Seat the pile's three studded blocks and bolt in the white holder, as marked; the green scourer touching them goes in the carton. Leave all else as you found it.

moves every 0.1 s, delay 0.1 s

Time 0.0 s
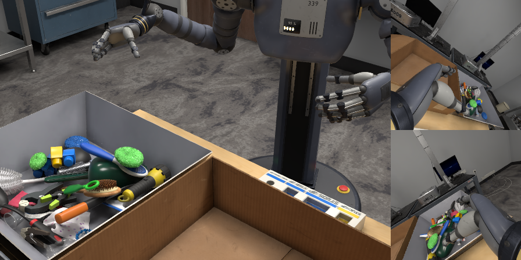C532 R439649596505538408401487490096t515488623i521606624m504606625r487607622l472604602e520674679 L567628493410522537538502592096t515512623i521394624m504394625r487393622l472396602e652676544

hold
R500497500 L500497500
R500490500e499491500 L500490500e500491499
R500482500e500482500 L500482500e500482500
R500478500e500478500 L500478500e500478500
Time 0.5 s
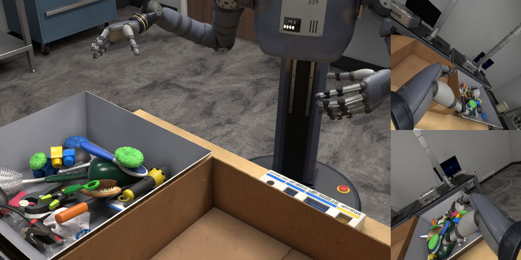C532 R439645596505538408401487490096t515488623i521606624m504606625r487607622l472604602e520670680 L567623493410522537538502592096t515512623i521394624m504394625r487393622l472396602e652672544

R500480500e501479500 L500480500e500479501
R500485500e502483499 L500485500e500484502
hold
hold
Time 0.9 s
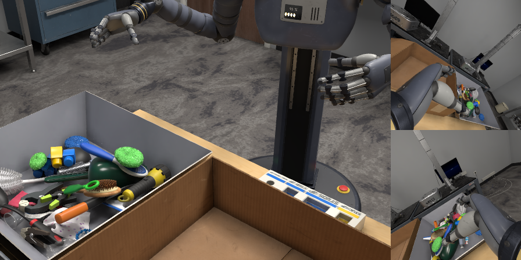C532 R439638596505538408401487490096t515488623i521606624m504606625r487607622l472604602e520664679 L567617493410522537538502592096t515512623i521394624m504394625r487393622l472396602e652666544

hold
hold
hold
B502500498
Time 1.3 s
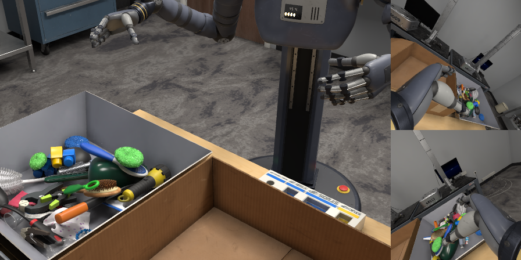C532 R439638596505538408401487490096t515488623i521606624m504606625r487607622l472604602e520664679 L567617493410522537538502592096t515512623i521394624m504394625r487393622l472396602e652666544

B511500489
B524499475
R498501498 B533499465
B531499468
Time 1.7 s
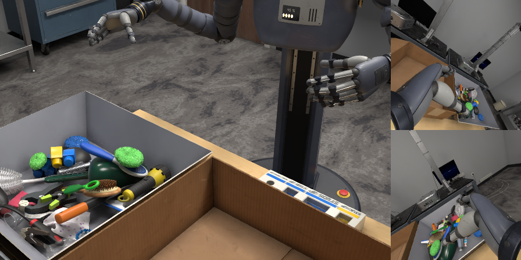C532 R435638597500538407401487495096t515488623i521606624m504606625r487607622l472604602e521664677 L559617488412522541543502590096t515512623i521394624m504394625r487393622l472396602e647666537

B520500481
R502498503
hold
hold
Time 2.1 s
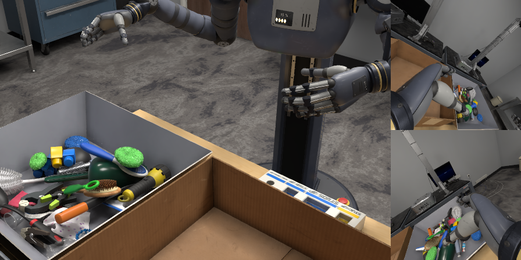C532 R431638597496538408401487499096t515488623i521606624m504606625r487607622l472604602e521664672 L549617482414522546547501588096t515512623i521394624m504394625r487393622l472396602e638666524

hold
hold
hold
hold
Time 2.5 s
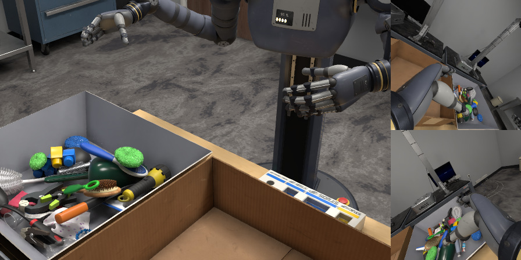C532 R431638597496538408401487499096t515488623i521606624m504606625r487607622l472604602e521664672 L550617482414522546547501588096t515512623i521394624m504394625r487393622l472396602e639666525

R500500500
hold
hold
Rm500498500
Ri498500500m500481499r500489501l500498501
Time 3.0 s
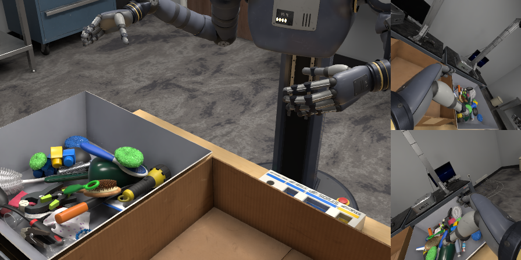C532 R431638597496538408401487499096t515488623i521606624m504606625r487607622l472604602e521664672 L550617482414522546547502588096t515512623i521394624m504394625r487393622l472396602e639666525

Ri496500500m500456485r500458494l502476507
Ri495500500m502445462r502437467l506446496
Rm502459456r503449447l507439468
Ri498500500m502482469r502476457l505461455
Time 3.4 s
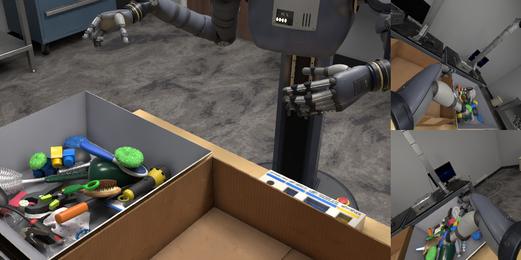C532 R431638597496538408401487499073t515488623i516605624m505548591r489543591l477550598e521664672 L550617482414522546547502588096t515512623i521394624m504394625r487393622l472396602e639666525

Rl501489465
Rm500499494r500500496l500501484
Rm500500495r500500498l500501494
Rr500501495l501500497 Lm500502500
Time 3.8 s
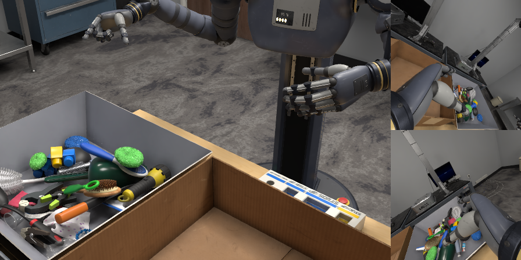C532 R431638597496538408401487499072t515488623i516605624m506544576r490539570l478539561e521664672 L550617482414522546547502588096t515512623i521394624m504394625r487393622l472396602e639666525

Li498500500m500519499r500511501l500502501
Rr500500498 Li496500500m500544485r500542494l502524507
Rr500500499 Li495500500m502555462r502563467l506554496
Lm502541456r503551448l507561468
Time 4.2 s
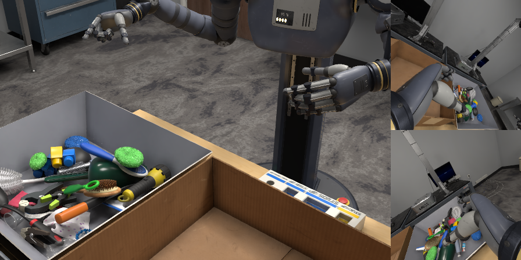C532 R431638597496538408401487499072t515488623i516605624m506544574r490540567l479539560e521664672 L550617482414522546547502588081t515512623i517394624m504439609r488437614l474423609e639666525

Li498500500m502518469l505539455
Ll501511465
Lm500501494l500499484
Rt500501500i500499500 Lt500499500i500501500m500500495r500499495l500499494
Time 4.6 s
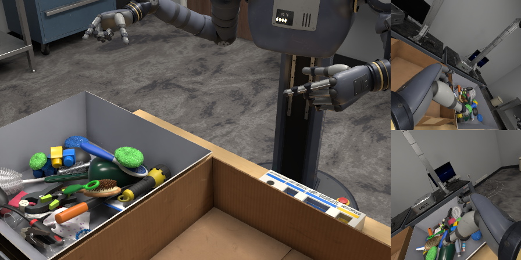C532 R431638597496538408401487499072t515488623i516605624m506544574r490540566l479539560e521664672 L550617482414522546547501588072t515512623i516395624m506457579r490460571l478462564e639666525

R498502498501500500500t500509502i500491502 L499502502499500499500t500491501i500509501l501500497
R495504494502499500500t500512501i500488501 L496504505498500498500t500487501i500511501
R489510487504499500500t500515501i500485501 L491509510497499496500t500485501i500515501r500500499
R482518480506498500500t500511500i500488500 L485515515495499493500t500487500i500514500
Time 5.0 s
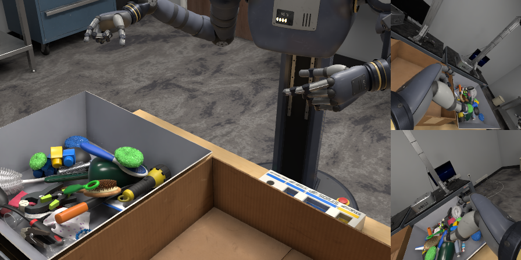C532 R430640595496540408401487498056t515498625i516595625m506544574r490540566l479539560e519664672 L549618484414525545547502588056t515502624i516405625m506456574r490459566l479461560e639666525

R476525474509497501500t500511500i500488500 L480522520492498490500t500487500i500513500
R473530470511497501500t500512500i500488500 L476528524490498488500t500496500i500502500
R472533468511497501500t500504500i500497500 L476531527490498487500t500488500i500510500m500500499r500500498l500500498
R472534468511497501500t500513499i500488499m500500498r500501498l500501498 L480533529490498487500t500497500i500504500m501500500r500500499l500500499
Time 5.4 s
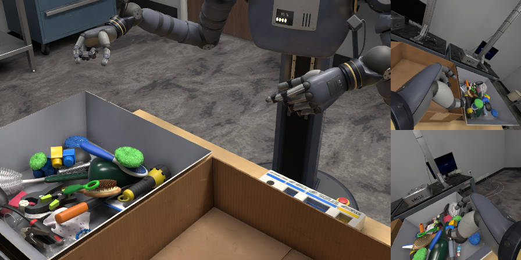C532 R418654582500554416401487491034t515513625i516579625m506544574r490540566l479539560e502666667 L538631494419546537545506589036t515489624i516418625m506456574r490460566l479461560e638668528

R473535469512497501500t500502500i500498500m501500500r500501500l500500499 L485534531490497487500t500497500m500500501r499500500
R474536469512497501500t500503500m500500501 L489533533490497487500t500495499i500507499m500501500
R474537469511497501500r500500501l500500501 L492531531491498488500t500499500i500499500m499500500r500500501l500500501
R474537469511497501500 L493528526492499490500
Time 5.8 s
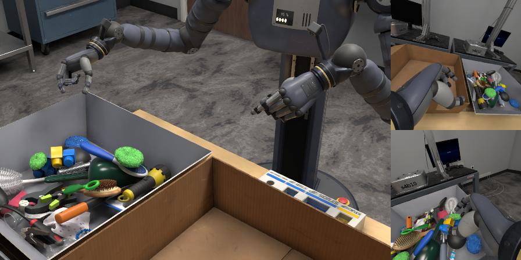C532 R407670568504567426402487483028t515517625i516576625m506544574r490540566l479539559e487666659 L533647507429565526543511590026t515482624i516426625m506457574r490460566l479461559e636673534

R477535470511497501500 L495521518494499492500m500499500
R480532473510498501500 L497514511496499495500t500502500
R485525479508498501500 L499507506498500497500t500501500
R490517485506499500500
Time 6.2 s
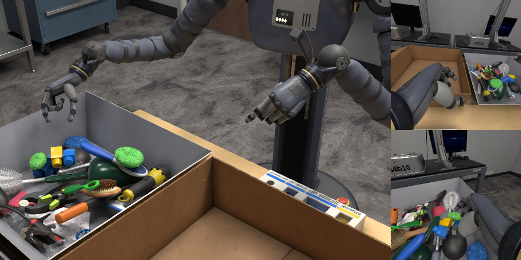C532 R398684557506577436403489477028t515517625i516577625m506544575r490540566l478539560e476665649 L532654513434572521543513589031t515485624i516422625m506456574r490460566l479461560e635675538

R495509492503500500500
R498503497
hold
hold
R501504499
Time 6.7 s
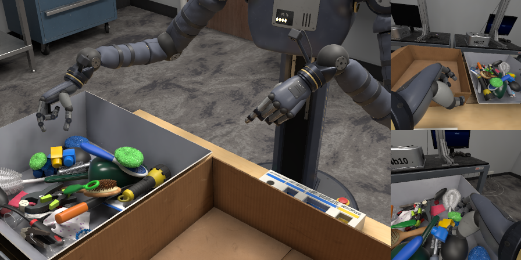C532 R397686555506579439403489477028t515517625i516577625m506544575r490540566l478539560e474665646 L532654513434572521543513589031t515485624i516422625m506456574r490460566l479461560e635675538

R500510497
R500516494
R500519492501499501500
R500519493
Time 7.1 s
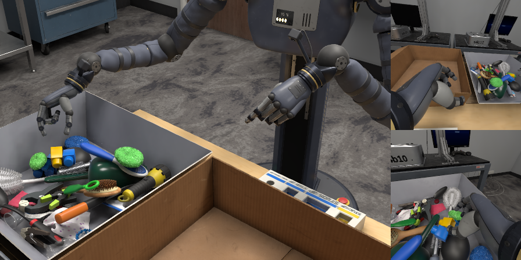C532 R397692553506579439403489477028t515517625i516577625m506544575r490540566l478539560e475667644 L532654513434572521543513589031t515485624i516422625m506456574r490460566l479461560e635675537

R499516494
R500514495 L500500500
R500511496
R500508497
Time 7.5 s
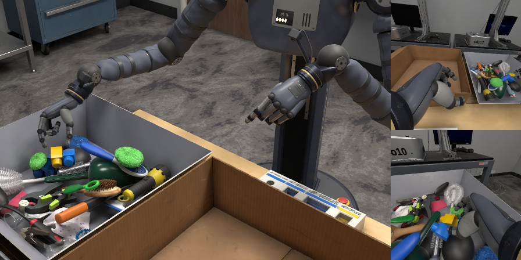C532 R397698550506579439404489476028t515517625i516577625m506544575r490540566l478539560e475668641 L532654513434572521543513589031t515485624i516421625m506456574r490460566l479461560e635674537

R500506498
hold
hold
hold
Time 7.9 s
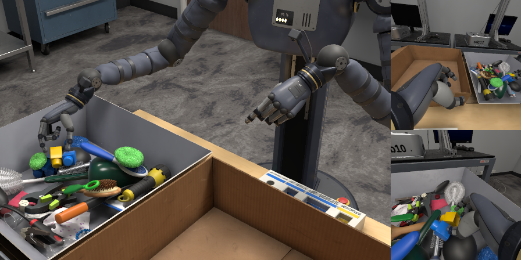C532 R397701550506579439404489476028t515517625i516577625m506544575r490540566l478539560e475668641 L532654513434572521543513589031t515485624i516422625m506456574r490460566l479461560e635674537

Rt500506500i500495500
hold
Ri500495500
Rt499505500i499495500
Rt499505500i499495500
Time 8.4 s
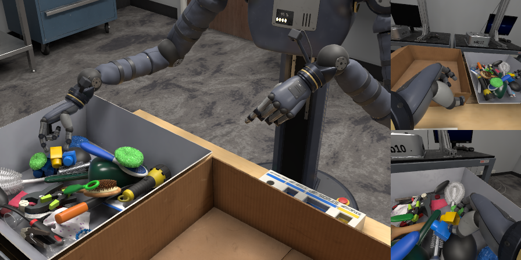C532 R397700550506579439404489476020t515522625i516572626m506544575r490540566l478539560e475668641 L532654513434572521543513589031t515485624i516422625m506456574r490460566l479461560e635675537

Ri500495500
Rt500501500i500498500
Rt501505499i501494499m500500499r500500499l500500499
Rt501510497i501490497m500500497r500500497l501500497
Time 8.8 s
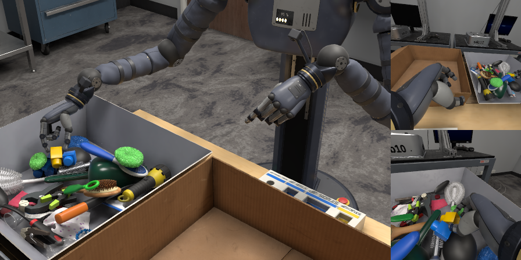C532 R397700550506579439404489476017t514525625i515569626m506544575r490540566l478539560e475668641 L532654513434572521543513589031t515485624i516422625m506456574r490460566l479461560e635675537

Rt501512497i501488497
R500499500m500500497r500500497l501501497
R500497501t501512497i501488497m500500497r500500497l501500498
R500492503m500500497l500500498
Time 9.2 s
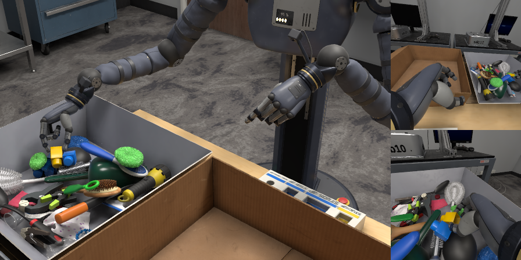C532 R397700550506579439404489476015t515526624i515568625m506544571r490540563l479540557e475668641 L532654513434572521543513589031t515485624i516422625m506456574r490460566l479461560e635675537

R501486505m500500497r500500497l500500498
R501480507
R501474509i502488497m500500497r500501497l500501498
R500475508
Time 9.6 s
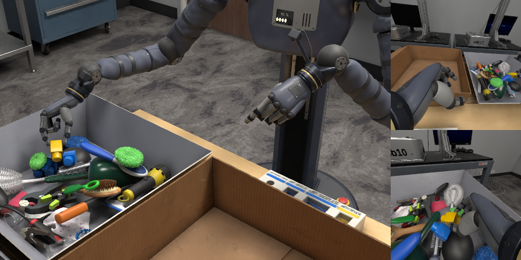C532 R397695552506579439404489476015t515526624i515568625m506544568r490540560l479540554e475667643 L532654513434572521543513589031t515485624i516422625m506456574r490460566l479461560e635675537

R500481506m500500497r500501498l500501498
R500489503
R500495502m500501498r500501498
hold
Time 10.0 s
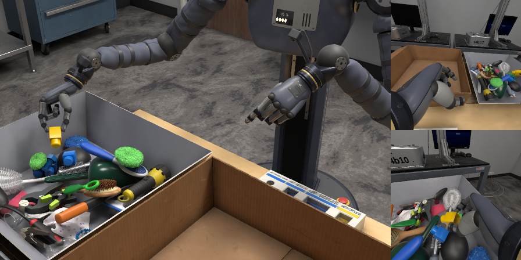C532 R397686554506579439404489476015t515526624i515568625m506544564r490541557l478541552e474665646 L532654513434572521543513589031t515485624i516421625m506456574r490460566l479461560e635675537

hold
Rm500501499r499501499l500501499
R501498499499500499500 L498502501500500501500
R503493499499499499500 L495507502
R509485498498496499500 L491512503501500502500
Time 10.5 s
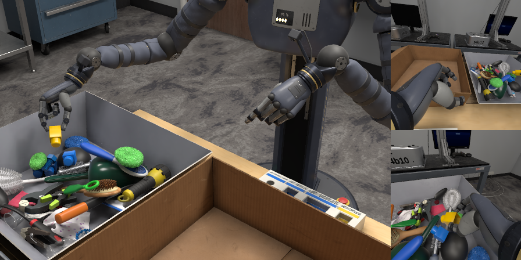C532 R397686555506579439403489476016t515526624i515568625m506545563r490542556l478542551e474665646 L531654513434572521543513589031t515485624i516421625m506456574r490460566l479461560e635675538

R515477496497494498500 L487517503501499502500
R523471493496492497500 L487517503501499502500
R531468490495490497500 L489514504501500502500
R538471488495488496500 L493509502501500502500
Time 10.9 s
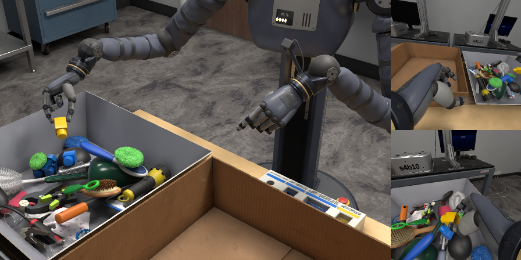C532 R404677553513576436405491469016t515526624i515568625m506546563r489543556l478542551e473663649 L526660514432570522542513590031t515485624i516421625m506456574r490460566l479461560e634677543

R542476487495488496500
R545482487495489496500
R547487486495489496500
R548492485495488496500
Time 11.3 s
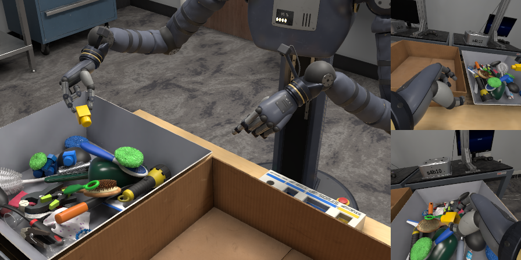C532 R422666547528570435411493454016t515526624i515568625m506546563r489543556l478542551e474663652 L524663514431569522542513590031t515485624i516421625m506456574r490460566l479461560e633678545

R549496484494488495500
R549498484494488495500
R549500485495488496500
R549502485495489496500
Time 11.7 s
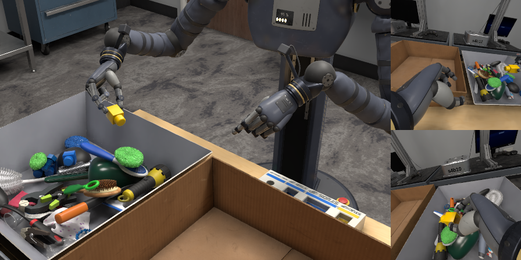C532 R444663541544563436420494440016t515526624i515568625m506546563r489543556l478542551e479665652 L524663514431569522542513590031t515485624i516421625m506456574r490460566l479461560e633678545

R549503484494489496500
R549504484494488496500
R549505484495488496500
R549506484495489496500
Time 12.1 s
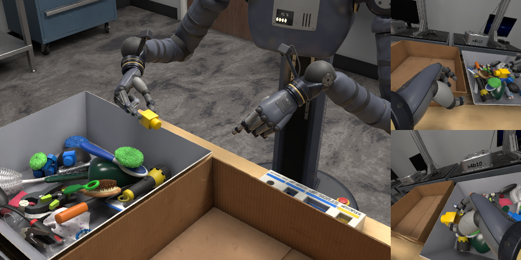C532 R469665534560554440433493426016t515526624i515568625m506546563r489543556l478542551e485670650 L525663514431569522542513590031t515485624i516421625m506456574r490460566l479461560e633678545

R549507484495489496500
R549506484495489496500
R548506483495489496500
R545505484495489497500
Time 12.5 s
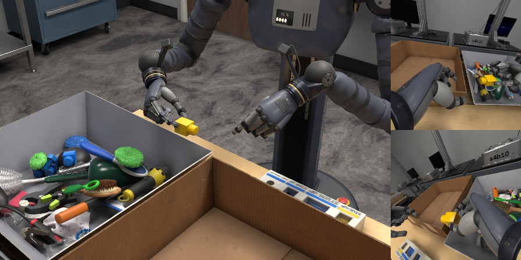C532 R491667527572546448445491417016t515526624i515568625m506546563r489543556l478542551e490674645 L525663514431569522542513590031t515485624i516421625m506456574r490460566l479461560e633678545

R540504486495490497500
R531502489496493497500
R520501493498496498500
R511501496499498499500
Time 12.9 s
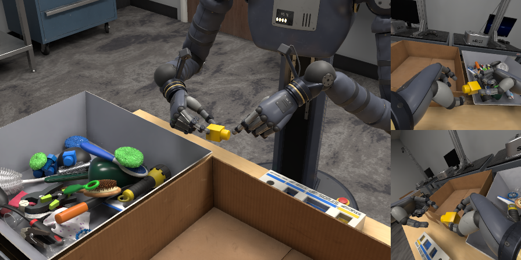C532 R506668522579540454455487411016t515526624i515568625m506546563r489543556l478542551e493676641 L525663514431569522542513590031t515485624i516421625m506456574r490460566l479461560e633678545

hold
hold
hold
L497502501
L494506502501500499500
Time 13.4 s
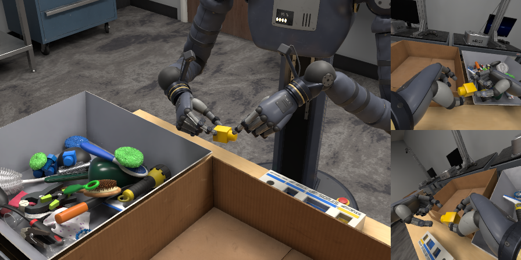C532 R509668521581539455457487411016t515526624i515568625m506546563r489543556l478542551e493677640 L524663514431569522542513590031t515485624i516421625m506456574r490460566l479461560e633678545

L490510503
L487512504502499499500
L487512505
L489511504
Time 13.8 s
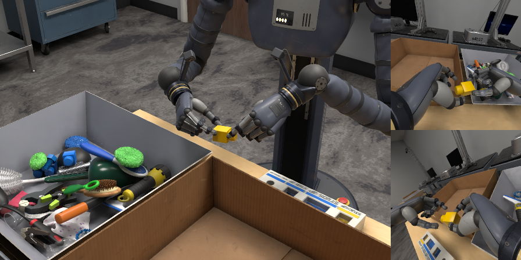C532 R509668521581539455457487411016t515526624i515568625m506546563r489543556l478542551e493677640 L520667516432569524542510590031t515485624i516421625m506456574r490460566l479461560e629679547

L492508502
L496505501
L498502501
hold
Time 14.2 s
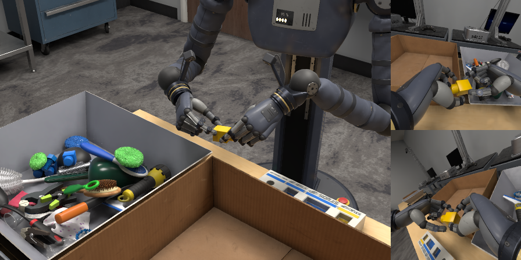C532 R509668521581539455457487411016t515526624i515568625m506546563r489543556l478542551e493677640 L517670517432569524541510590031t515485624i516421625m506456574r490460566l479461560e628680549

hold
hold
Lt500495500i500505500
hold
Lt500495500
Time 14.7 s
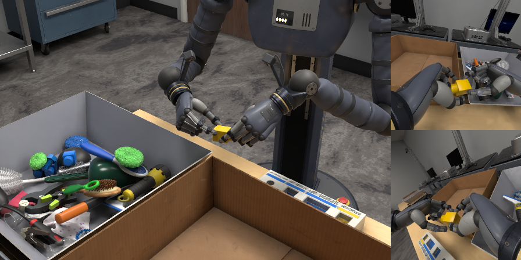C532 R509668521581539455457487411016t515526624i515568625m506546563r489543556l478542551e493677640 L517670517432569523541510590026t515482624i516425625m506456574r490460566l479461560e627680549

Lt500496500i500504500
Lt500496500i500504500
Lt500496500i500504500
Lt499496500i499504500
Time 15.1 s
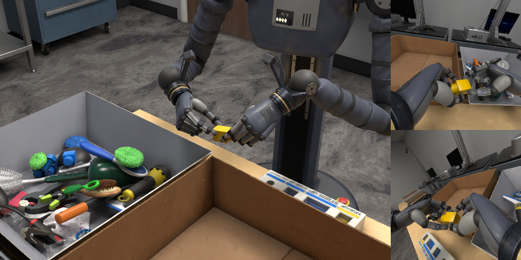C532 R509668521581539455457487411016t515526624i515568625m506546563r489543556l478542551e493677640 L517670517432569524541510590020t515477624i516429625m506456574r490460566l479461560e627680549

Lt499496500i499504500
Lt500501500i500505500
Rt500511497 Lt500499500i500501500
Lt501494499i501505499r500500499l500500499
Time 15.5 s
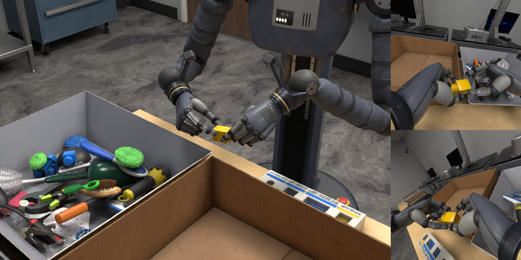C532 R509668521581539455457487411016t515526624i515568625m506546563r489543556l478542551e493677640 L517670517432569523541510591018t515477625i515432626m506456574r490460566l479461560e627680549

Lt501488498i501508498m500500497r500500497l501500497
Lt501486497i501511497
Lm500500497r500500497l501499497
Lt501487497i501512497m500500497r500500497l501500497
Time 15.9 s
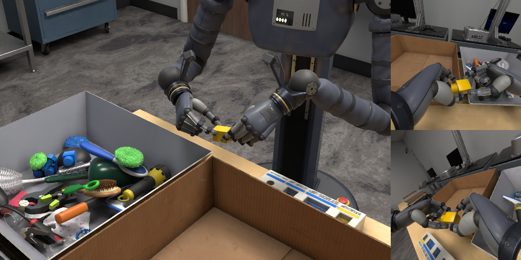C532 R509668521581539455457487411016t514526624i515568625m506546563r489543556l478542551e493677640 L517670517432569524541510590016t515475625i515433625m506456571r490460563l479461557e627680549

Lm500500497r500500497l500500498
Lm500500497r500500497l500500498
Li502511497m500500497r500500497l500500498
hold
Rt500506499i501494499 Lm500500497r500499497l500499498
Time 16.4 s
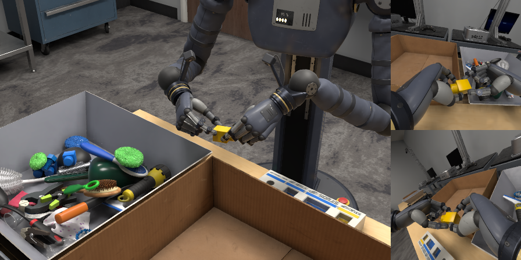C532 R509668521581539455457487411016t514526624i515568625m506546563r489543556l478542551e493677640 L517670517432569524541510590015t515475625i516433625m506456566r490460559l479461553e627680549

Rt501500500i500500501
R499500501t500498500i500502500 L499500501m500500497
Rt500497500i500502500
R498499501t500496500i500503499 L500500500m500499498r499499499l500499499
R496499502t500494500i500506500m500499503r500499502l500499501 L502500499
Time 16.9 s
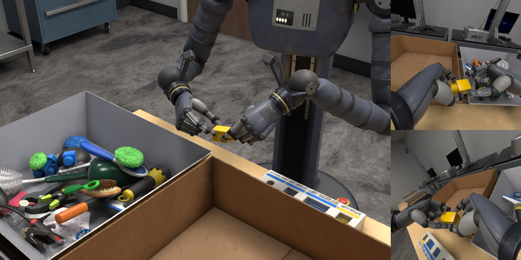C532 R508668522581539455457487411020t514523624i515571626m506546563r489543556l478542551e493677640 L516670517432569523541510590015t515475625i516433625m506456563r490459557l479460552e627680549

R490498505m500499506r500498506l501497503 L503500498
R482498509501502501500r500499504l501497505 L504498498499501499500r500498499l500499500
R472498512503504501500t501498500m500500506r500499503e492493511 L505493497498501497500
R463498516505507501500m500499505r500499505l501500505e492492514 L507485494496501494500
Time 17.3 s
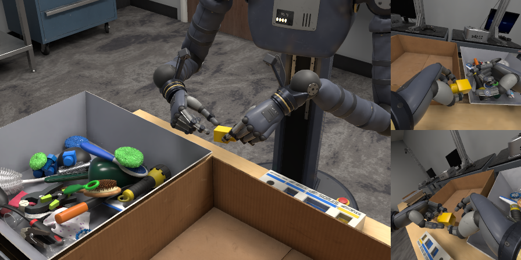C532 R504668524580540455456487411027t514518624i515576626m506544568r490541560l478539554e491675642 L517670517432570524542510590016t515475625i516433625m506455562r490458556l478458551e628680548

R456499518507510502500m500499505 L508477489494501491500
R452501518508513503500r500500504 L509471484493501487500
R451502518509514503500l500500502 L511470479491502485500
R450504518509515503500 L513474474490502484500
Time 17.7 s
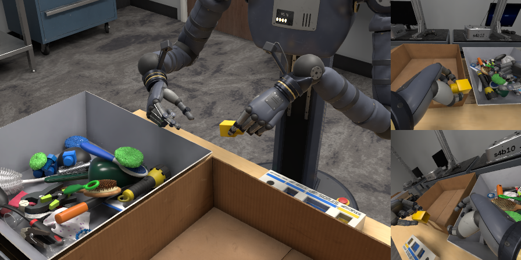C532 R485668530571547448444494418027t515517624i515576626m506543574r490540565l479539558e487671649 L521661512442580518544512589016t515474625i516433625m506455562r490457556l478458551e624676537

R450505517509515504500 L515483470491502484500
R450506517509514504500 L517492469491502484500
R450507516509514503500 L519501470491502484500
R450508516510514503500 L521509472490502483500
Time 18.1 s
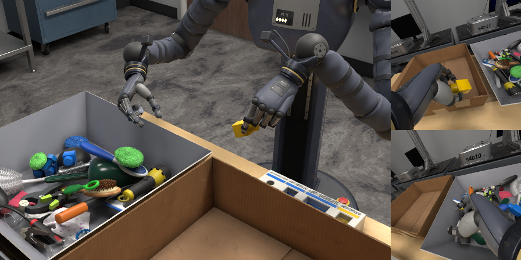C532 R460671538555559440426501433027t515517624i515576626m506543574r490540566l479539560e482666654 L530654497466594506551513585016t515474625i516433625m506455562r490457556l478458551e621664519

R451509516510515504500 L523516476490502483500
R451511515509515504500 L526521481490502484500
R451512514509514503500 L529524488490502485500
R452514514509514503500 L532526493490502484500
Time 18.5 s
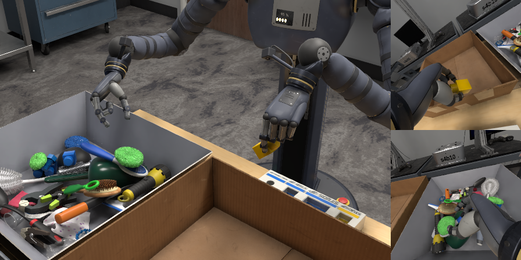C532 R437675545538569439413506452027t515517624i515576626m506543574r490540566l479539560e477664654 L542662488491599493556511582016t515474625i516433625m506455562r490457556l478458551e630660516

R452517513509515504500 L536528498491502484500
R454521513510515504500 L539530502491502484500
R458522511509514504500 L540531505491502484500
R463524508508513503500 L540532508491502484500e535495509
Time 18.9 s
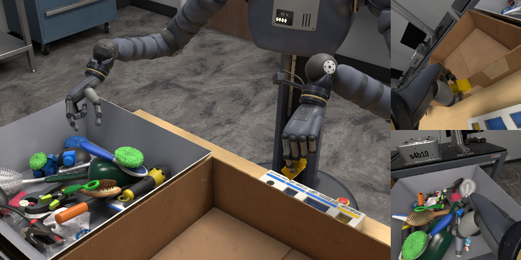C532 R416684551522579443404507472027t515517624i515576626m506543574r490540566l479539560e474664649 L559675487514597479561508579016t515474625i516433625m506455562r490457556l478458551e644659519

R472523505507510503500 L540532508491502485500e534494511
R482518503505507502500 L539533506491502484500
R490511501503505501500 L536534505491502485500
L531534502491502486500
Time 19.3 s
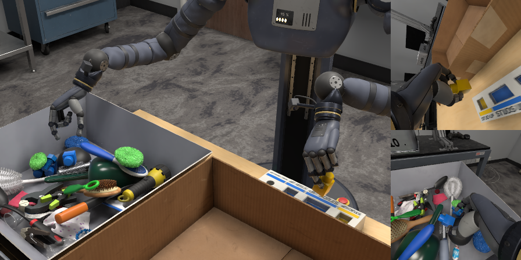C532 R405692553512584448401505486027t515517624i515576626m506543574r490540566l479539560e473665644 L576688489535587465565504576016t515474625i516433625m506455562r490457556l478458551e657657524

L523531500493501488500
L515526499495501492500
L508520500497501495500
L503512500
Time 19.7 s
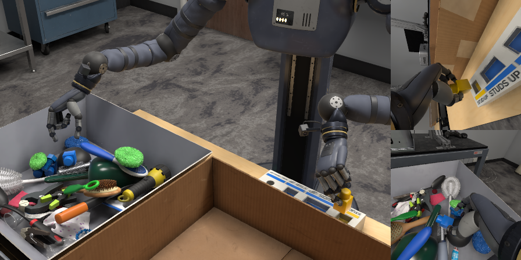C532 R404693553511585448401505487027t515517624i515576626m506543574r490540566l479539560e473665644 L586701489547577457567501574016t515474625i516433625m506455562r490457556l478458551e660658528

L500506500
L500502500
hold
hold
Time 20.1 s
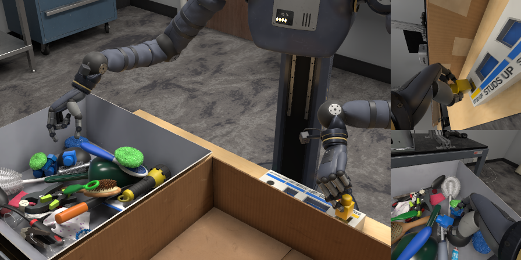C532 R404693553511585448401505487027t515517624i515576626m506543574r490540566l479539560e473665644 L586703489548576456567501574016t515474625i516433625m506455562r490457556l478458551e660659529

R500505499 L500501500500499501500
R501510498 L500502500500497501500
R502516496 L500503500500496500500
R502519494 L500504500500497500500
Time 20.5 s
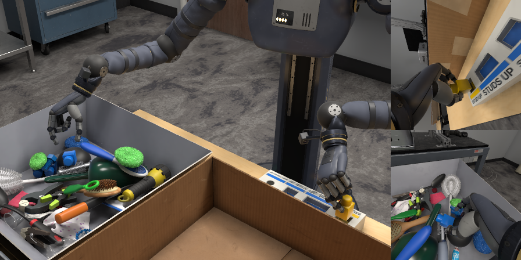C532 R404697552511585448401505487027t515517624i515576626m506543574r490540566l479539560e474667643 L586704489549577458565501576016t515474625i516433625m506455562r490457556l478458551e659660529

R501519494 L500505500500498500500
R501516495 L500505500
R501514497 L500506500
R501512497 L501507500
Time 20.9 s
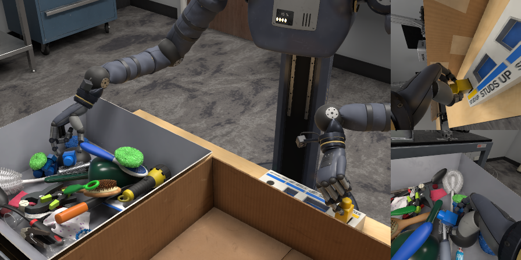C532 R405704550511585448401505487027t515517624i515576626m506543574r490540566l479539560e476669640 L586706489549577459563501578016t515474625i516433625m506455562r490457556l478458551e659661530

R501509498 L500509500e500500499
R501506498 L500510500
L500509500
L500506501
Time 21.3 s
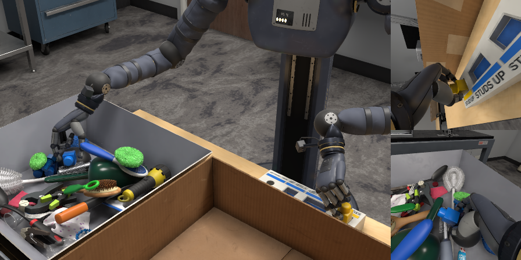C532 R405708549511585448401505487027t515517624i515576626m506543574r490540566l479539560e476669639 L586710489549577459563501578016t515474625i516433625m506455562r490457556l478458551e658661530

L500503500
L500501500
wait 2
Rt500505500i500494500 Lt501494499i501506499
Lt501500500i500501500
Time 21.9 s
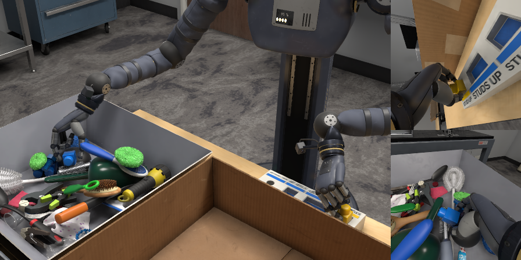C532 R405707549511585448401505487026t515518624i515575626m506543574r490540566l479539560e476670639 L586711489549577459563501578016t515475625i515432625m506455562r490457556l478458551e658661530

Ri500494499 Lt500502500i500499500
Rt500504500i500494499 Lt500503500i500497500
Ri500495500 Lt500503500i500496500
Rt500503500 Lt500506500i500493500m500501503r500501502l500501501
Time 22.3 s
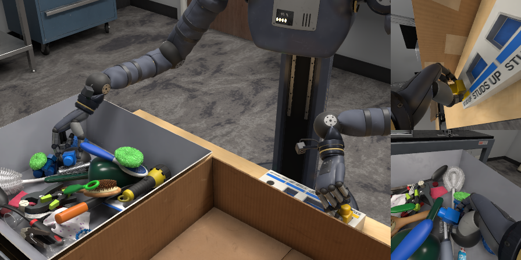C532 R405707549511585448401505487018t515523624i515569625m506543574r490540566l479539560e476670639 L586711489549577459563501578020t515477625i515430625m506455562r490457556l478458551e658661530

Rt500501500i500499500 Li500495500m500501506r500504503l501502505
Rt500505499i501495499m500500499r500500499l500500499 Lr500501505l500501503
Rt500510498i501491497m500500497r500500497l501500497 Lm500500506r500501503l501502505
Rt500511497i501490497 Lm500500506r500499505l501501504
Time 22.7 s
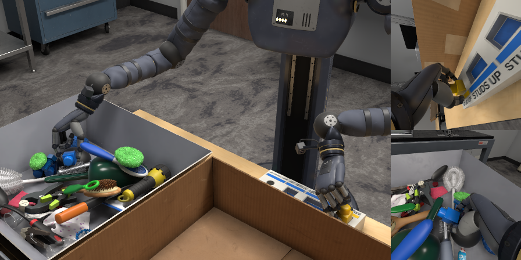C532 R405707549511585448401505487016t515524624i515567625m506543573r490540565l478539559e476670639 L586711489549577459563501578027t514482625i515424625m506456569r490459560l478460555e658661530

R500499501t501512497i501489497m500500497r500500497l501501497 L499497500r500501505
R500497501t501512498m500500497r500500497l501501497 L498493502m500500503r500501505
R499492502t501511498m500500497 L496485504r500500502l500500502
R499486504m500500497r500500497l500500498 L493475506r500500501
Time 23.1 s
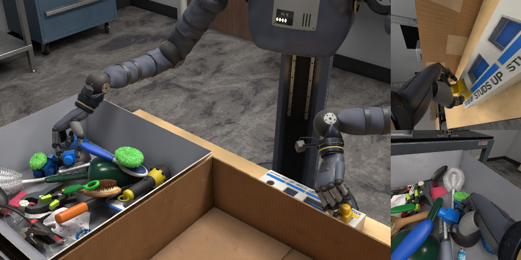C532 R405706549511585448401505487015t515525624i515567625m506544569r490540561l479540555e476669640 L586709490549577459563501578028t515483625i515424625m506456573r490460565l479461558e658661530

R499480506 L492471507
R498474507m500500497r500501497l500500498 L493474506
R498475507 L496483504
R498481505m500500497r500501498l500501498
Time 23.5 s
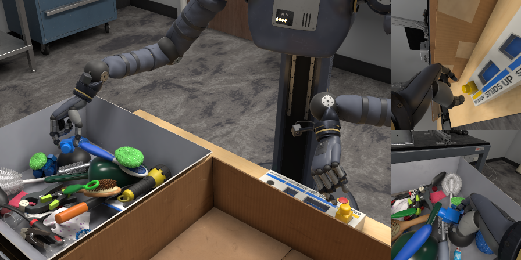C532 R404696552511585448401505487015t515525624i515567625m507544565r490541558l479540553e474667643 L583697493549577459563501577028t515483625i515424625m506456574r490460566l479461560e655662528

R499489502
R500495501 L500500500
Rm500501499r500501499l500501499
hold
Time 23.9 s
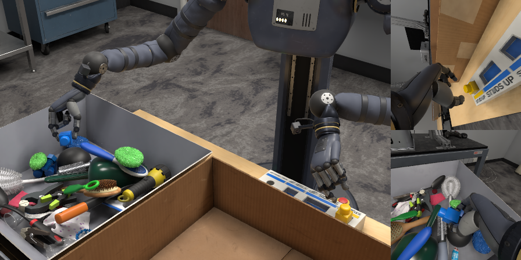C532 R404693553511585448401505487016t515525624i515567625m507544563r490542556l478541551e473666644 L583697493549577459563501578028t515483625i515424625m506456574r490460566l479461560e655662528

hold
R501495499500498499500r500501499 L498496500500501501500i500499500
R503487499499497499500 L495491499500503503500
R506475498499495498500 L489484497500506506500e503492492
R510465496499492496500 L482478494501508508500
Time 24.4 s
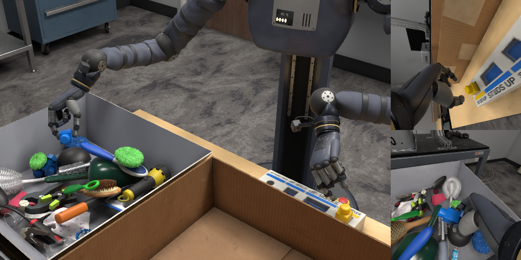C532 R405690553513584448401506485016t515525624i515567625m507545563r490542556l478542551e472665644 L581695492547578458565502576028t515483625i515424625m506456574r490460566l479461560e655661528

R515457494498490495500 L473474490501510509500
R520454493498489494500 L465472487501511510500
R526456490498488494500 L461473485501511510500
R531460488498488494500 L459476483501511510500
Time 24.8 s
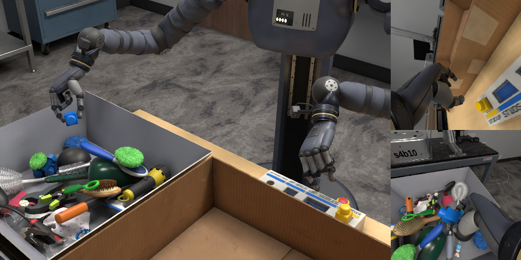C532 R413671550527581449406513470016t515525624i515567625m507545563r490543556l478542551e464657645 L567683487528584453575512565028t515483625i515423625m506456574r490460566l479461560e651658521

R537467486498488494500 L457478483501511510500
R542473485498488494500 L456479483501510510500e478494485
R546481483498488493500 L456480486501510510500e478494486
R548488482498488493500 L457480490501511511500e480495489
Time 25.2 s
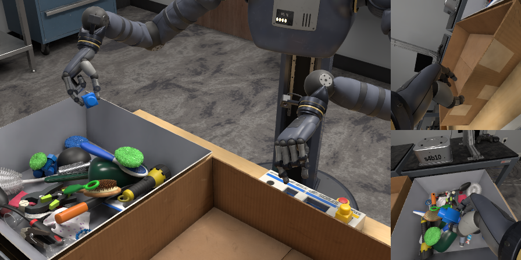C532 R430657544543577453414519453016t515525624i515567625m507545563r490543556l478542551e460655643 L548674480508587451582522553028t515483625i515423625m506456574r490460566l479461560e641655514

R549494482498488494500 L460480498501513512500
R550499482498488494500 L466480506501513512500
R551504482498488494500 L475482516501513513500
R550508482498488494500 L483483525501514513500
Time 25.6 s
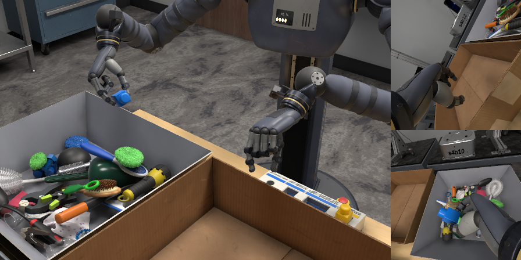C532 R453655537557572460426525438016t515525624i515567625m507545563r490543556l478542551e461657638 L531665480485587453585536538028t515483625i515423625m506456574r490460566l479461560e637655512

R550511482498488494500 L493486535501514513500
R550512483498488494500 L500487543501514513500
R550513483497488494500 L504489547501513512500
R550515484497489494500 L505492548502513512500
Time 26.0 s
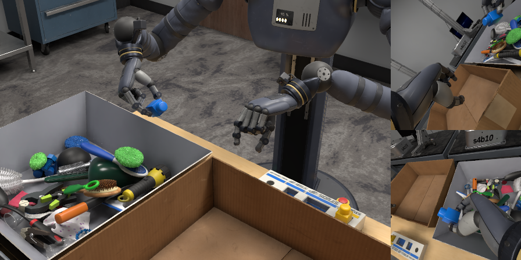C532 R475660530570565470440529425016t515525624i515567625m507545563r490543556l478542551e465663632 L527658497459582460583552520028t515483625i515423625m506456574r490460566l479461560e644657517

R549516484498489494500 L502495546502514512500
R549515485498489494500 L499498541501514512500e517505514
R545512487498490495500 L494501532501512511500e510505511
R540509489498491495500 L490503523502510510500
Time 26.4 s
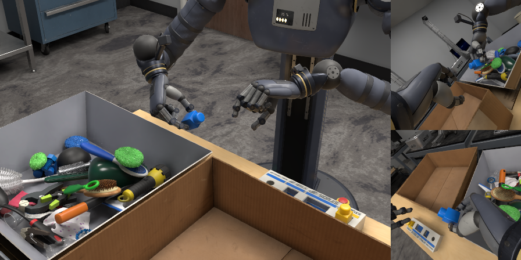C532 R497666524579557481457531416016t515525624i515567625m507545563r490543556l478542551e471669625 L526656516438573471576565505028t515483625i515423625m506456574r490460566l479461560e651660523

R530506492499493496500 L490503513501507507500
R519503495499496498500 L493503506501505504500
R508501498500498499500 L496502502
L499501500
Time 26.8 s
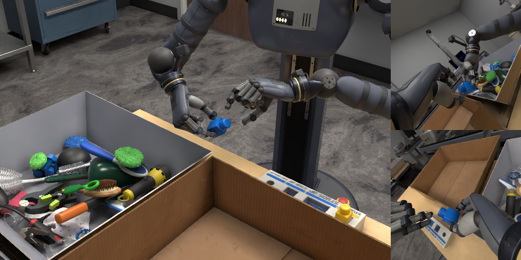C532 R509668521583554487466532412016t515525624i515567625m507545563r490543556l478542551e475671621 L522657521430568479570572500028t515483625i515423625m506456574r490460566l479461560e650661524

R500500500500500500500
hold
L500500500
L497502499
L494505498499500500500
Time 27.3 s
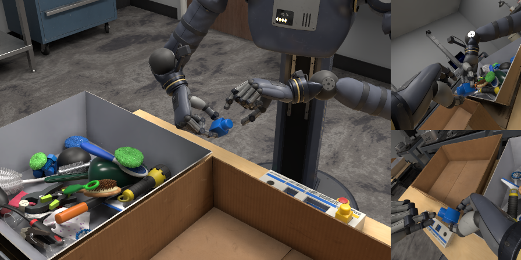C532 R509668521584554487466532412016t515525624i515567625m507545563r490543556l478542551e475671621 L522658521430568479569572500028t515483625i515423625m506456574r490460566l479461560e650661524

L490508497499500499500
L487511496
L487512497
L489511497
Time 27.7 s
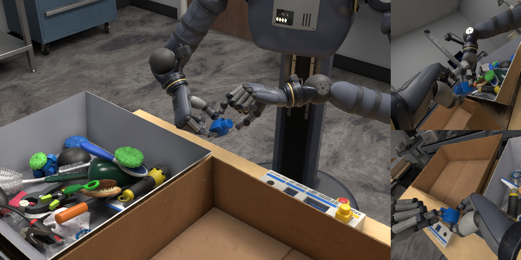C532 R509668521584554487466532412016t515525624i515567625m507545563r490543556l478542551e475671621 L518661520430568479570571499028t515483625i515423625m506456574r490460566l479461560e647663524

L492507498
L495504499
hold
hold
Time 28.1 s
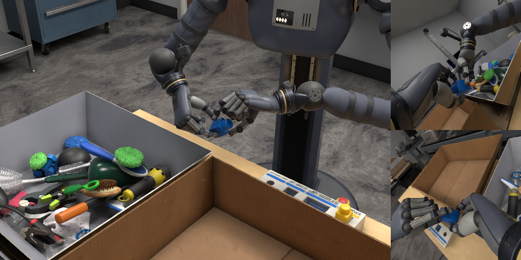C532 R509668521584554487466532412016t515525624i515567625m507545563r490543556l478542551e475671621 L514664519430568479570571499028t515483625i515423625m506456574r490460566l479461560e643664525

hold
Lt501494500i500505500
hold
Li500505500
Lt500495500i500505500
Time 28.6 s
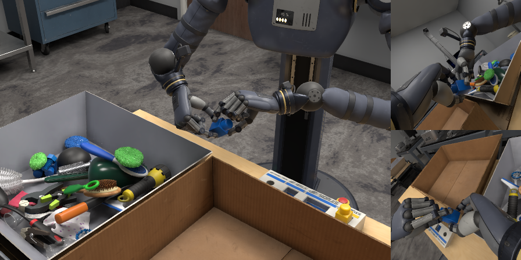C532 R509668521584553487466532412016t515525624i515567625m507545563r490543556l478542551e475671621 L514664519430568479570571499021t515478625i515428625m506456574r490460566l479461560e643664525

Lt500495500i500505500
Li500505500
Lt500499500i500501500
Lt500495499i500505499r500500499l500500499
Lt501490497i501509497m500500497r500500497l500500497
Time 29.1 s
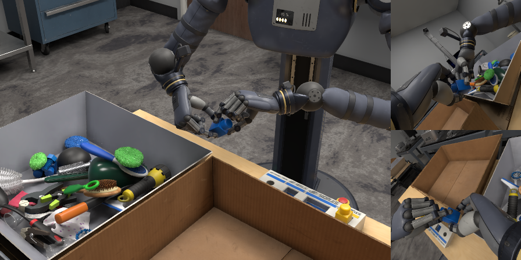C532 R509668521584553487466532412016t515525624i515567625m507545563r490543556l478542551e475671621 L514664519430568479570571499017t515475625i515431626m506456574r490460566l478461560e643664525

Lt501487497i501512497l501500497
Lm500500497r500500497
L500500500m500500497r500500497l501499498
Lm500500497l501499498
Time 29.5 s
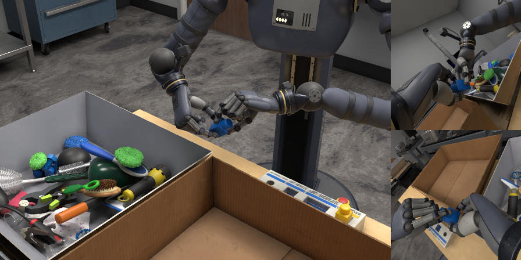C532 R509668521584553487466532412016t515525624i515567625m507545563r490543556l478542551e474671621 L514664519430568479570571499015t515474625i515432625m506456570r490460562l479460556e643664525

Lm500500497r500500497l500500498
Lm500500497r500500497l500500498
R500500501t501506499i501495499
R499500501t499500500i500499500 L499500500m500500497r500499498l500499498
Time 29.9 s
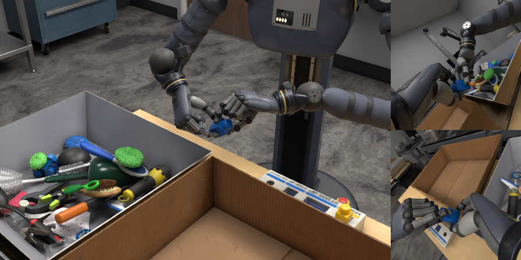C532 R509668521584553487466532412016t515525624i515567625m507545563r490543556l478542551e474671621 L514664519430568479570571499015t515474625i515432625m507456567r490460559l479460554e643664525

Rt500498500i500501500
Rt500497500i500502500
R498501501t500496500i500504500 Lt500488497m500499498r499499499l500499498
R495501502t500493500i500509500m500499503r500499502l500499501 L502500499
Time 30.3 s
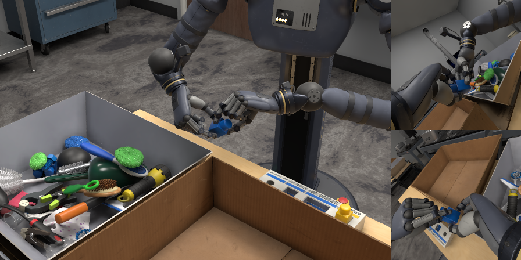C532 R508668521584554487466532412021t515522624i515570625m507545563r490543556l478542551e474671622 L514665519430568479570571499015t515474625i515432625m507456564r490459557l478459552e643664525

R490500504500500501500t500485500i500516500m500500506r500498506l501497503 L503500499
R482499507501500502500t500486500i500515500m500499507r500499505l500499504 L504499499499500500500i502512497r500499499
R473498509503499504500m500500506r500499503l500499503 L508500498498501498500
R464496509505499507500m500500505r500500502l500501504 L513501497496503496500
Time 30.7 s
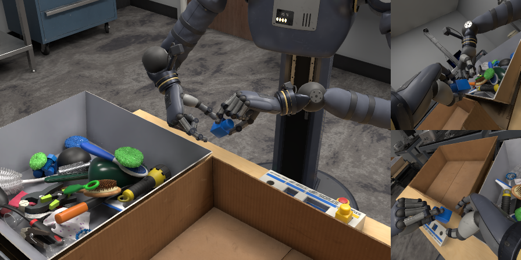C532 R502668523582555488465532412042t515508624i515586625m507544570r490541561l478540554e472670624 L515664518430568478570571498016t515474624i515432625m507455563r490458556l478458551e644664525

R456494508506498510500r500500502l501499504 L519504496493505495500
R451495508508498513500m500500502r500500502l501499504 L525507495491507493500
R449496507509498514500r500500502 L528511496489508491500
R449499506509497514500r500500502 L529514497488508490500
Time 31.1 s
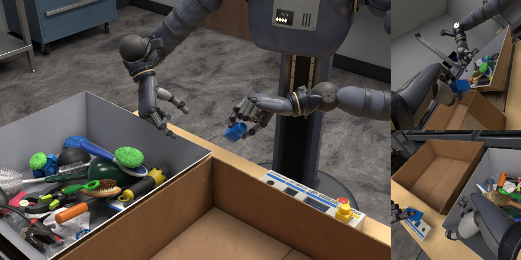C532 R480667528571571498462536415045t515506624i515587625m507544574r490541563l479539559e458658623 L526668516436573475577561482016t515474624i515432625m507455563r490458556l478458551e655651516

R449502506509497515500r500500502 L528518498488508490500
R449503506509498515500r500500502 L527519499488509490500
R449505505509498515500 L526520499488509490500
R449507504509498515500 L525522499488509490500
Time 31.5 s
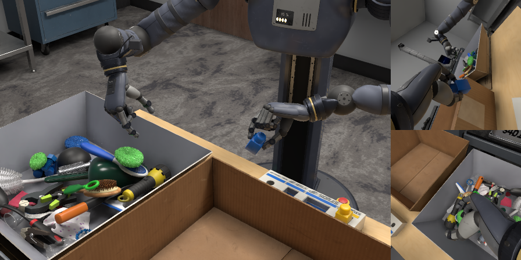C532 R459668530556582509457538418045t515506624i515587625m507544574r490541565l479539559e452650621 L537675516443576469581547464016t515474624i515432625m507455563r490458556l478458551e662640512

R449508504509498515500 L525523500488509490500
R450509505510498515500 L524524501488508490500
R451511505509498515500 L523524501488508490500
R451512505509497515500 L522525501488509490500
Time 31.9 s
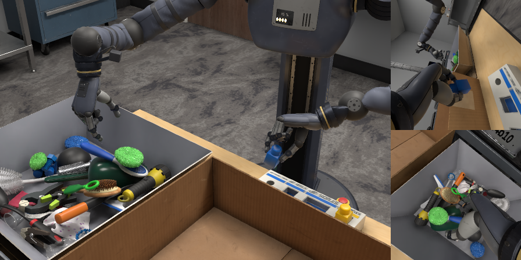C532 R434673532534591524451539422045t515506624i515587625m507544574r490541566l479539559e446641615 L549686516451577460581523446016t515474624i515432625m507455563r490458556l478458551e667628510

R451513505509497515500 L520526501489508490500
R451515504509498515500 L518527501490507491500
R452517505509498515500 L514525501492506493500
R453519505509498515500 L509522500494504495500
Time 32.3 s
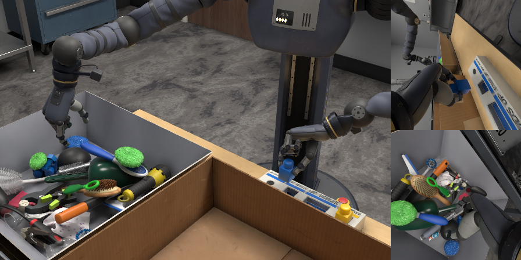C532 R414679535516592536446539425045t515506624i515587625m507544574r490541566l479539559e445638611 L557696516455577454576506436016t515474624i515432625m507455563r490458556l478458551e667626509

R454522505508497515500 L505517500497502497500
R455524506508497515500 L502511501499501499500
R459525506508498515500 L500506500
R466525506507498514500
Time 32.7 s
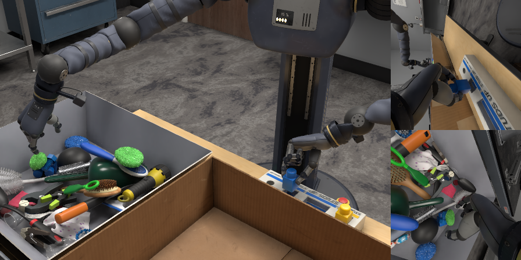C532 R393688538495587549441537428045t515506624i515587625m507544574r490541566l479539559e445637604 L559703516457576452574500433016t515474624i515432625m507455563r490458556l478458551e666628509

R475521504505498511500
R484515503503498507500
R493509501502498504500
R498504500
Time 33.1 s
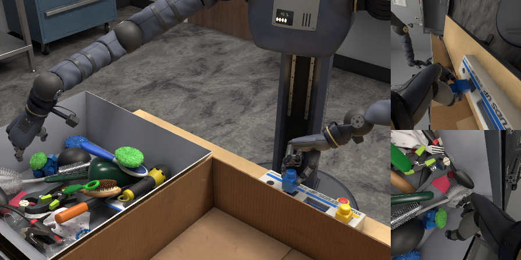C532 R382696540482582555438534430045t515506624i515587625m507544574r490541566l479539559e447638598 L559703516457576452574500433016t515474624i515432625m507455563r490458556l478458551e666628509

hold
hold
R500505502
R500510504499501500500 L501501500501499501500
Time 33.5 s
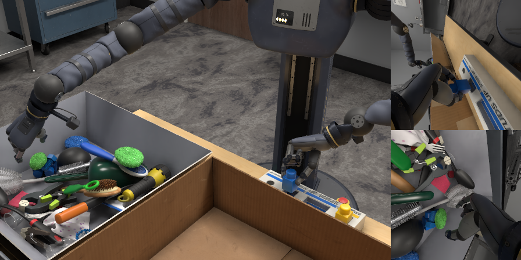C532 R382696540482582555438534429045t515506624i515587625m507544574r490541566l479539559e447638598 L559703516457576452574500433016t515474624i515432625m507455563r490458556l478458551e666628509

R501516507 L501503500502498502500
R501519509 L501505499501498502500
R500518509 L501506500501499501500
R500516507 L500506500
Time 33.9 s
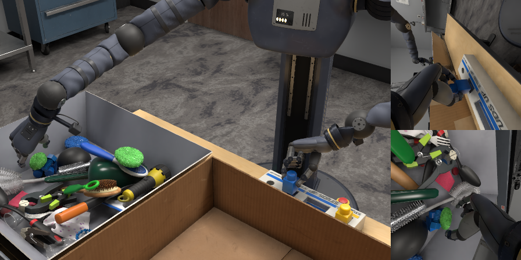C532 R382703543482582555437533430045t515506624i515587625m507544574r490541566l479539559e448641600 L559705515456576453576503435016t515474624i515432625m507455563r490458556l478458551e667630511

R501514506 L500506501
R501512505 L500507500
R500508504 L500509500
R500505502 L500510500
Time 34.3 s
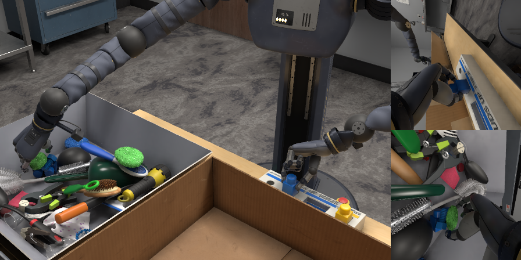C532 R382709546482582554437533430045t515506624i515587625m507544574r490541566l479539559e449643602 L559708516456577453576504435016t515474624i515432625m507455563r490458556l478458551e666633512

L500508500
L500506500
L500503500
L500501500
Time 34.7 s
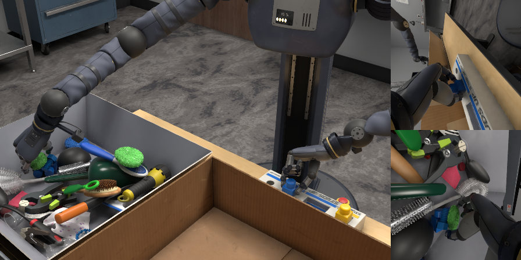C532 R382710546482582554437533430045t515506624i515587625m507544574r490541566l479539559e449643602 L559711516456577453576504435015t514474624i515432625m507455563r490458556l478458551e666635512

hold
Lt502488497r500499499
Rt500504500i501495500 Lt502491498i501509498
Rt500512500i501487500 Lt500497499i500503499r499500500
Ri500488500 Lt500501500i500499500r500501500
Rt500511500i500488500 Lt500502500i500498500
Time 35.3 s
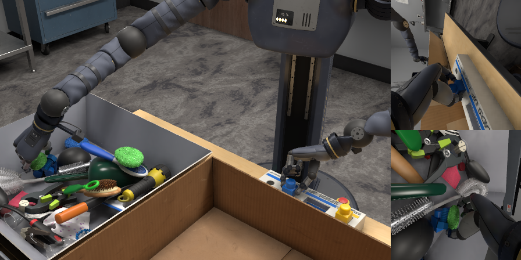C532 R383710546482582554437533430031t515514624i515577625m507544574r490541566l479539559e449643602 L559711516456577453576504435017t514475624i515431625m507455563r490458556l478458551e666635512

Rt500509500i500495500 Lt500503500i500497500
Rt500509500i500495500 Lt500504500i500496500
Rt500504500i500497500 Lt500507500i500494500m500501505r500502503l500501504
Rt500503499i500492499 Li500496500m500501506r500501506l500501503
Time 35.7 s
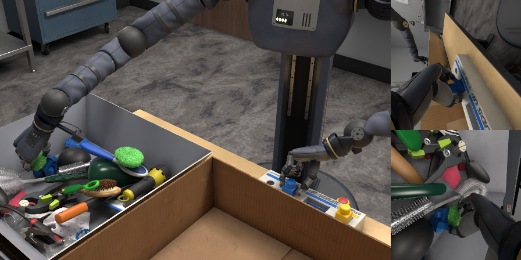C532 R383710546482582554437533430024t515520625i515574626m507544574r490541566l479539559e449643602 L559711516456577453576504435022t514478624i515427625m507455563r490458556l478458551e666635512

Rt501508498i501487498m500500497r500500497l500501498 Lt501503500m500500506r500501505l501502506
Rt501512498i502485497l501500497 Lm500500506l500500503
Ri502487497m500500497l501500497 L500499500m500500505r500500502l500500503
R500498500t501510498m500500497r500500497l501501498 L501495501m500501504r500500502l500500502
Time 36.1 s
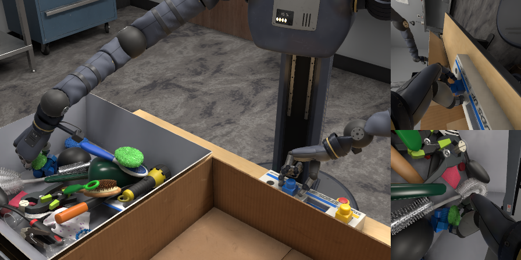C532 R382710546482582554437533430016t515523624i516565624m507544571r491541563l479539557e449643602 L559711516456577453576504435027t515482624i515424625m507456572r490460562l478460556e666635512

R500495498t501509498i501491498m500500497l500500498 L503490503r500500502
R500489495t501509498m500500497r499500497l500500498 L506480506r500500502
R500483493m500500497r499500497l500500498 L508472507r500500502l501500501
R500477490m500500497l500501498 L508472507r500500502
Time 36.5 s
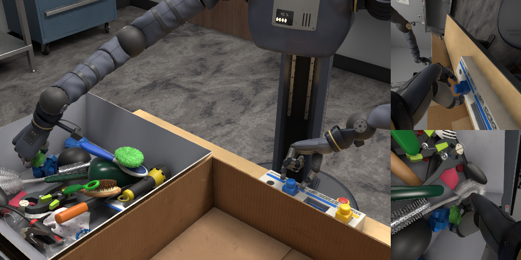C532 R383707545482582554437533430012t515526624i516563624m507544567r490540560l479539555e448643601 L561705517456577453576504435027t515482624i515424625m507457574r490460564l478460558e668632512

R500474489t500506499i500495499m500500497r500501497l500501498 L506478505
R499479490t500504500i500496500m500501498l500501498 L503488503r500500501l500501501
R499486494501500500500t500503500i500497500r500501499
R500493497i500497500m500501501r500501500l500501500 L500500500
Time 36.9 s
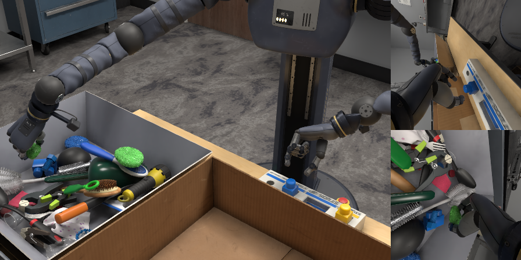C532 R382697540482582555437533430015t515524624i516564625m507544564r490541557l478541552e447639598 L563697519456577453576504435027t515482624i515424625m507457574r490460566l479461559e672626513

Rt501504500m500500503r500501502l501500502
Rt501503500i500497500m500499504r500500503l501499503
Rm500499504r500499504l501499503
Rm500500504r500499503l500499503
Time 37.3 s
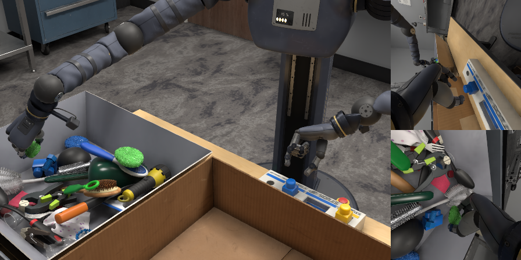C532 R382696540482582555437534430017t515523625i515566626m507544568r490541560l479540555e447639598 L563697519456577453576504435027t515482624i515424625m507457574r490460566l479461560e672626513

R501499499t500504499i500496499r500499503
R503496498499500500500m499500503l500499502
R507492495498501499500r500500502
R514485490497502499500l500500501
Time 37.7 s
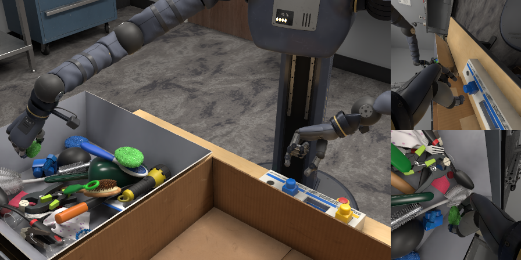C532 R383695539482582554437533430018t515522625i515566626m506544571r490540563l479539557e447639598 L563697519456577453576504435027t515482624i515424625m507457574r490460566l479461560e672626513

R522478484495503498500m500500501l500500501
R529473480494504497500m500500501r500500501
R533471476494505497500
R536473473493505497500m500500501e501498492
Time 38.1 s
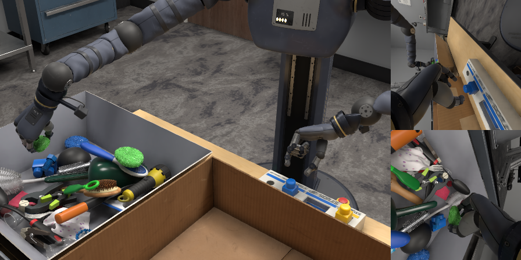C532 R396684531488587548434529431018t515522625i515566626m506543572r490541564l478539558e447638598 L563697519456577453576504435027t515482624i515424625m507457574r490460566l479461560e672626513

R537475472493505497500
R538476473493505497500
R539478472493504497500l501500501
R540481471493504497500
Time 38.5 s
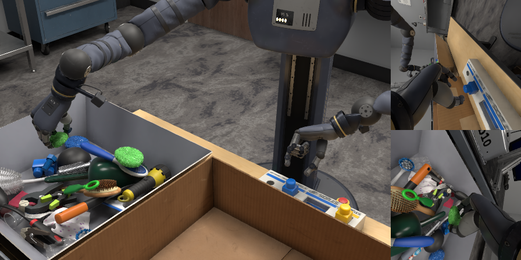C532 R411675520494592539431525432018t515522625i515567626m506543573r490541565l478539558e448638595 L563697519456577453576504435027t515482624i515424625m507457574r490460566l479461560e672626513

R540483471493505496500
R540484471494505497500
R541486471494505497500
R542489470493504497500
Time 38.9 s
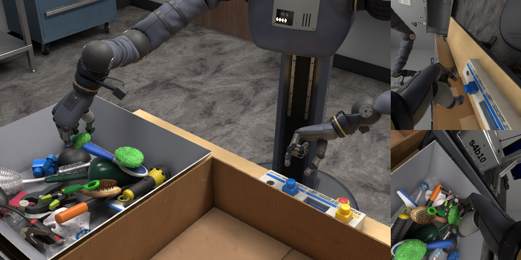C532 R431667505502596529427521435018t515522625i515567626m506543573r490541565l479539559e454640584 L563697519456577453576504435027t515482624i515424625m507457574r490460566l479461560e672626513

R542491470493504497500
R542494470493505497500e516502477
R542497470493505497500
R542501470493504497500
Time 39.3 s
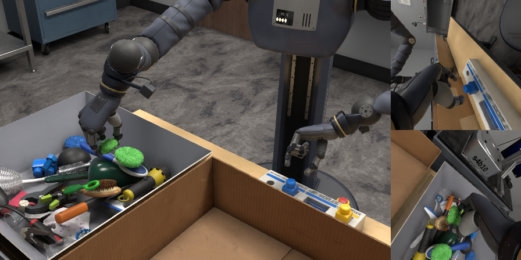C532 R450664492508598518423517438018t515522625i515567626m506543573r490541565l479539559e461642574 L563697519456577453576504435027t515482624i515424625m507457574r490460566l479461560e672626513

R542505470493504497500
R541509470493505497500
R541513471492505497500
R539518473492505497500
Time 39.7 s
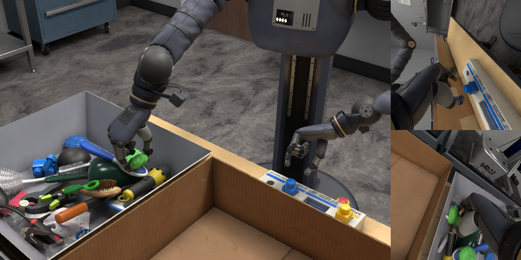C532 R466667480512599508420515442018t515522625i515567626m506543573r490541565l479539559e470644567 L563697519456577453576504435027t515482624i515424625m507457574r490460566l479461560e672626513

R537523474493504497500
R535529476493504497500
R532534478492505497500e523512494
R528538480492505497500e521512497
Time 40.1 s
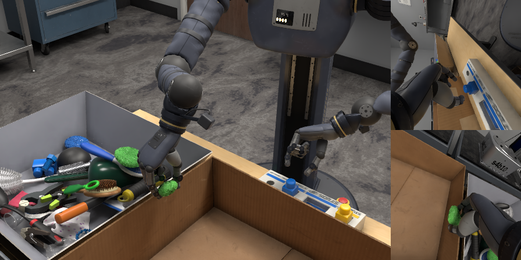C532 R484680468518598495416513447018t515522625i515567626m506543573r490541565l479539559e484650561 L563697519456577453576504435027t515482624i515424625m507457574r490460566l479461560e672626513

R525541482493505498500e522512499
R522545486493505498500e521514501
R518546489493504497500e519513503
R513545492493504497500
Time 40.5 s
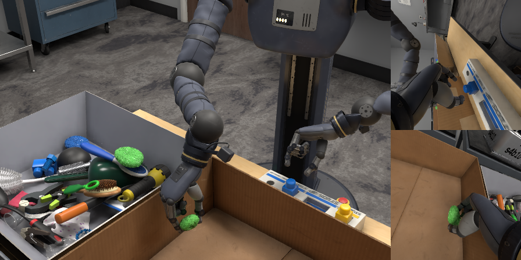C532 R493696461520597486414511451018t515522625i515567626m506543573r490541565l479539559e491654561 L563697519456577453576504435027t515482624i515424625m507457574r490460566l479461560e672626513

R510541494495503498500
R507533496497502499500
R505525497498501500500
R503516498
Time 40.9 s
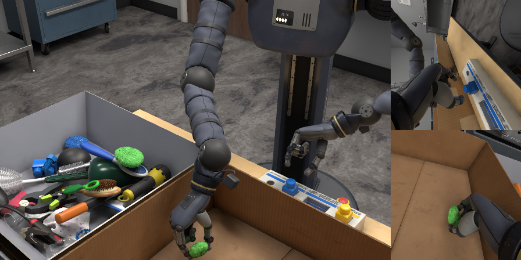C532 R497714458523595479412510453018t515522625i515567626m506543573r490541565l479539559e499657561 L563697519456577453576504435027t515482624i515424625m507457574r490460566l479461560e672626513

R501508500e499498498
R500502500e496498499
R499501500
hold
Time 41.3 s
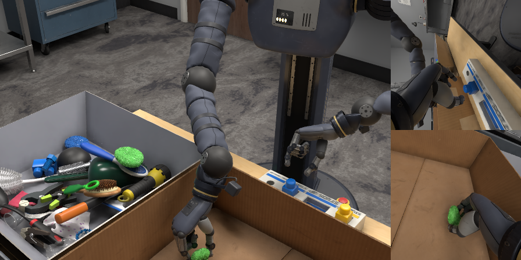C532 R498716458522595478412510453018t515522625i515567626m506543573r490541565l479539559e499657560 L563697519456577453576504435027t515482624i515424625m507457574r490460566l479461560e672626513

hold
Rt500504500
R499499501t501500500i500502500m500500501r500500501
R499498501t500493500i500511500
Rt500488499i500517499
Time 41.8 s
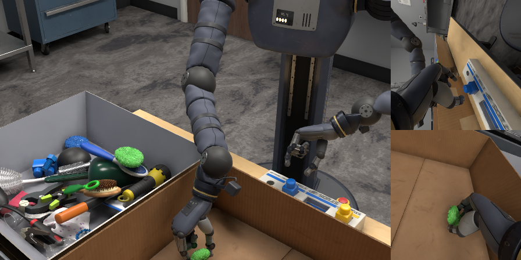C532 R497716458522595478412510453024t515519625i515572626m506543573r490541565l479539559e498657560 L563697519456577453576504435027t515482624i515424625m507457574r490460566l479461560e672626513

R500496500t500489499i500514499m500500501
R499492501i500509499
R497484502t500497500i500503500
R495477504500501501500
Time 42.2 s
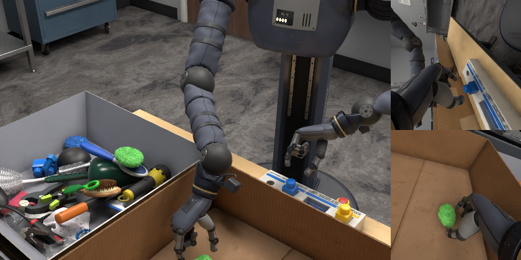C532 R497712459522595478412510454041t515508624i515586625m506543574r490541566l479539559e497657561 L563697519456577453576504435027t515482624i515424625m507457574r490460566l479461560e672626513

R493466506499503502500t500501500i500499500
R491458509499504503500
R488454513499504504500e482498506
R485452516499505505500e480496506
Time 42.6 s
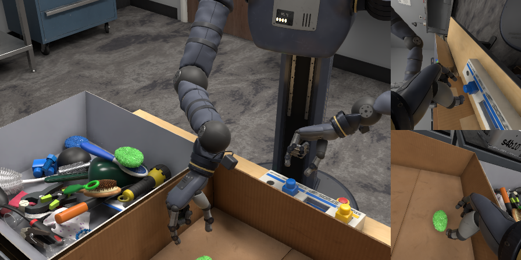C532 R493695462517595475409505458040t515509624i515585625m506543574r490541566l479539559e491657564 L563697519456577453576504435027t515482624i515424625m507457574r490460566l479461560e672626513

R482452519499505505500
R480454521499505505500
R478457524499506505500
R476459526500506505500
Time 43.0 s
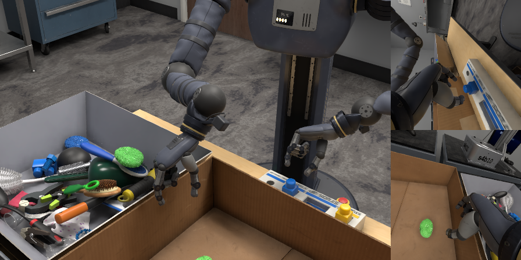C532 R484675471507596472406497466040t515509624i515585625m506543574r490541566l479539559e483656567 L563697519456577453576504435027t515482624i515424625m507457574r490460566l479461560e672626513

R474462528500505505500
R472464529499505505500e476492512
R470468531499506505500
R468470533499506505500
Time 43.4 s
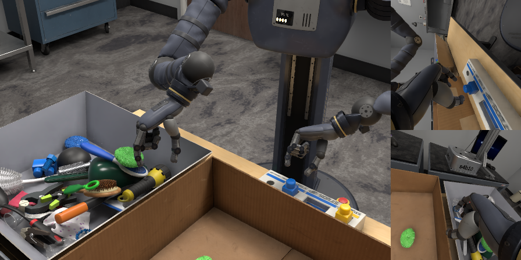C532 R471659484498595470404490474040t515509624i515585625m506543574r490541566l479539559e473654573 L563697519456577453576504435027t515482624i515424625m507457574r490460566l479461560e672626513

R467474535499505505500
R466478536499505505500
R465483537500506505500e476495527
R465486538500506506500e476494530
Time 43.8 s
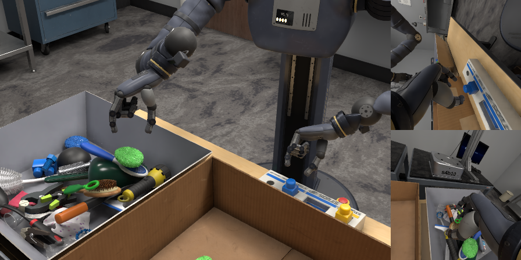C532 R458650497490594469403483481040t515509624i515585625m506543574r490541566l479539559e466653580 L563697519456577453576504435027t515482624i515424625m507457574r490460566l479461560e672626513

R464490538499506505500e479496535
R464495538499505505500e481497539
R463500538499505505500e483497543
R463505538499506505500e486497546
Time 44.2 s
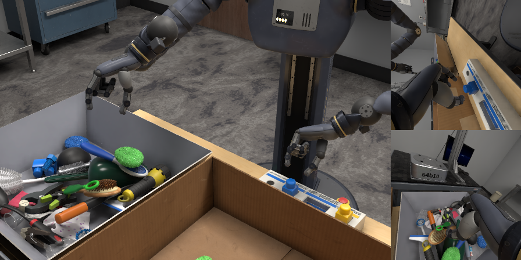C532 R440647516479592469404474490040t515509624i515585625m506543574r490541566l479539559e454650600 L563697519456577453576504435027t515482624i515424625m507457574r490460566l479461560e672626513

R464510538499506505500
R465515537499506505500
R466521534499506505500
R467526532499505506500
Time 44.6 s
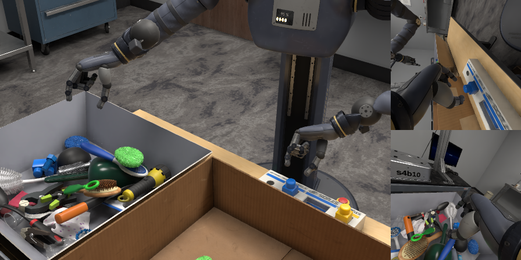C532 R424653531469590469406467499040t515509624i515585625m506543574r490541566l479539559e451649621 L563697519456577453576504435027t515482624i515424625m507457574r490460566l479461560e672626513

R469531531499505506500e500493543
R471535528499506505500e502494536
R474540525499506505500e506499527
R477543522498506505500e509504520
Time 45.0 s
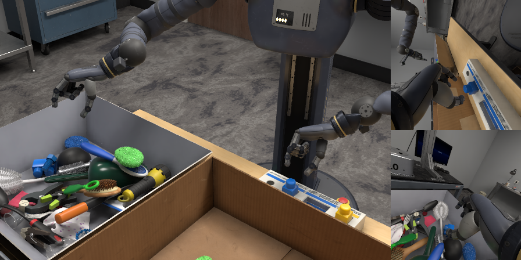C532 R411668544460587470409460507040t515509624i515585625m506543574r490541566l479539559e452647637 L563697519456577453576504435027t515482624i515424625m507457574r490460566l479461560e672626513

R480546519498506505500e511509513
R482548515499505505500e512514506
R486545512499505505500e513516501
R489539509499504504500
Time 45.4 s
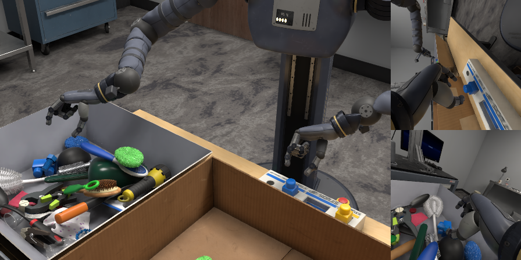C532 R403686550452583472412454514040t515509624i515585625m506543574r490541566l479539559e455650640 L563697519456577453576504435027t515482624i515424625m507457574r490460566l479461560e672626513

R493527506499503503500
R497517504500502502500
R499507501
R500502500
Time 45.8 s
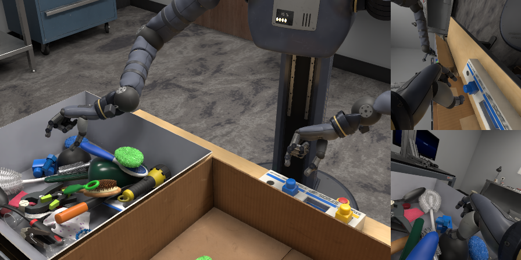C532 R400697552448581473415451518040t515509624i515585625m506543574r490541566l479539559e459655640 L563697519456577453576504435027t515482624i515424625m507457574r490460566l479461560e672626513

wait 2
R499501500t500509500i500491500
R497502500t500503500i500497500
R495504500t501507500i501493500m500500498r500500499l500500499
R494506500t500503500i500495500m500501500r500500501l500500501
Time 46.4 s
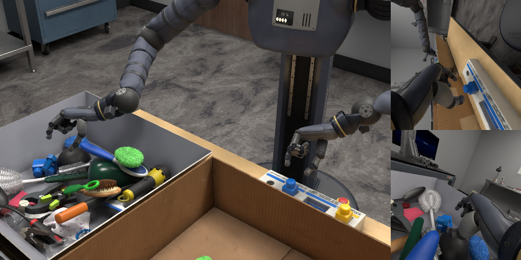C532 R399697552448581473415451518032t515514624i515579625m506543574r490541566l479539559e460656639 L563697519456577453576504435027t515482624i515424625m507457574r490460566l479461560e672626513

R493508500500501500500i500495500
R493509500t500503500i500497500m500500501r500500501l500500501
R493510499t500501500
R493510499t501506499i501494499m500500499r500500498l500500498
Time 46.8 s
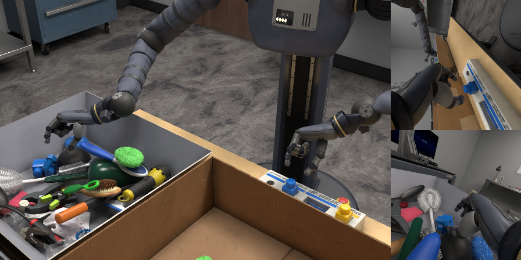C532 R396700552448581474415451519027t515517624i515575625m506544574r490541566l479539560e460657638 L563697519456577453576504435027t515482624i515424625m507457574r490460566l479461560e672626513

R493511499t500501500i500499500m499500500r500499500l500500499
R493511499t500505500i500496500m500500499r500500499
R493511500t499499501i499503501m500500501r500500501l500500501
R494510500t500499500
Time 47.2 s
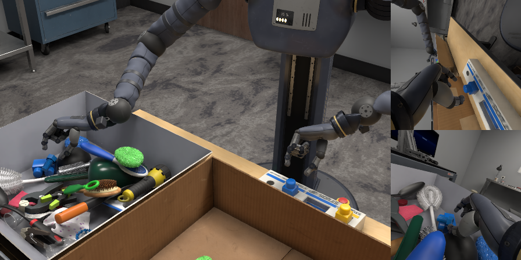C532 R393706552448581474415451518021t515521624i516571625m506543573r490540565l479539559e461659635 L563697519456577453576504435027t515482624i515424625m507457574r490460566l479461560e672626513

R496508499t500498500
R497504499
Re497498499
hold
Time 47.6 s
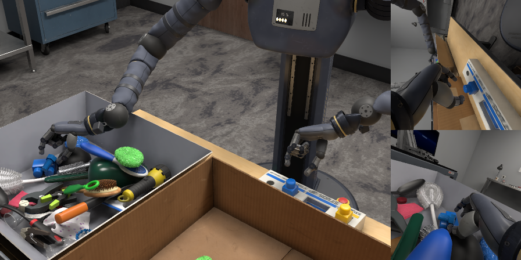C532 R391709551448581474415451519024t515520624i515574626m506544574r490540566l478539560e462660633 L563697519456577453576504435027t515482624i515424625m507457574r490460566l479461560e672626513

R500500500
hold
Rt500504500i500494499
Rt500505500
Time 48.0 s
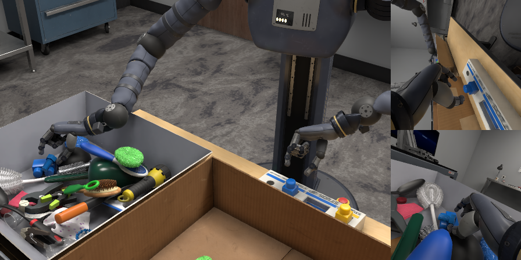C532 R391709551448581474415451519023t515520624i515573626m506544574r490540566l478539560e461659633 L563697519456577453576504435027t515482624i515424625m507457574r490460566l479461560e672626513

Ri500494500
Rt500504500i500496500
Rt500503500i500496500
Rt500503500i500495500
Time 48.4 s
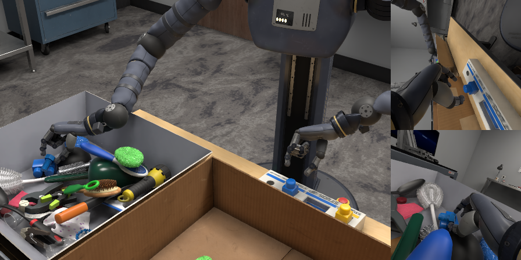C532 R391709551448581474415451519014t515526624i515567625m506544574r490540566l478539560e461659633 L563697519456577453576504435027t515482624i515424625m507457574r490460566l479461560e672626513

Rt500504500
Rt500501500i500499500
Rt500505499i501495499m500500499r500500499l500500499
Rt500509498i501491497m500500497r500500497l501500497
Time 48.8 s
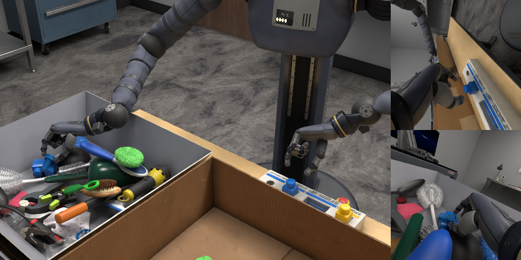C532 R391709551448581474415451519013t515526624i515566626m506544574r490540566l478539560e461659633 L563697519456577453576504435027t515482624i515424625m507457574r490460566l479461560e672626513

Rt501511497i502489496
R501498501i501490497m500500497r500500497l501501497
R503496501t501512497i501490497m500500497r500500497l501501497
R506490501m500500497
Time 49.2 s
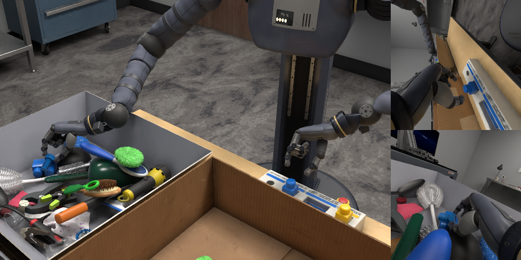C532 R392708551448581474415451519011t515528624i515564625m506544570r490540562l479540556e461659634 L563697519456577453576504435027t515482624i515424625m507457574r490460566l479461560e672626513

R509485501m500500497r500500497l500500498
R513479502
R514476502m500500497r500500497l500500498
R512480502
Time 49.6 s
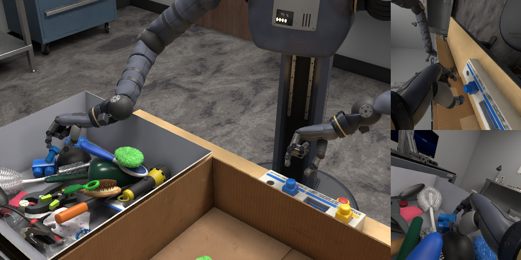C532 R397699552448581474415451519011t515528624i515564625m506544567r491540559l479540553e460657638 L563697519456577453576504435027t515482624i515424625m507457574r490460566l479461560e672626513

R508487501m500500497r499501498l500501498
R504494500500499500500
Rm500501498r500501499
R500500500
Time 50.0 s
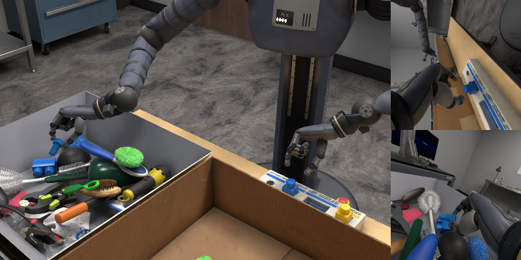C532 R399696553448581473415451518011t515528624i515564625m506544564r490541557l479541552e460656640 L563697519456577453576504435027t515482624i515424625m507457574r490460566l479461560e672626513

Rm500501498r500501499l500501499
R500499500 L500500500500499500500
R501496499500499501500e496495501 L499499499501498500500
R503491499501497502500r500502499 L499497498503497500500
R505482497503493504500 L497493496506494500500
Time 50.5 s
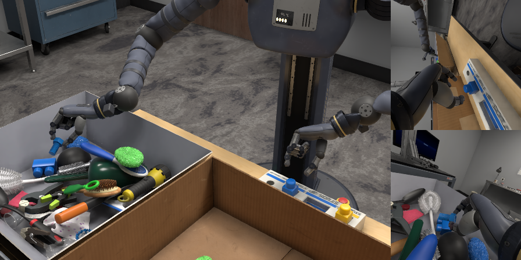C532 R400694552447580472415450516012t515528624i515564625m506545562r490542556l478542551e458654640 L562697519457578454578505437027t515482624i515424625m507457574r490460566l479461560e672626513

R508474495504489507500 L496490494509491500500
R511468491504487508500 L493488492511489500500
R513464487504485509500 L491487489512488500500
R514464483505485510500e487477506 L490487487513487500500e492493492
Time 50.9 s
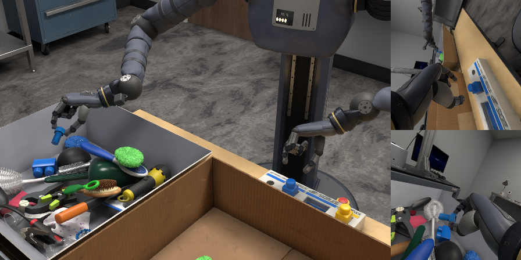C532 R404681548444576467420440497012t515528624i515564625m506545562r490543556l478542551e454646645 L560692515464584460586514452027t515482624i515424625m507457574r490460566l479461560e671625511

R515467480505485510500 L489486486514487500500e491493491
R516469477505484510500 L487486484514487500500
R517471475505484510500 L487487484513487500500
R519473473504484510500 L487486484513487500500
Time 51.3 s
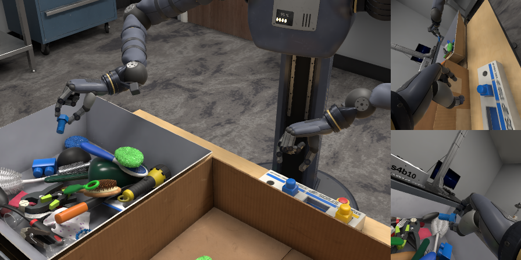C532 R411667538441570459434429474012t515528624i515564625m506545562r490543556l478542551e449639645 L555686509471591472594522473027t515482624i515424625m507457574r490460566l479461560e667623508

R520477472504484509500 L487487484513487500500
R522479471505484509500 L488486484513487500500
R523482471505485510500 L489487486513487499500
R525484471504485510500e496499488 L491487487513487500500
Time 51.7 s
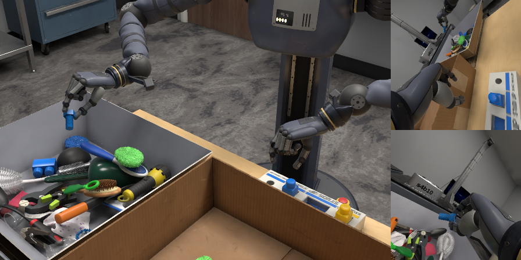C532 R420657526442565451453424456012t515528624i515564625m506545562r490543556l478542551e447638641 L550681503475596486597524497027t515482624i515424625m507457574r490460566l479461560e663621504

R526487472504484510500 L493488489513487500500
R528489474505484510500 L495487491513487500500
R530492477505484509500 L496487492513487500500
R532493479505484509500 L498487494513487500500
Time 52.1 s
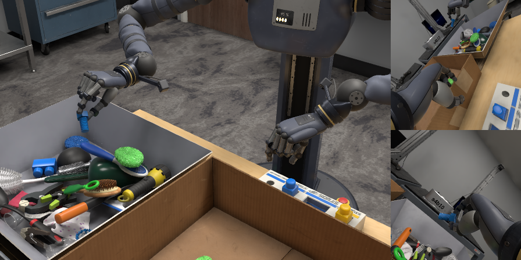C532 R433652514445560442477422442012t515528624i515564625m506545562r490543556l478542551e446638635 L547675499476597501595523521027t515482624i515424625m507457574r490460566l479461560e661620503

R534496482505484510500 L500488496513487500500
R536498485505484510500 L503488497513487500500
R538499488504484509500 L505488499514487500500
R540501492504484509500e497496495 L505488500514487500500
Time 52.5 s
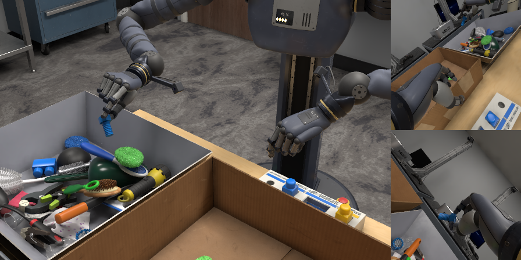C532 R449651507451557434503425434012t515528624i515564625m506545562r490543556l478542551e446639632 L548670499475595516589516543027t515482624i515424625m507457574r490460566l479461560e662620504

R542503495505484510500 L506488501513487499500
R543505499505484510500 L506488501513487499500
R546507503505484509500 L506489502513487500500
R547508506505485509500 L506489501513487500500
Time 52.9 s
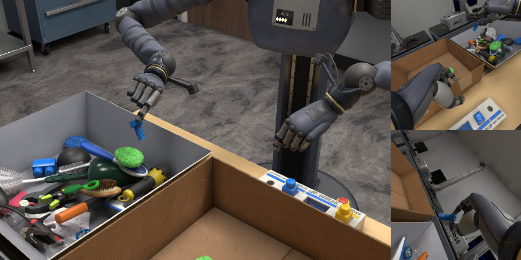C532 R468653506459555427530433432012t515528624i515564625m506545562r490543556l478542551e445638630 L551665500470591529578505562027t515482624i515424625m507457574r490460566l479461560e665618505

R549510508505485510500 L506490500513487500500
R549512511505484510500 L504490498514487500500e502492500
R549513513505484509500 L502493497514488499500e501494499
R549514515505485509500 L500495495512489499500
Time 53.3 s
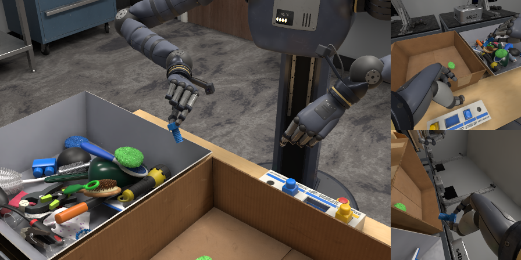C532 R490658511468555423554444437012t515528624i515564625m506545562r490543556l478542551e445639628 L552661499464584541564491576027t515482624i515424625m507457574r490460566l479461560e666616506

R549515516505485509500 L499498495510490500500
R548518516505485509500 L500500496507493500500
R548520516505485509500e501505484 L500501498504496500500
R547521516505484509500 L499501499
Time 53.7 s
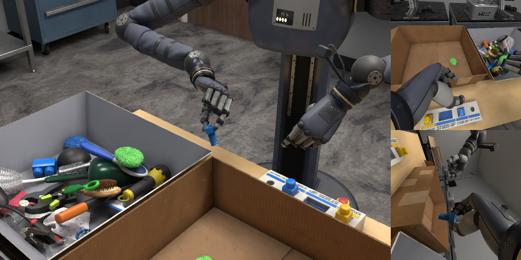C532 R512666518477556421574457448012t515528624i515564625m506545562r490543556l478542551e446641623 L552660498459579546556482581027t515482624i515424625m507457574r490460566l479461560e666617506

R545522515506484509500
R543525514506485509500 L500500500500500500500
R541527513505485510500
R537530511505484510500
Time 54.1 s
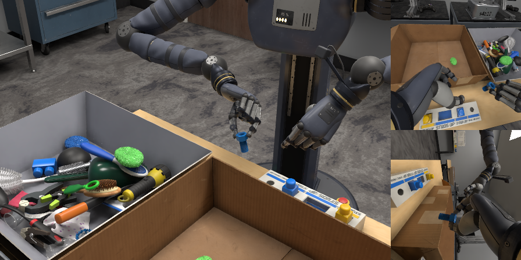C532 R529675524486559421588471462012t515528624i515564625m506545562r490543556l478542551e447644616 L552660498459579546555482581027t515482624i515424625m507457574r490460566l479461560e666617505

R533531509506484509500
R528533506506485509500
R523534503505486508500
R516531501504489506500
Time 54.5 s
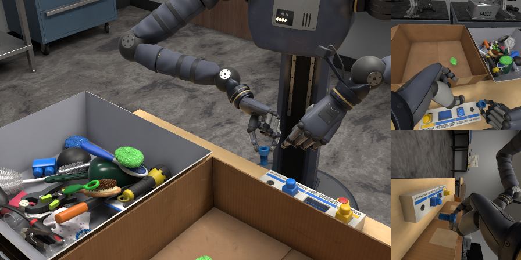C532 R544691527496564423598488484012t515528624i515564625m506545562r490543556l478542551e452648602 L552660498459579546555482581027t515482624i515424625m507457574r490460566l479461560e666617505

R510526501503493504500
R505519501502496502500
R502512500501498501500
R501506500
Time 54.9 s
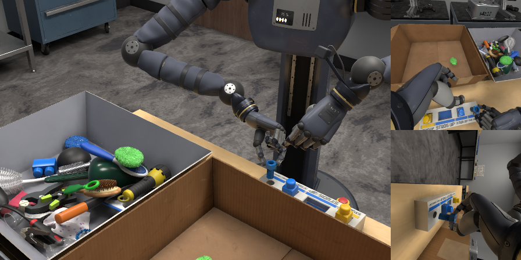C532 R547699528498566425599492491012t515528624i515564625m506545562r490543556l478542551e454649598 L552660498459579546555482581027t515482624i515424625m507457574r490460566l479461560e666617505

hold
hold
hold
R500502500t502512497i502490498
R500504500499501500500
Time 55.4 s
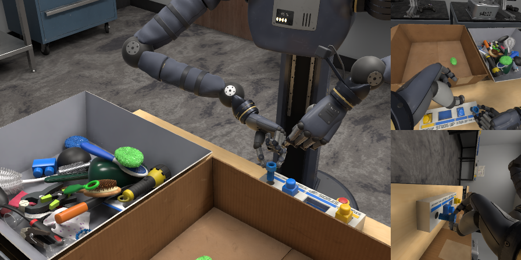C532 R547701528498566425599493491012t515528624i515564625m506545562r490543556l478542551e454649598 L552660498459579546555482581027t515482624i515424625m507457574r490460566l479461560e666617505

R500505499
R500505499
hold
R501501500
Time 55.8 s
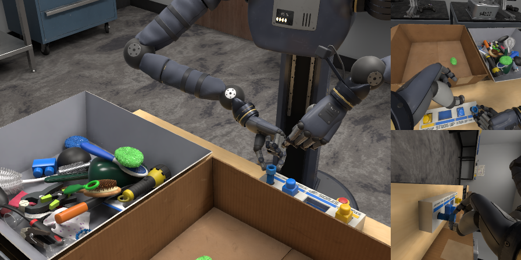C532 R547703527498566425599493491012t516528624i516564625m506545562r490543556l478542551e455651599 L552660498459579546555482581027t515482624i515424625m507457574r490460566l479461560e666617505

hold
hold
R499501500
R499503500499499500500
R499505500499498500500
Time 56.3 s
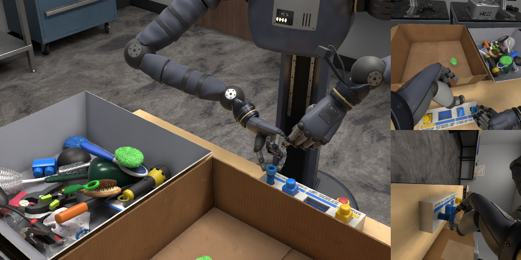C532 R547703527498565424599492491012t516528624i516564625m506545562r490543556l478542551e455651599 L552660498459579546555482581027t515482624i515424625m507457574r490460566l479461560e666617505

R500507500499498499500
R500510500
R500511501
R500512501
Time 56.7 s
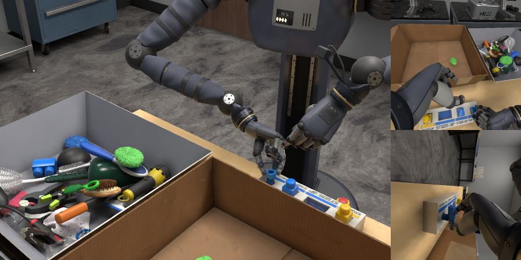C532 R547707527500565424599491493012t516528624i516564625m506545562r490543556l478542551e456653601 L552660498459579546555482581027t515482624i515424625m507457574r490460566l479461560e666617505

R500512500
R500510500
R500506500
R500503500
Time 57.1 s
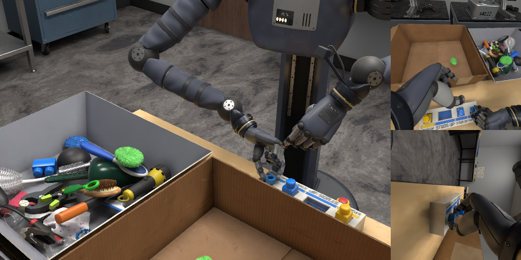C532 R547711527500565424599491493012t516528624i516564625m506545562r490543556l478542551e457655602 L552660498459579546555482581027t515482624i515424625m507457574r490460566l479461560e666617505

R500501500
hold
hold
Rt501506499i500495499
R500499500t501500500i500499500
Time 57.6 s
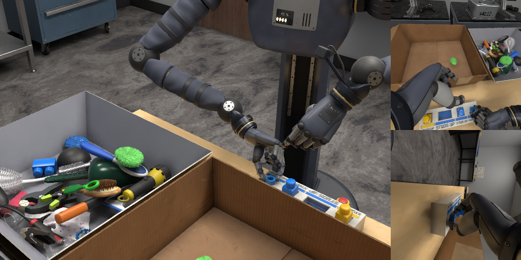C532 R547712527500565424599492493012t515528624i516564625m506545562r490543556l478542551e458656603 L552660498459579546555482581027t515482624i515424625m507457574r490460566l479461560e666617505

Rt500498500i500501500
R500499501t500497500i501503500
R500496502t500497500i501504500
R499493503t500493500i500508500m500499503r500499502l500499501e495494497
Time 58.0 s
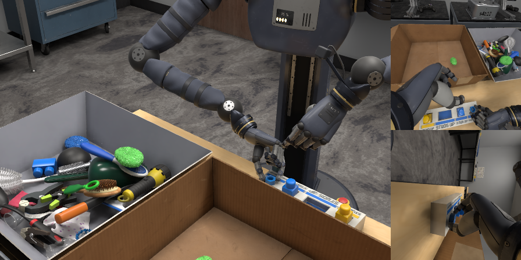C532 R547711527500565424599491493015t516526624i516566626m506545562r490543556l478542551e458655603 L552660498459579546555482581027t515482624i515424625m507457574r490460566l479461560e666617505

R498487504500501500500t499485500i499515500m500499506r500496504l501498505
R496480506500503499500t499482500i499519500r500499505l500499504
R491473506501507497500m500500506r500499503l501498504
R486469504501511496500m500500506r499501504l500499504
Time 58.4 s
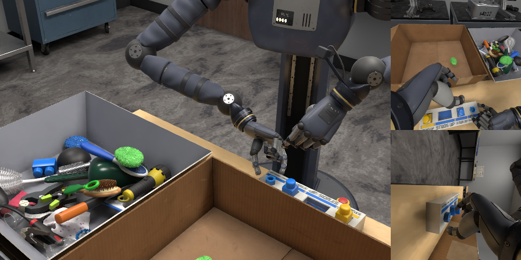C532 R545704529498565424599490490040t515509624i515585626m506544568r490541560l478540555e454652604 L552660498459579546555482581027t515482624i515424625m507457574r490460566l479461560e666617505

R480466500500514495500m500500505l501499504
R474466496500517494500r500501503l500500503
R469468493501518494500r500500502
R464470491501518494500m500500501
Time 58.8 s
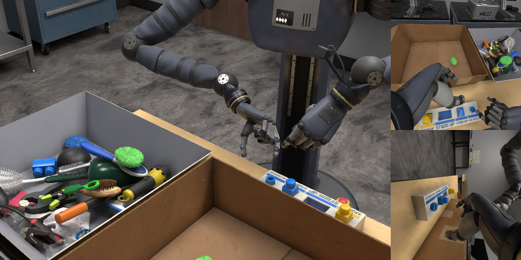C532 R537692529489566426594484471046t515505624i515589626m506544573r490542564l479539559e451649611 L552660498459579546555482581027t515482624i515424625m507457574r490460566l479461560e666617505

R460473488500517494500r500499501
R457475486500517494500r500499501
R455478485501517494500
R454480484500517494500r500499501e490481507
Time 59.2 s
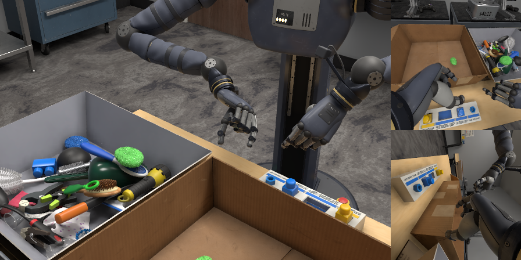C532 R517678524475569432580475445046t515505624i515589626m506544574r490541565l478539559e446641618 L552660498459579546555482581027t515482624i515424625m507457574r490460566l479461560e666617505

R452482483500517494500
R452484482500517494500
R451486483501517495500
R450488484501517495500
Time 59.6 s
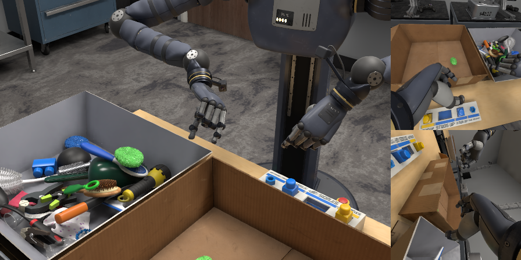C532 R496671516465573441560469427046t515505624i515589626m506544574r490540566l478539559e442634621 L552660498459579546555482581027t515482624i515424625m507457574r490460566l479461560e666617505

R450489484500516494500
R450491485500517494500
R450492488501517494500
R451493490501517494500
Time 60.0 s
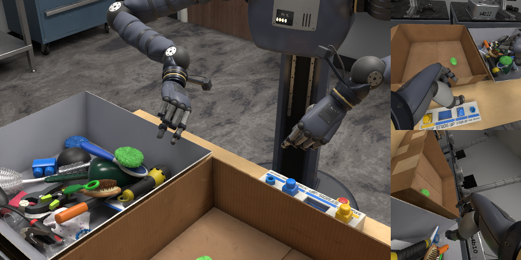C532 R474667510459577451537465414046t515505624i515589626m506544574r490540566l478539559e440630622 L552660498459579546555482581027t515482624i515424625m507457574r490460566l479461560e666617505

R452495492501518494500e497493498
R454497495501518494500e498494497
R456498498501518494500
R457499502501518494500
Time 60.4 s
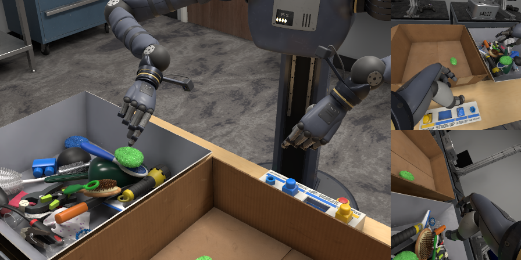C532 R453665507455582464510465407046t515505624i515589626m506544574r490540566l478539559e440627621 L552660498459579546555482581027t515482624i515424625m507457574r490460566l479461560e666617505

R460500505500518494500
R462501508500517494500
R464503511501517494500
R466504514501518494500
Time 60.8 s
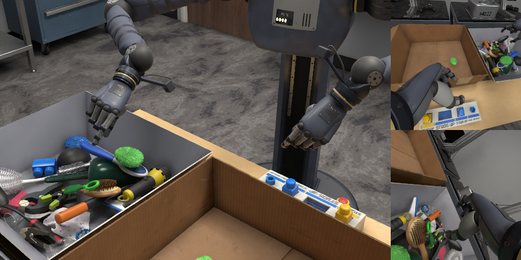C532 R435666510456587477482466408046t515505624i515589626m506544574r490540566l478539559e439627622 L552660498459579546555482581027t515482624i515424625m507457574r490460566l479461560e666617505

R469505517501518494500
R470506520501518494500
R471508522501518494500e499495506
R473509523501517494500e499494506
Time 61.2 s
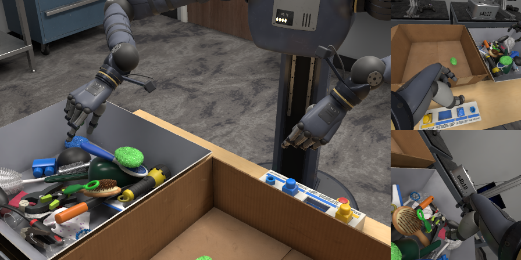C532 R423668517459591488458470415046t515505624i515589626m506544574r490540566l478539559e439626624 L552660498459579546555482581027t515482624i515424625m507457574r490460566l479461560e666617505

R474510524501517494500e499495506
R475512526502518494500
R475513526502518494500
R475515525501517494500
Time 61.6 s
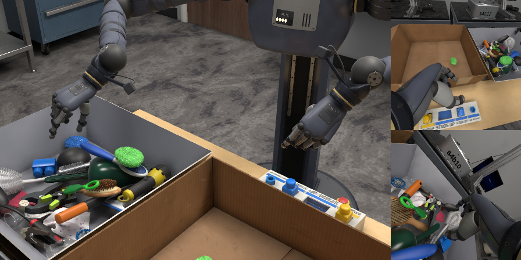C532 R412673528466594500434476429046t515505624i515589626m506544574r490540566l478539559e439624626 L552660498459579546555482581027t515482624i515424625m507457574r490460566l479461560e666617505

R475517524501517494500
R476518523501518494500
R476520521501518494500
R476523519501517494500
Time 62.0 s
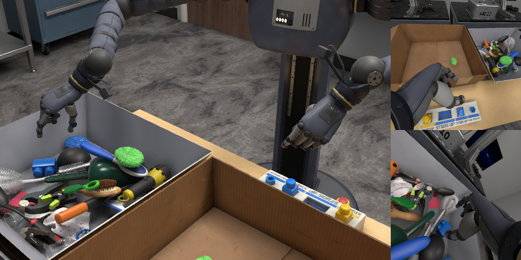C532 R400681540478597510414486451046t515505624i515589626m506544574r490540566l478539559e439625627 L552660498459579546555482581027t515482624i515424625m507457574r490460566l479461560e666617505

R476526516501517494500
R476527513501517494500
R479526510501516495500
R482523507501514496500
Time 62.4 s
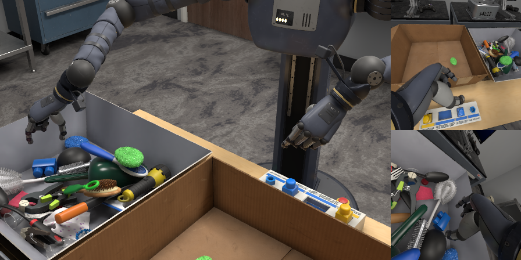C532 R390693547491598515403495475046t515505624i515589626m506544574r490540566l478539559e441631621 L552660498459579546555482581027t515482624i515424625m507457574r490460566l479461560e666617505

R488517505500509497500
R493510503500505498500
R497504501
hold
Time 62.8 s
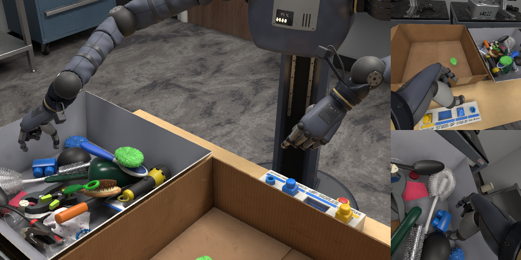C532 R386700549498599517401500487046t515505624i515589626m506544574r490540566l478539559e442633617 L552660498459579546555482581027t515482624i515424625m507457574r490460566l479461560e666617505

hold
hold
R500505500500501500500
R499511500
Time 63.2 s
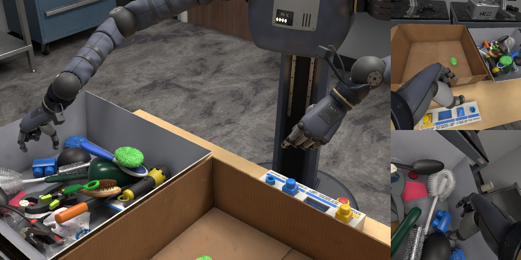C532 R385700548498599517401500488046t515505624i515589626m506544574r490540566l478539559e442634617 L552660498459579546555482581027t515482624i515424625m507457574r490460566l479461560e666617505

R499517501501500500500
R499520501e502504493
R499520501e502504493
R499517501e503507495
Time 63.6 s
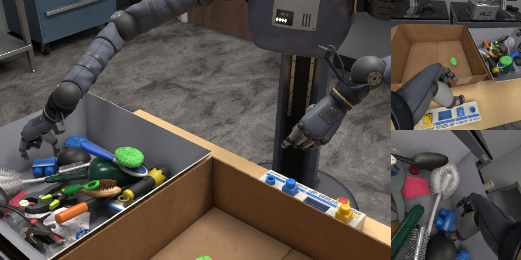C532 R385708549498598517401500488046t515505624i515589626m506544574r490540566l478539559e443636614 L552660498459579546555482581027t515482624i515424625m507457574r490460566l479461560e666617505

R500515502
R500512502
R500509501
R500506500
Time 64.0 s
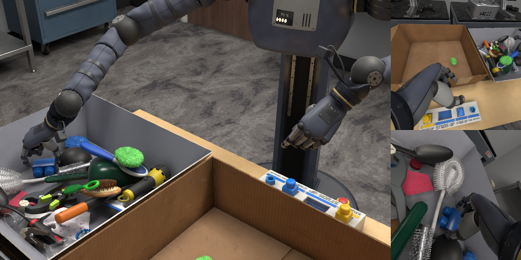C532 R385714549498598517401500488046t515505624i515589626m506544574r490540566l478539559e444639613 L552660498459579546555482581027t515482624i515424625m507457574r490460566l479461560e666617505

R500503500
Rt500499500
hold
hold
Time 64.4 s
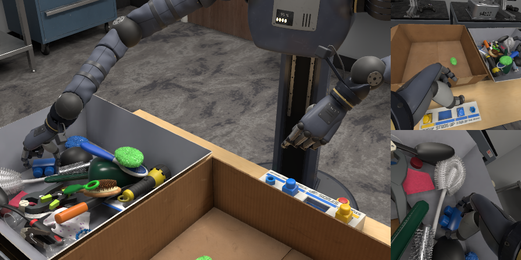C532 R385715549498598517401500488046t515505624i515589626m506544574r490540566l478539559e445639612 L552660498459579546555482581027t515482624i515424625m507457574r490460566l479461560e666617505

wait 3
Rt500505500i500497500
hold
Ri500497500
Rt500504500i500497500
Rt500501500i500499500
Rt500505500i500495500m500500499r500500499
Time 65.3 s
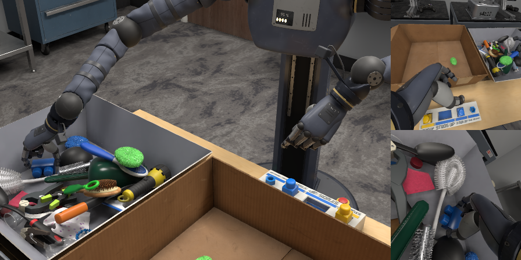C532 R385715549498598517401500488041t515509624i515586626m506544574r490540566l478539559e445639613 L552660498459579546555482581027t515482624i515424625m507457574r490460566l479461560e666617505

Rt501509500i501491500m500500497r500500497l501500497
Rt501511500i501489500
R500499500t501512499i501489499m500500497r500500497
R500497500i500489499m500500497r500500497l501501498
R500491499m500500497l501501498
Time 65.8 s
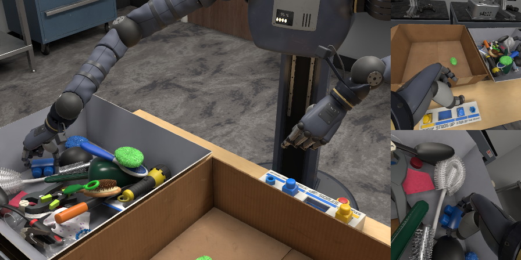C532 R385714549498598517401500488039t515511625i516585626m506544571r490540563l479539556e445639613 L552660498459579546555482581027t515482624i515424625m507457574r490460566l479461560e666617505

R500485499m500500497r500500497l500500498
R501479498m500500497r500500497l500500498
R501473498
R500473498t500511499m500500497r500501498l500501498
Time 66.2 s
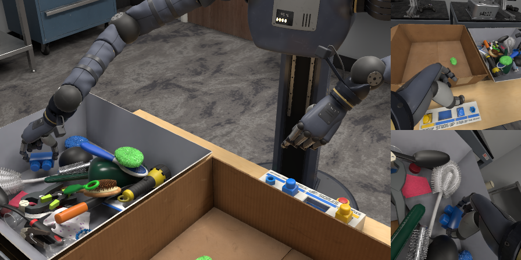C532 R385705549497598517401500487039t515511624i515585625m506544566r490540559l479540553e443636615 L552660498459579546555482581027t515482624i515424625m507457574r490460566l479461560e666617505

R500480498
R501489499
R500496500m500501498r500501498l500501499
R500499500
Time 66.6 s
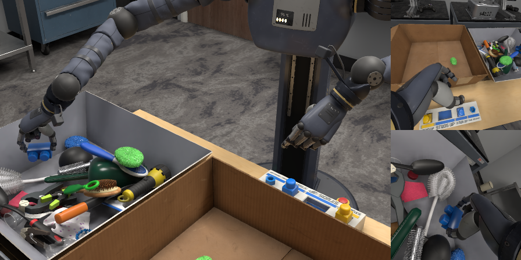C532 R385700548497598517401500488039t515511624i515585625m507544564r490541557l478541552e442633616 L552660498459579546555482581027t515482624i515424625m507457574r490460566l479461560e666617505

hold
Rr499502499
R502498499499499500500 L499500501499500501500t500509500i500491500
R505494498498498500500 L497499502498500502500t500514500i500486500
R510488495495496500500 L493499503497500504500
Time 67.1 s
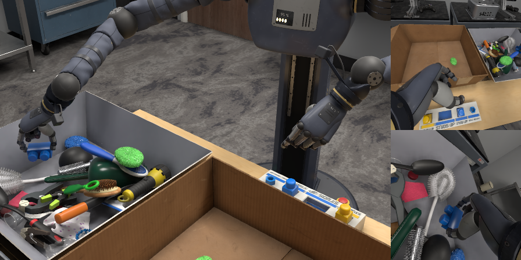C532 R386699548497599516401500487039t515511624i515585625m507545563r490543556l478542551e442633617 L551660498458579545555483581034t515487624i515419625m507457574r490460566l479461560e666617506

R516481490492493500500 L488500504494500507500
R520475483489491500500 L482500506492501510500
R522473475487489500500 L476499506490501512500
R521473468487488500500e497489507 L473499506489501513500
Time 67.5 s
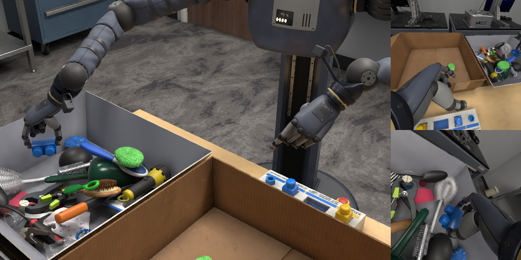C532 R392692543496600505403497478039t515511624i515585625m507545563r490543556l478541551e441630623 L546660499451578539557495582048t515496624i515410625m507457574r490460566l479461560e665620506

R519475463486488499500e498493500 L473499507488501513500
R518476461486488499500 L476500510488501513500
R518478460486487500500 L481500513488501514500
R520479462485487500500 L486500517489500514500
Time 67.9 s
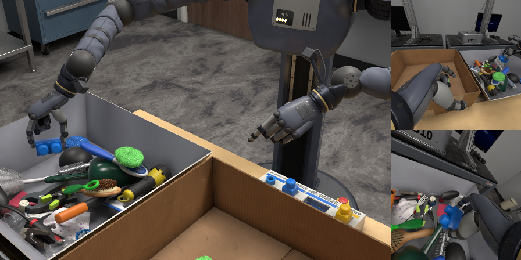C532 R401679525498598482409491460039t515511624i515585625m507545563r490543556l478541551e440628623 L533659503436572526557523579048t515496624i515410625m507457574r490460566l479461560e659635508

R524480465485488500500 L491500521489500514500
R530483471486488500500 L495501523488501514500e502537527
R536485478486488500500 L496502523488501513500
R541486486486488500500 L496503521489501512500
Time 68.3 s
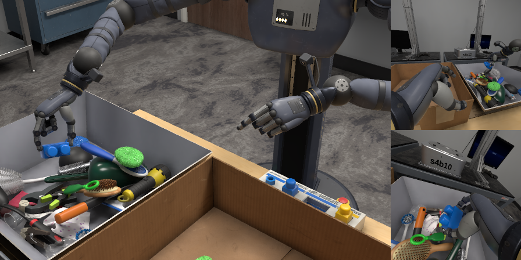C532 R413671510503592462418481446039t515511624i515585625m507545563r490543556l478541551e441630623 L529659511422561515551547572048t515496624i515410625m507457574r490460566l479461560e659651519

R546487493486488500500 L495503517490500511500
R549489500487489500500 L495504512493500509500
R551491506489490500500e503499520 L496503507495500506500
R552493509489490500500e503498520 L498502503
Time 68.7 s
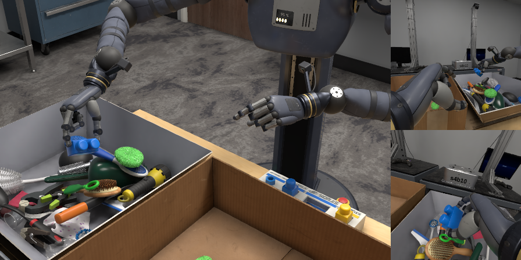C532 R431666507510584447427470439039t515511624i515585625m507545563r490543556l478541551e441630628 L527660517415552509544562565048t515496624i515410625m507457574r490460566l479461560e658661530

R552495512490491499500e505503519 L499501501499500501500
R551496514491492499500e507507518
R551496514491492500500
R551498515491491500500
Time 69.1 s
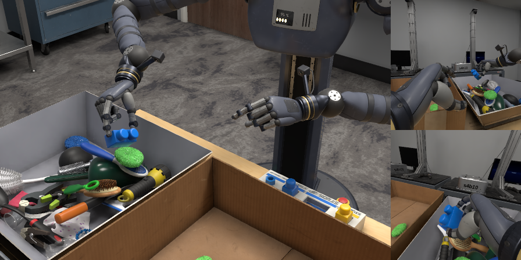C532 R457663513519574436436460435039t515511624i515585625m507545563r490543556l478541551e444633638 L526660518414550507543565563048t515496624i515410625m507457574r490460566l479461560e657664533

R551500515491491500500
R551500514491492500500
R551502513490492500500
R552504511490491500500e528534513
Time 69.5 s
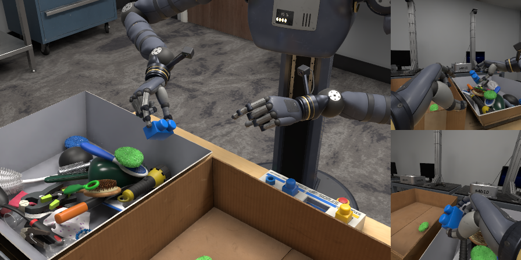C532 R479662519527565429444450433039t515511624i515585625m507545563r490543556l478541551e452644645 L526660518414550507543565563048t515496624i515410625m507457574r490460566l479461560e657664533

R552508508490491499500e533536511
R548510504490491499500t499511499i501489500e538538509
R542512501490491500500e542537508
R531512499492492500500e538530506
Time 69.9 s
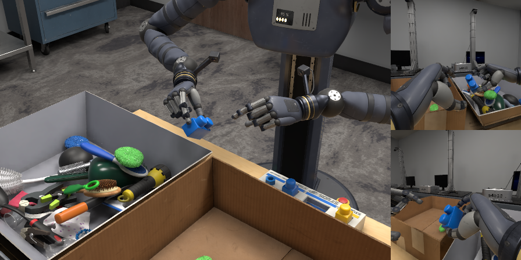C532 R501665522537554424453441435039t514511624i515585625m507545563r490543556l478541551e468660649 L526660518414550507543565563048t515496624i515410625m507457574r490460566l479461560e657664533

R520509499494495500500e529520503
R510506499497497500500e517511502
R504503499e507504500
Re501500500
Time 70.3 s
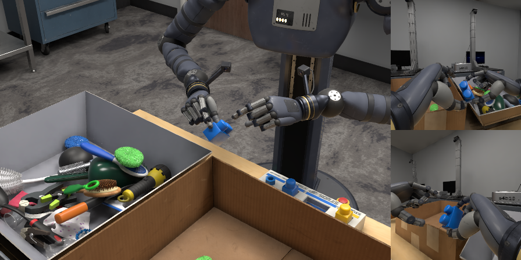C532 R509668522542549423457436436039t513511624i515585626m507545563r490543556l478541551e477665650 L526660518414550507543565563048t515496624i515410625m507457574r490460566l479461560e657664533

hold
Rt502511499
L499501500
L495503501500500501500
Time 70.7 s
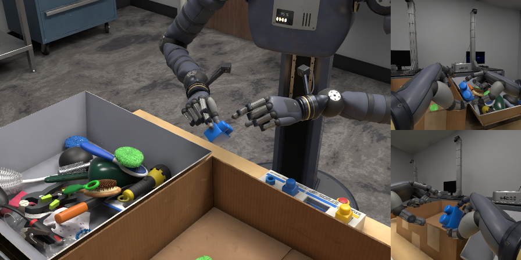C532 R509668521542549423457436436039t514511624i515585626m507545563r490543556l478541551e477665650 L526660518414550507543565563048t515496624i515410625m507457574r490460566l479461560e657664533

L491505502500499502500
L486508502500499502500
L484509502
L485509502500499501500
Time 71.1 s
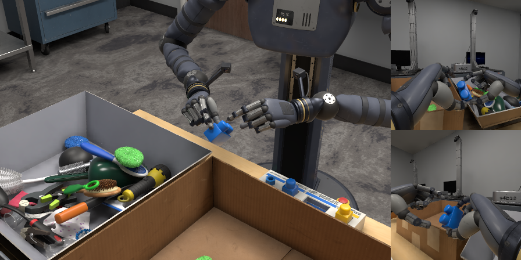C532 R509668521542549423457436436039t514511624i515585626m507545563r490543556l478541551e477665650 L521663519412548507541566564048t515496624i515410625m507457574r490460566l479461560e651669537

L489507502
L493504501
L496502500
hold
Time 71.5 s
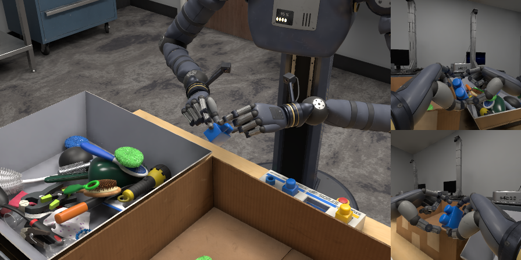C532 R509668521542549423457436436039t514511624i515585626m507545563r490543556l478541551e477665650 L517666519412547506540566564048t515496624i515410625m507457574r490460566l479461560e648671539

hold
hold
Lt500495500i500506500
hold
Lt500495500i500505500
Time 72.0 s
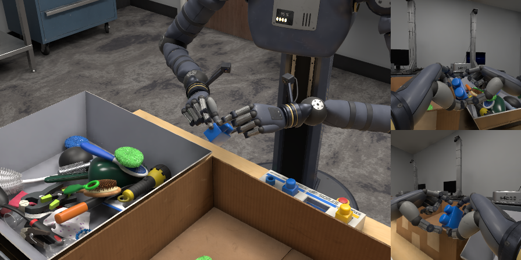C532 R509668521542549423457436436039t514511624i515585626m507545563r490543556l478541551e477665650 L516666519412547506540566564044t515494624i515413625m507457574r490460566l479461560e647672539

Lt500496500i500505500
Lt500496500i500505500
Lt500496500i500505500
Lt500496500i501500500
Lt500501500i500501500
Lt500496500i500506500m500500499r500500499l500500499
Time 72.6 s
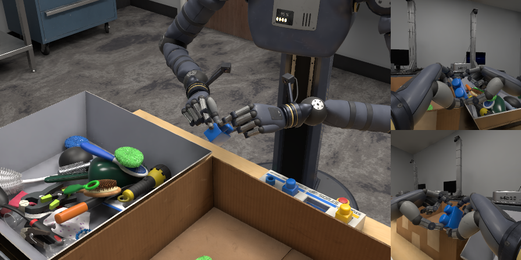C532 R509668521542549423457436436039t514511624i515585626m507545563r490543556l478541551e477665650 L516666519412547506540566564036t515488624i515418625m507457574r490460566l479461560e647672539

Lt500494500i500509500m500500497r500500497l501500497
hold
Lt500493499i501508499m500500497r500500497l501499497
Lm500500497r500500497l501500497
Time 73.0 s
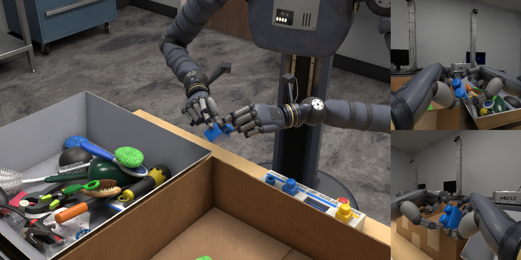C532 R509668521542549423457436436039t514510624i515585626m507545563r490543556l478541551e477665650 L516666519412547506540566564035t515488625i515420626m507457571r490460564l479461557e647672539

Lm500500497
Lm500500497r500500497l500500498
Rt501506500i500495500
R499500501t500501500i500500501 L499500500m500500497r500499498l500499499
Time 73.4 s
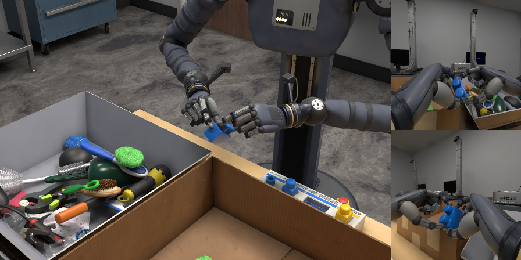C532 R509668521542549423457436436039t514510624i515585626m507545563r490543556l478541551e477665650 L516666519412547506540566564035t515488624i515420625m507457568r490460560l479461554e647672539

Rt500498500i500502500
R499500501t500497500i500502500
R498500501t500496500i500503500 L501500500m500499499r499499499l500499499
R497500502t500493500i500506500m500499503r500499502l500499502 L502500500
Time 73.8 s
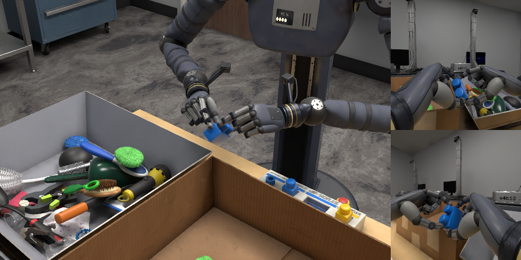C532 R509668522542548423457436436043t514508624i515587626m507545563r490543556l478541551e477665651 L516666519412547506540566564035t515488624i515420625m507457565r491459559l479460553e647672539

R493500504i500504499m500499507r501497503l500499504 L503500499500501500500
R487500507501501500500m500498507r500498506l500499503 L504499497
R480499509503503500500t501499500m500500506r500499504l501499505 L507499495499503498500
R474497509505505500500m500500505e477478508 L511499494497506496500
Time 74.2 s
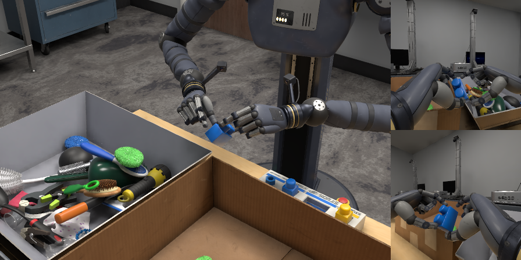C532 R504668524541549423457437436051t514502624i515591625m507543570r490540560l478540555e475662654 L518666518412547507541566564035t515488624i515420625m507456564r490459558l478459553e649669536

R470496508508507500500r500500502l501499504 L515500492496510494500
R467495507511509500500r500500502l500500502 L519500491496513493500
R465494506512511500500r500500502 L522501489496515492500
R465493506512511500500r500500502l500500501 L523502489495516491500
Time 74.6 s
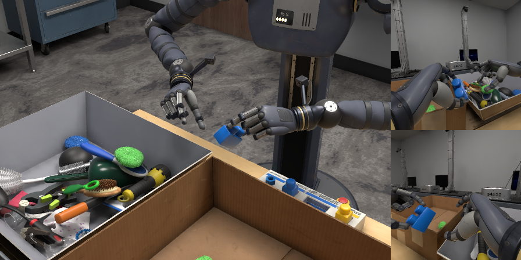C532 R492667527534558426450444434051t515502624i515592625m507543574r490540563l479539559e463651655 L524666516418555516553565554035t515488624i515420625m507456564r490459558l478459553e656658525

R465493506513511500500r500500502 L523502490495516490500
R464493505513512500500r500500502e471458490 L523503490495516490500
R467493505512511500500 L523504490495516491500
R472495505510509500500 L522505491495516491500
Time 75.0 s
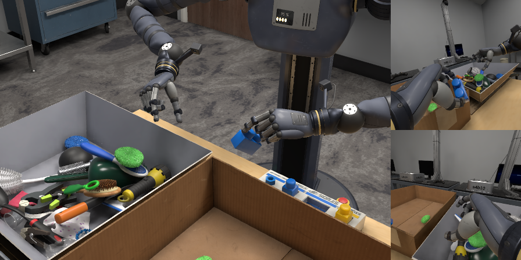C532 R474664530521572434437458434051t515502624i515592625m506543574r490540566l478539560e448629651 L535668512433568530574559532035t515488624i515420625m507456564r490459558l478459553e663630508

R479496503508507501500 L522506492495517490500e497460484
R486497502505504501500 L522507492495517490500e495468488
R492498501503502500500 L521508492495516490500t501492500r500499499e495475491
L521508493495516490500
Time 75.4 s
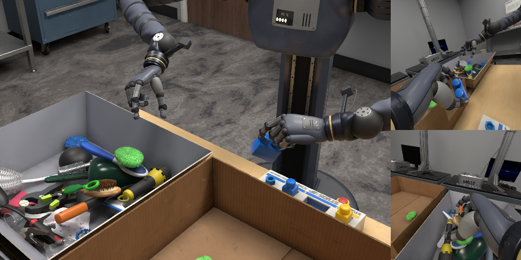C532 R466663531515579440432464436051t515502624i515592625m506543574r490540566l478539560e444622650 L546671508452579539587549508035t515488624i515420625m507456564r490459558l478459553e662616503

L520509494495516490500
L519510494495516490500
L519512494495516490500
L519512495495516490500
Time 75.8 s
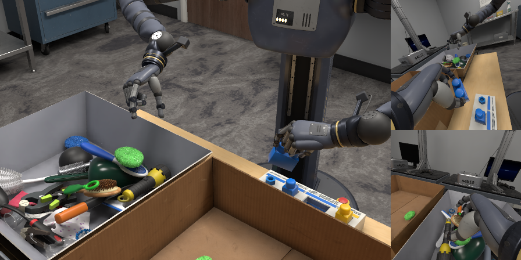C532 R466663531515579441432465436051t515502624i515592625m506543574r490540566l478539560e444622649 L556676506474587541592535483035t515488624i515420625m507456564r490458557l478459552e657610499

L518513495495516491500
L517515495495516491500
L516517496495516490500
L514518496495516490500
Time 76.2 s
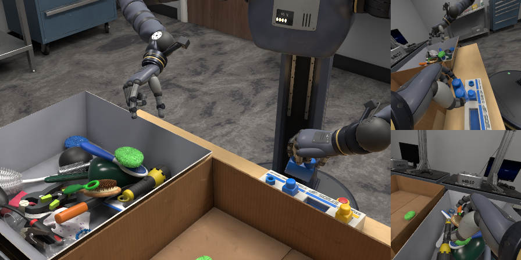C532 R466663531515579441432465436051t515502624i515592625m506543574r490540566l478539560e444622649 L565682504496592538589521460035t515488624i515420625m507456564r490458557l478459552e651607496

L512519497495516491500
L511521498495515492500
L509522499496513493500
L506521499497510494500
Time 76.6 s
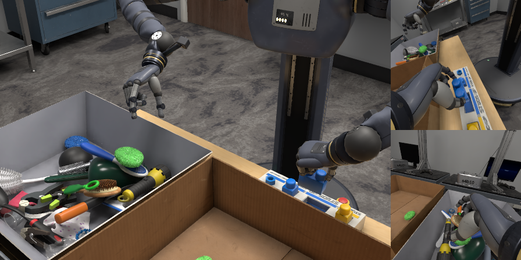C532 R466663531515579441432465436051t515502624i515592625m506543574r490540566l478539560e444622649 L570690502514594531581507441035t515488624i515420625m507456564r490458557l478459552e644607494

L503518499498506496500
L501513500
L500508501499501500500
L500503500
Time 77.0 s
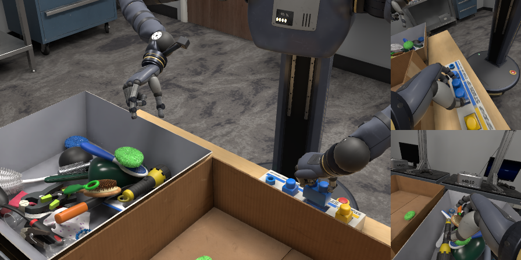C532 R466663531515579441432465436051t515502624i515592625m506543574r490540566l478539560e444622649 L572698502523594527574501433035t515488624i515420625m507456564r490458557l478459552e638611493

hold
L500500500
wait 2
L500501500
L500502500499500501500
L501504500
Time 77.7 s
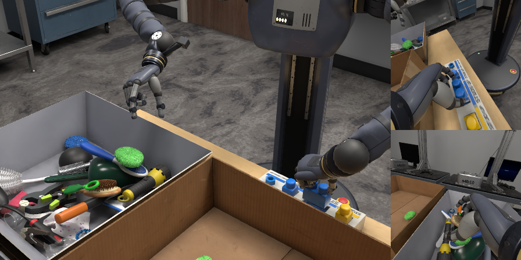C532 R466663531515579441432465436051t515502624i515592625m506543574r490540566l478539560e444622649 L572699502523594526574501433035t515488624i515420625m507456564r490458557l478459552e638611493

L501505501499500501500
L501506500
L500506500
L500506500
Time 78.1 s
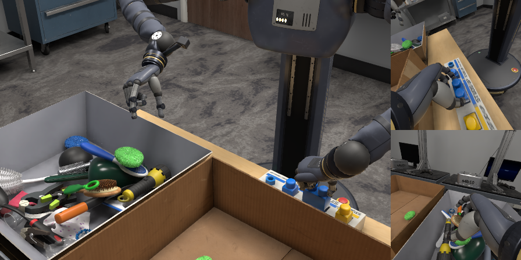C532 R466663531515579441432465436051t515502624i515592625m506543574r490540566l478539560e444622649 L572701502521594525574501433035t515488624i515420625m507456564r490458557l478459552e638612493

L500508500
L500510500
L500509500
L500508500
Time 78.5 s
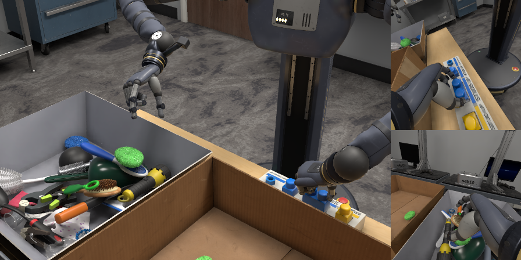C532 R466663531515579441432465436051t515502624i515592625m506543574r490540566l478539560e444622649 L572705502521594525574501433035t515488624i515420625m507456564r490458557l478459552e637615493

L500505500
L500502500
hold
hold
Lt500496500i500504500
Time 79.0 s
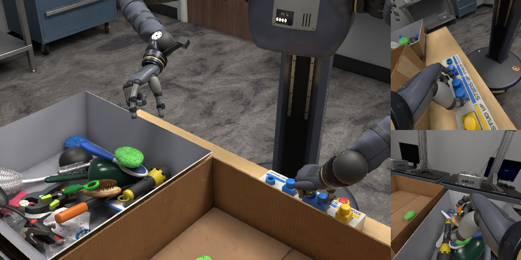C532 R466663531515579441432465436051t515502624i515592625m506543574r490540566l478539560e444622649 L572706502521595525574501433037t515489624i515419626m507456564r490458557l478459552e636615493

L500500500t499500500i500500501
L500499500t500501500i500498500
L500499500t500503500i500497500
L500496499t500504500i500496500
L499490499t500507500i500493500m500500502r500500502l500500502
L498478497t500504500m500501506l500500503
L497466496m500501507r500502506l500501503
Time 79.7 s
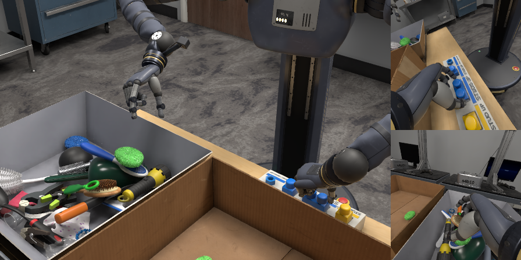C532 R466663531515579441432465436051t515502624i515592625m506543574r490540566l478539560e444622649 L572704501521595525574501433043t515493624i515415626m507456565r490458558l478459553e637614493

L495456494m500500506l500500503
L495453494m500500504r500501504l500500502e505472499
L496461495r500500502l500500502
R500500500 L497473497r500500502
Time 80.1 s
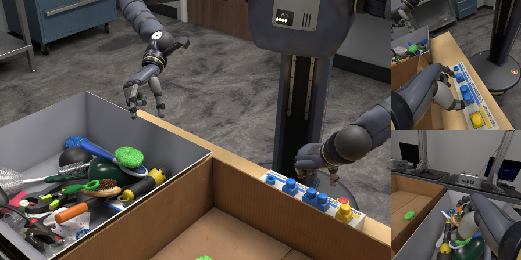C532 R466663531515579441432465436051t515502624i515592625m506543574r490540566l478539560e444622649 L570685499521595524574501433046t515495624i515411625m507457573r490460564l478459557e640602493

L498486498m500500501r500500502
L500495499l501500501
hold
hold
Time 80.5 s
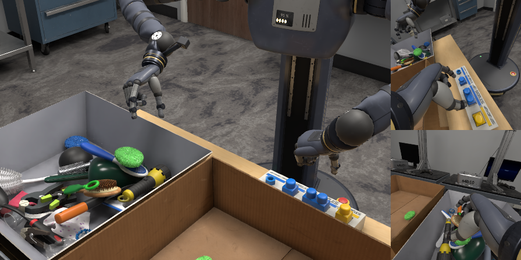C532 R466663531515579441432465436051t515502624i515592625m506543574r490540566l478539560e444622649 L570680498521595525574501433046t515495624i515411625m507457574r490460566l478460558e640600493

Ll500501501
hold
hold
hold
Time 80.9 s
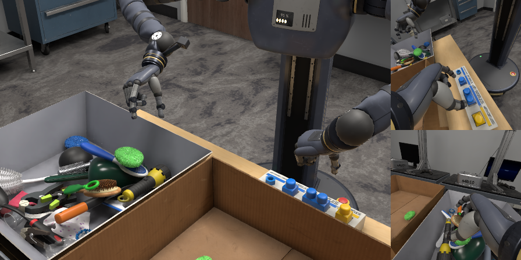C532 R466663531515579441432465436051t515502624i515592625m506543574r490540566l478539560e444622649 L570680498521595525574501433046t515495624i515411625m507457574r490460566l478460559e640600493

hold
hold
hold
hold
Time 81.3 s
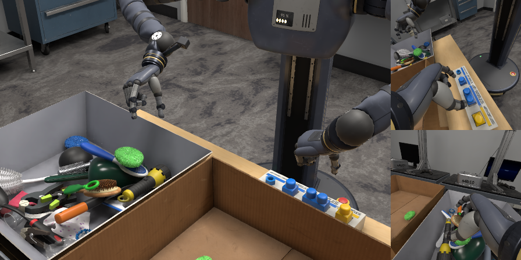C532 R466663531515579441432465436051t515502624i515592625m506543574r490540566l478539560e444622649 L570680498521595525574501433046t515495624i515411625m507457574r490460566l478461559e640600493

done
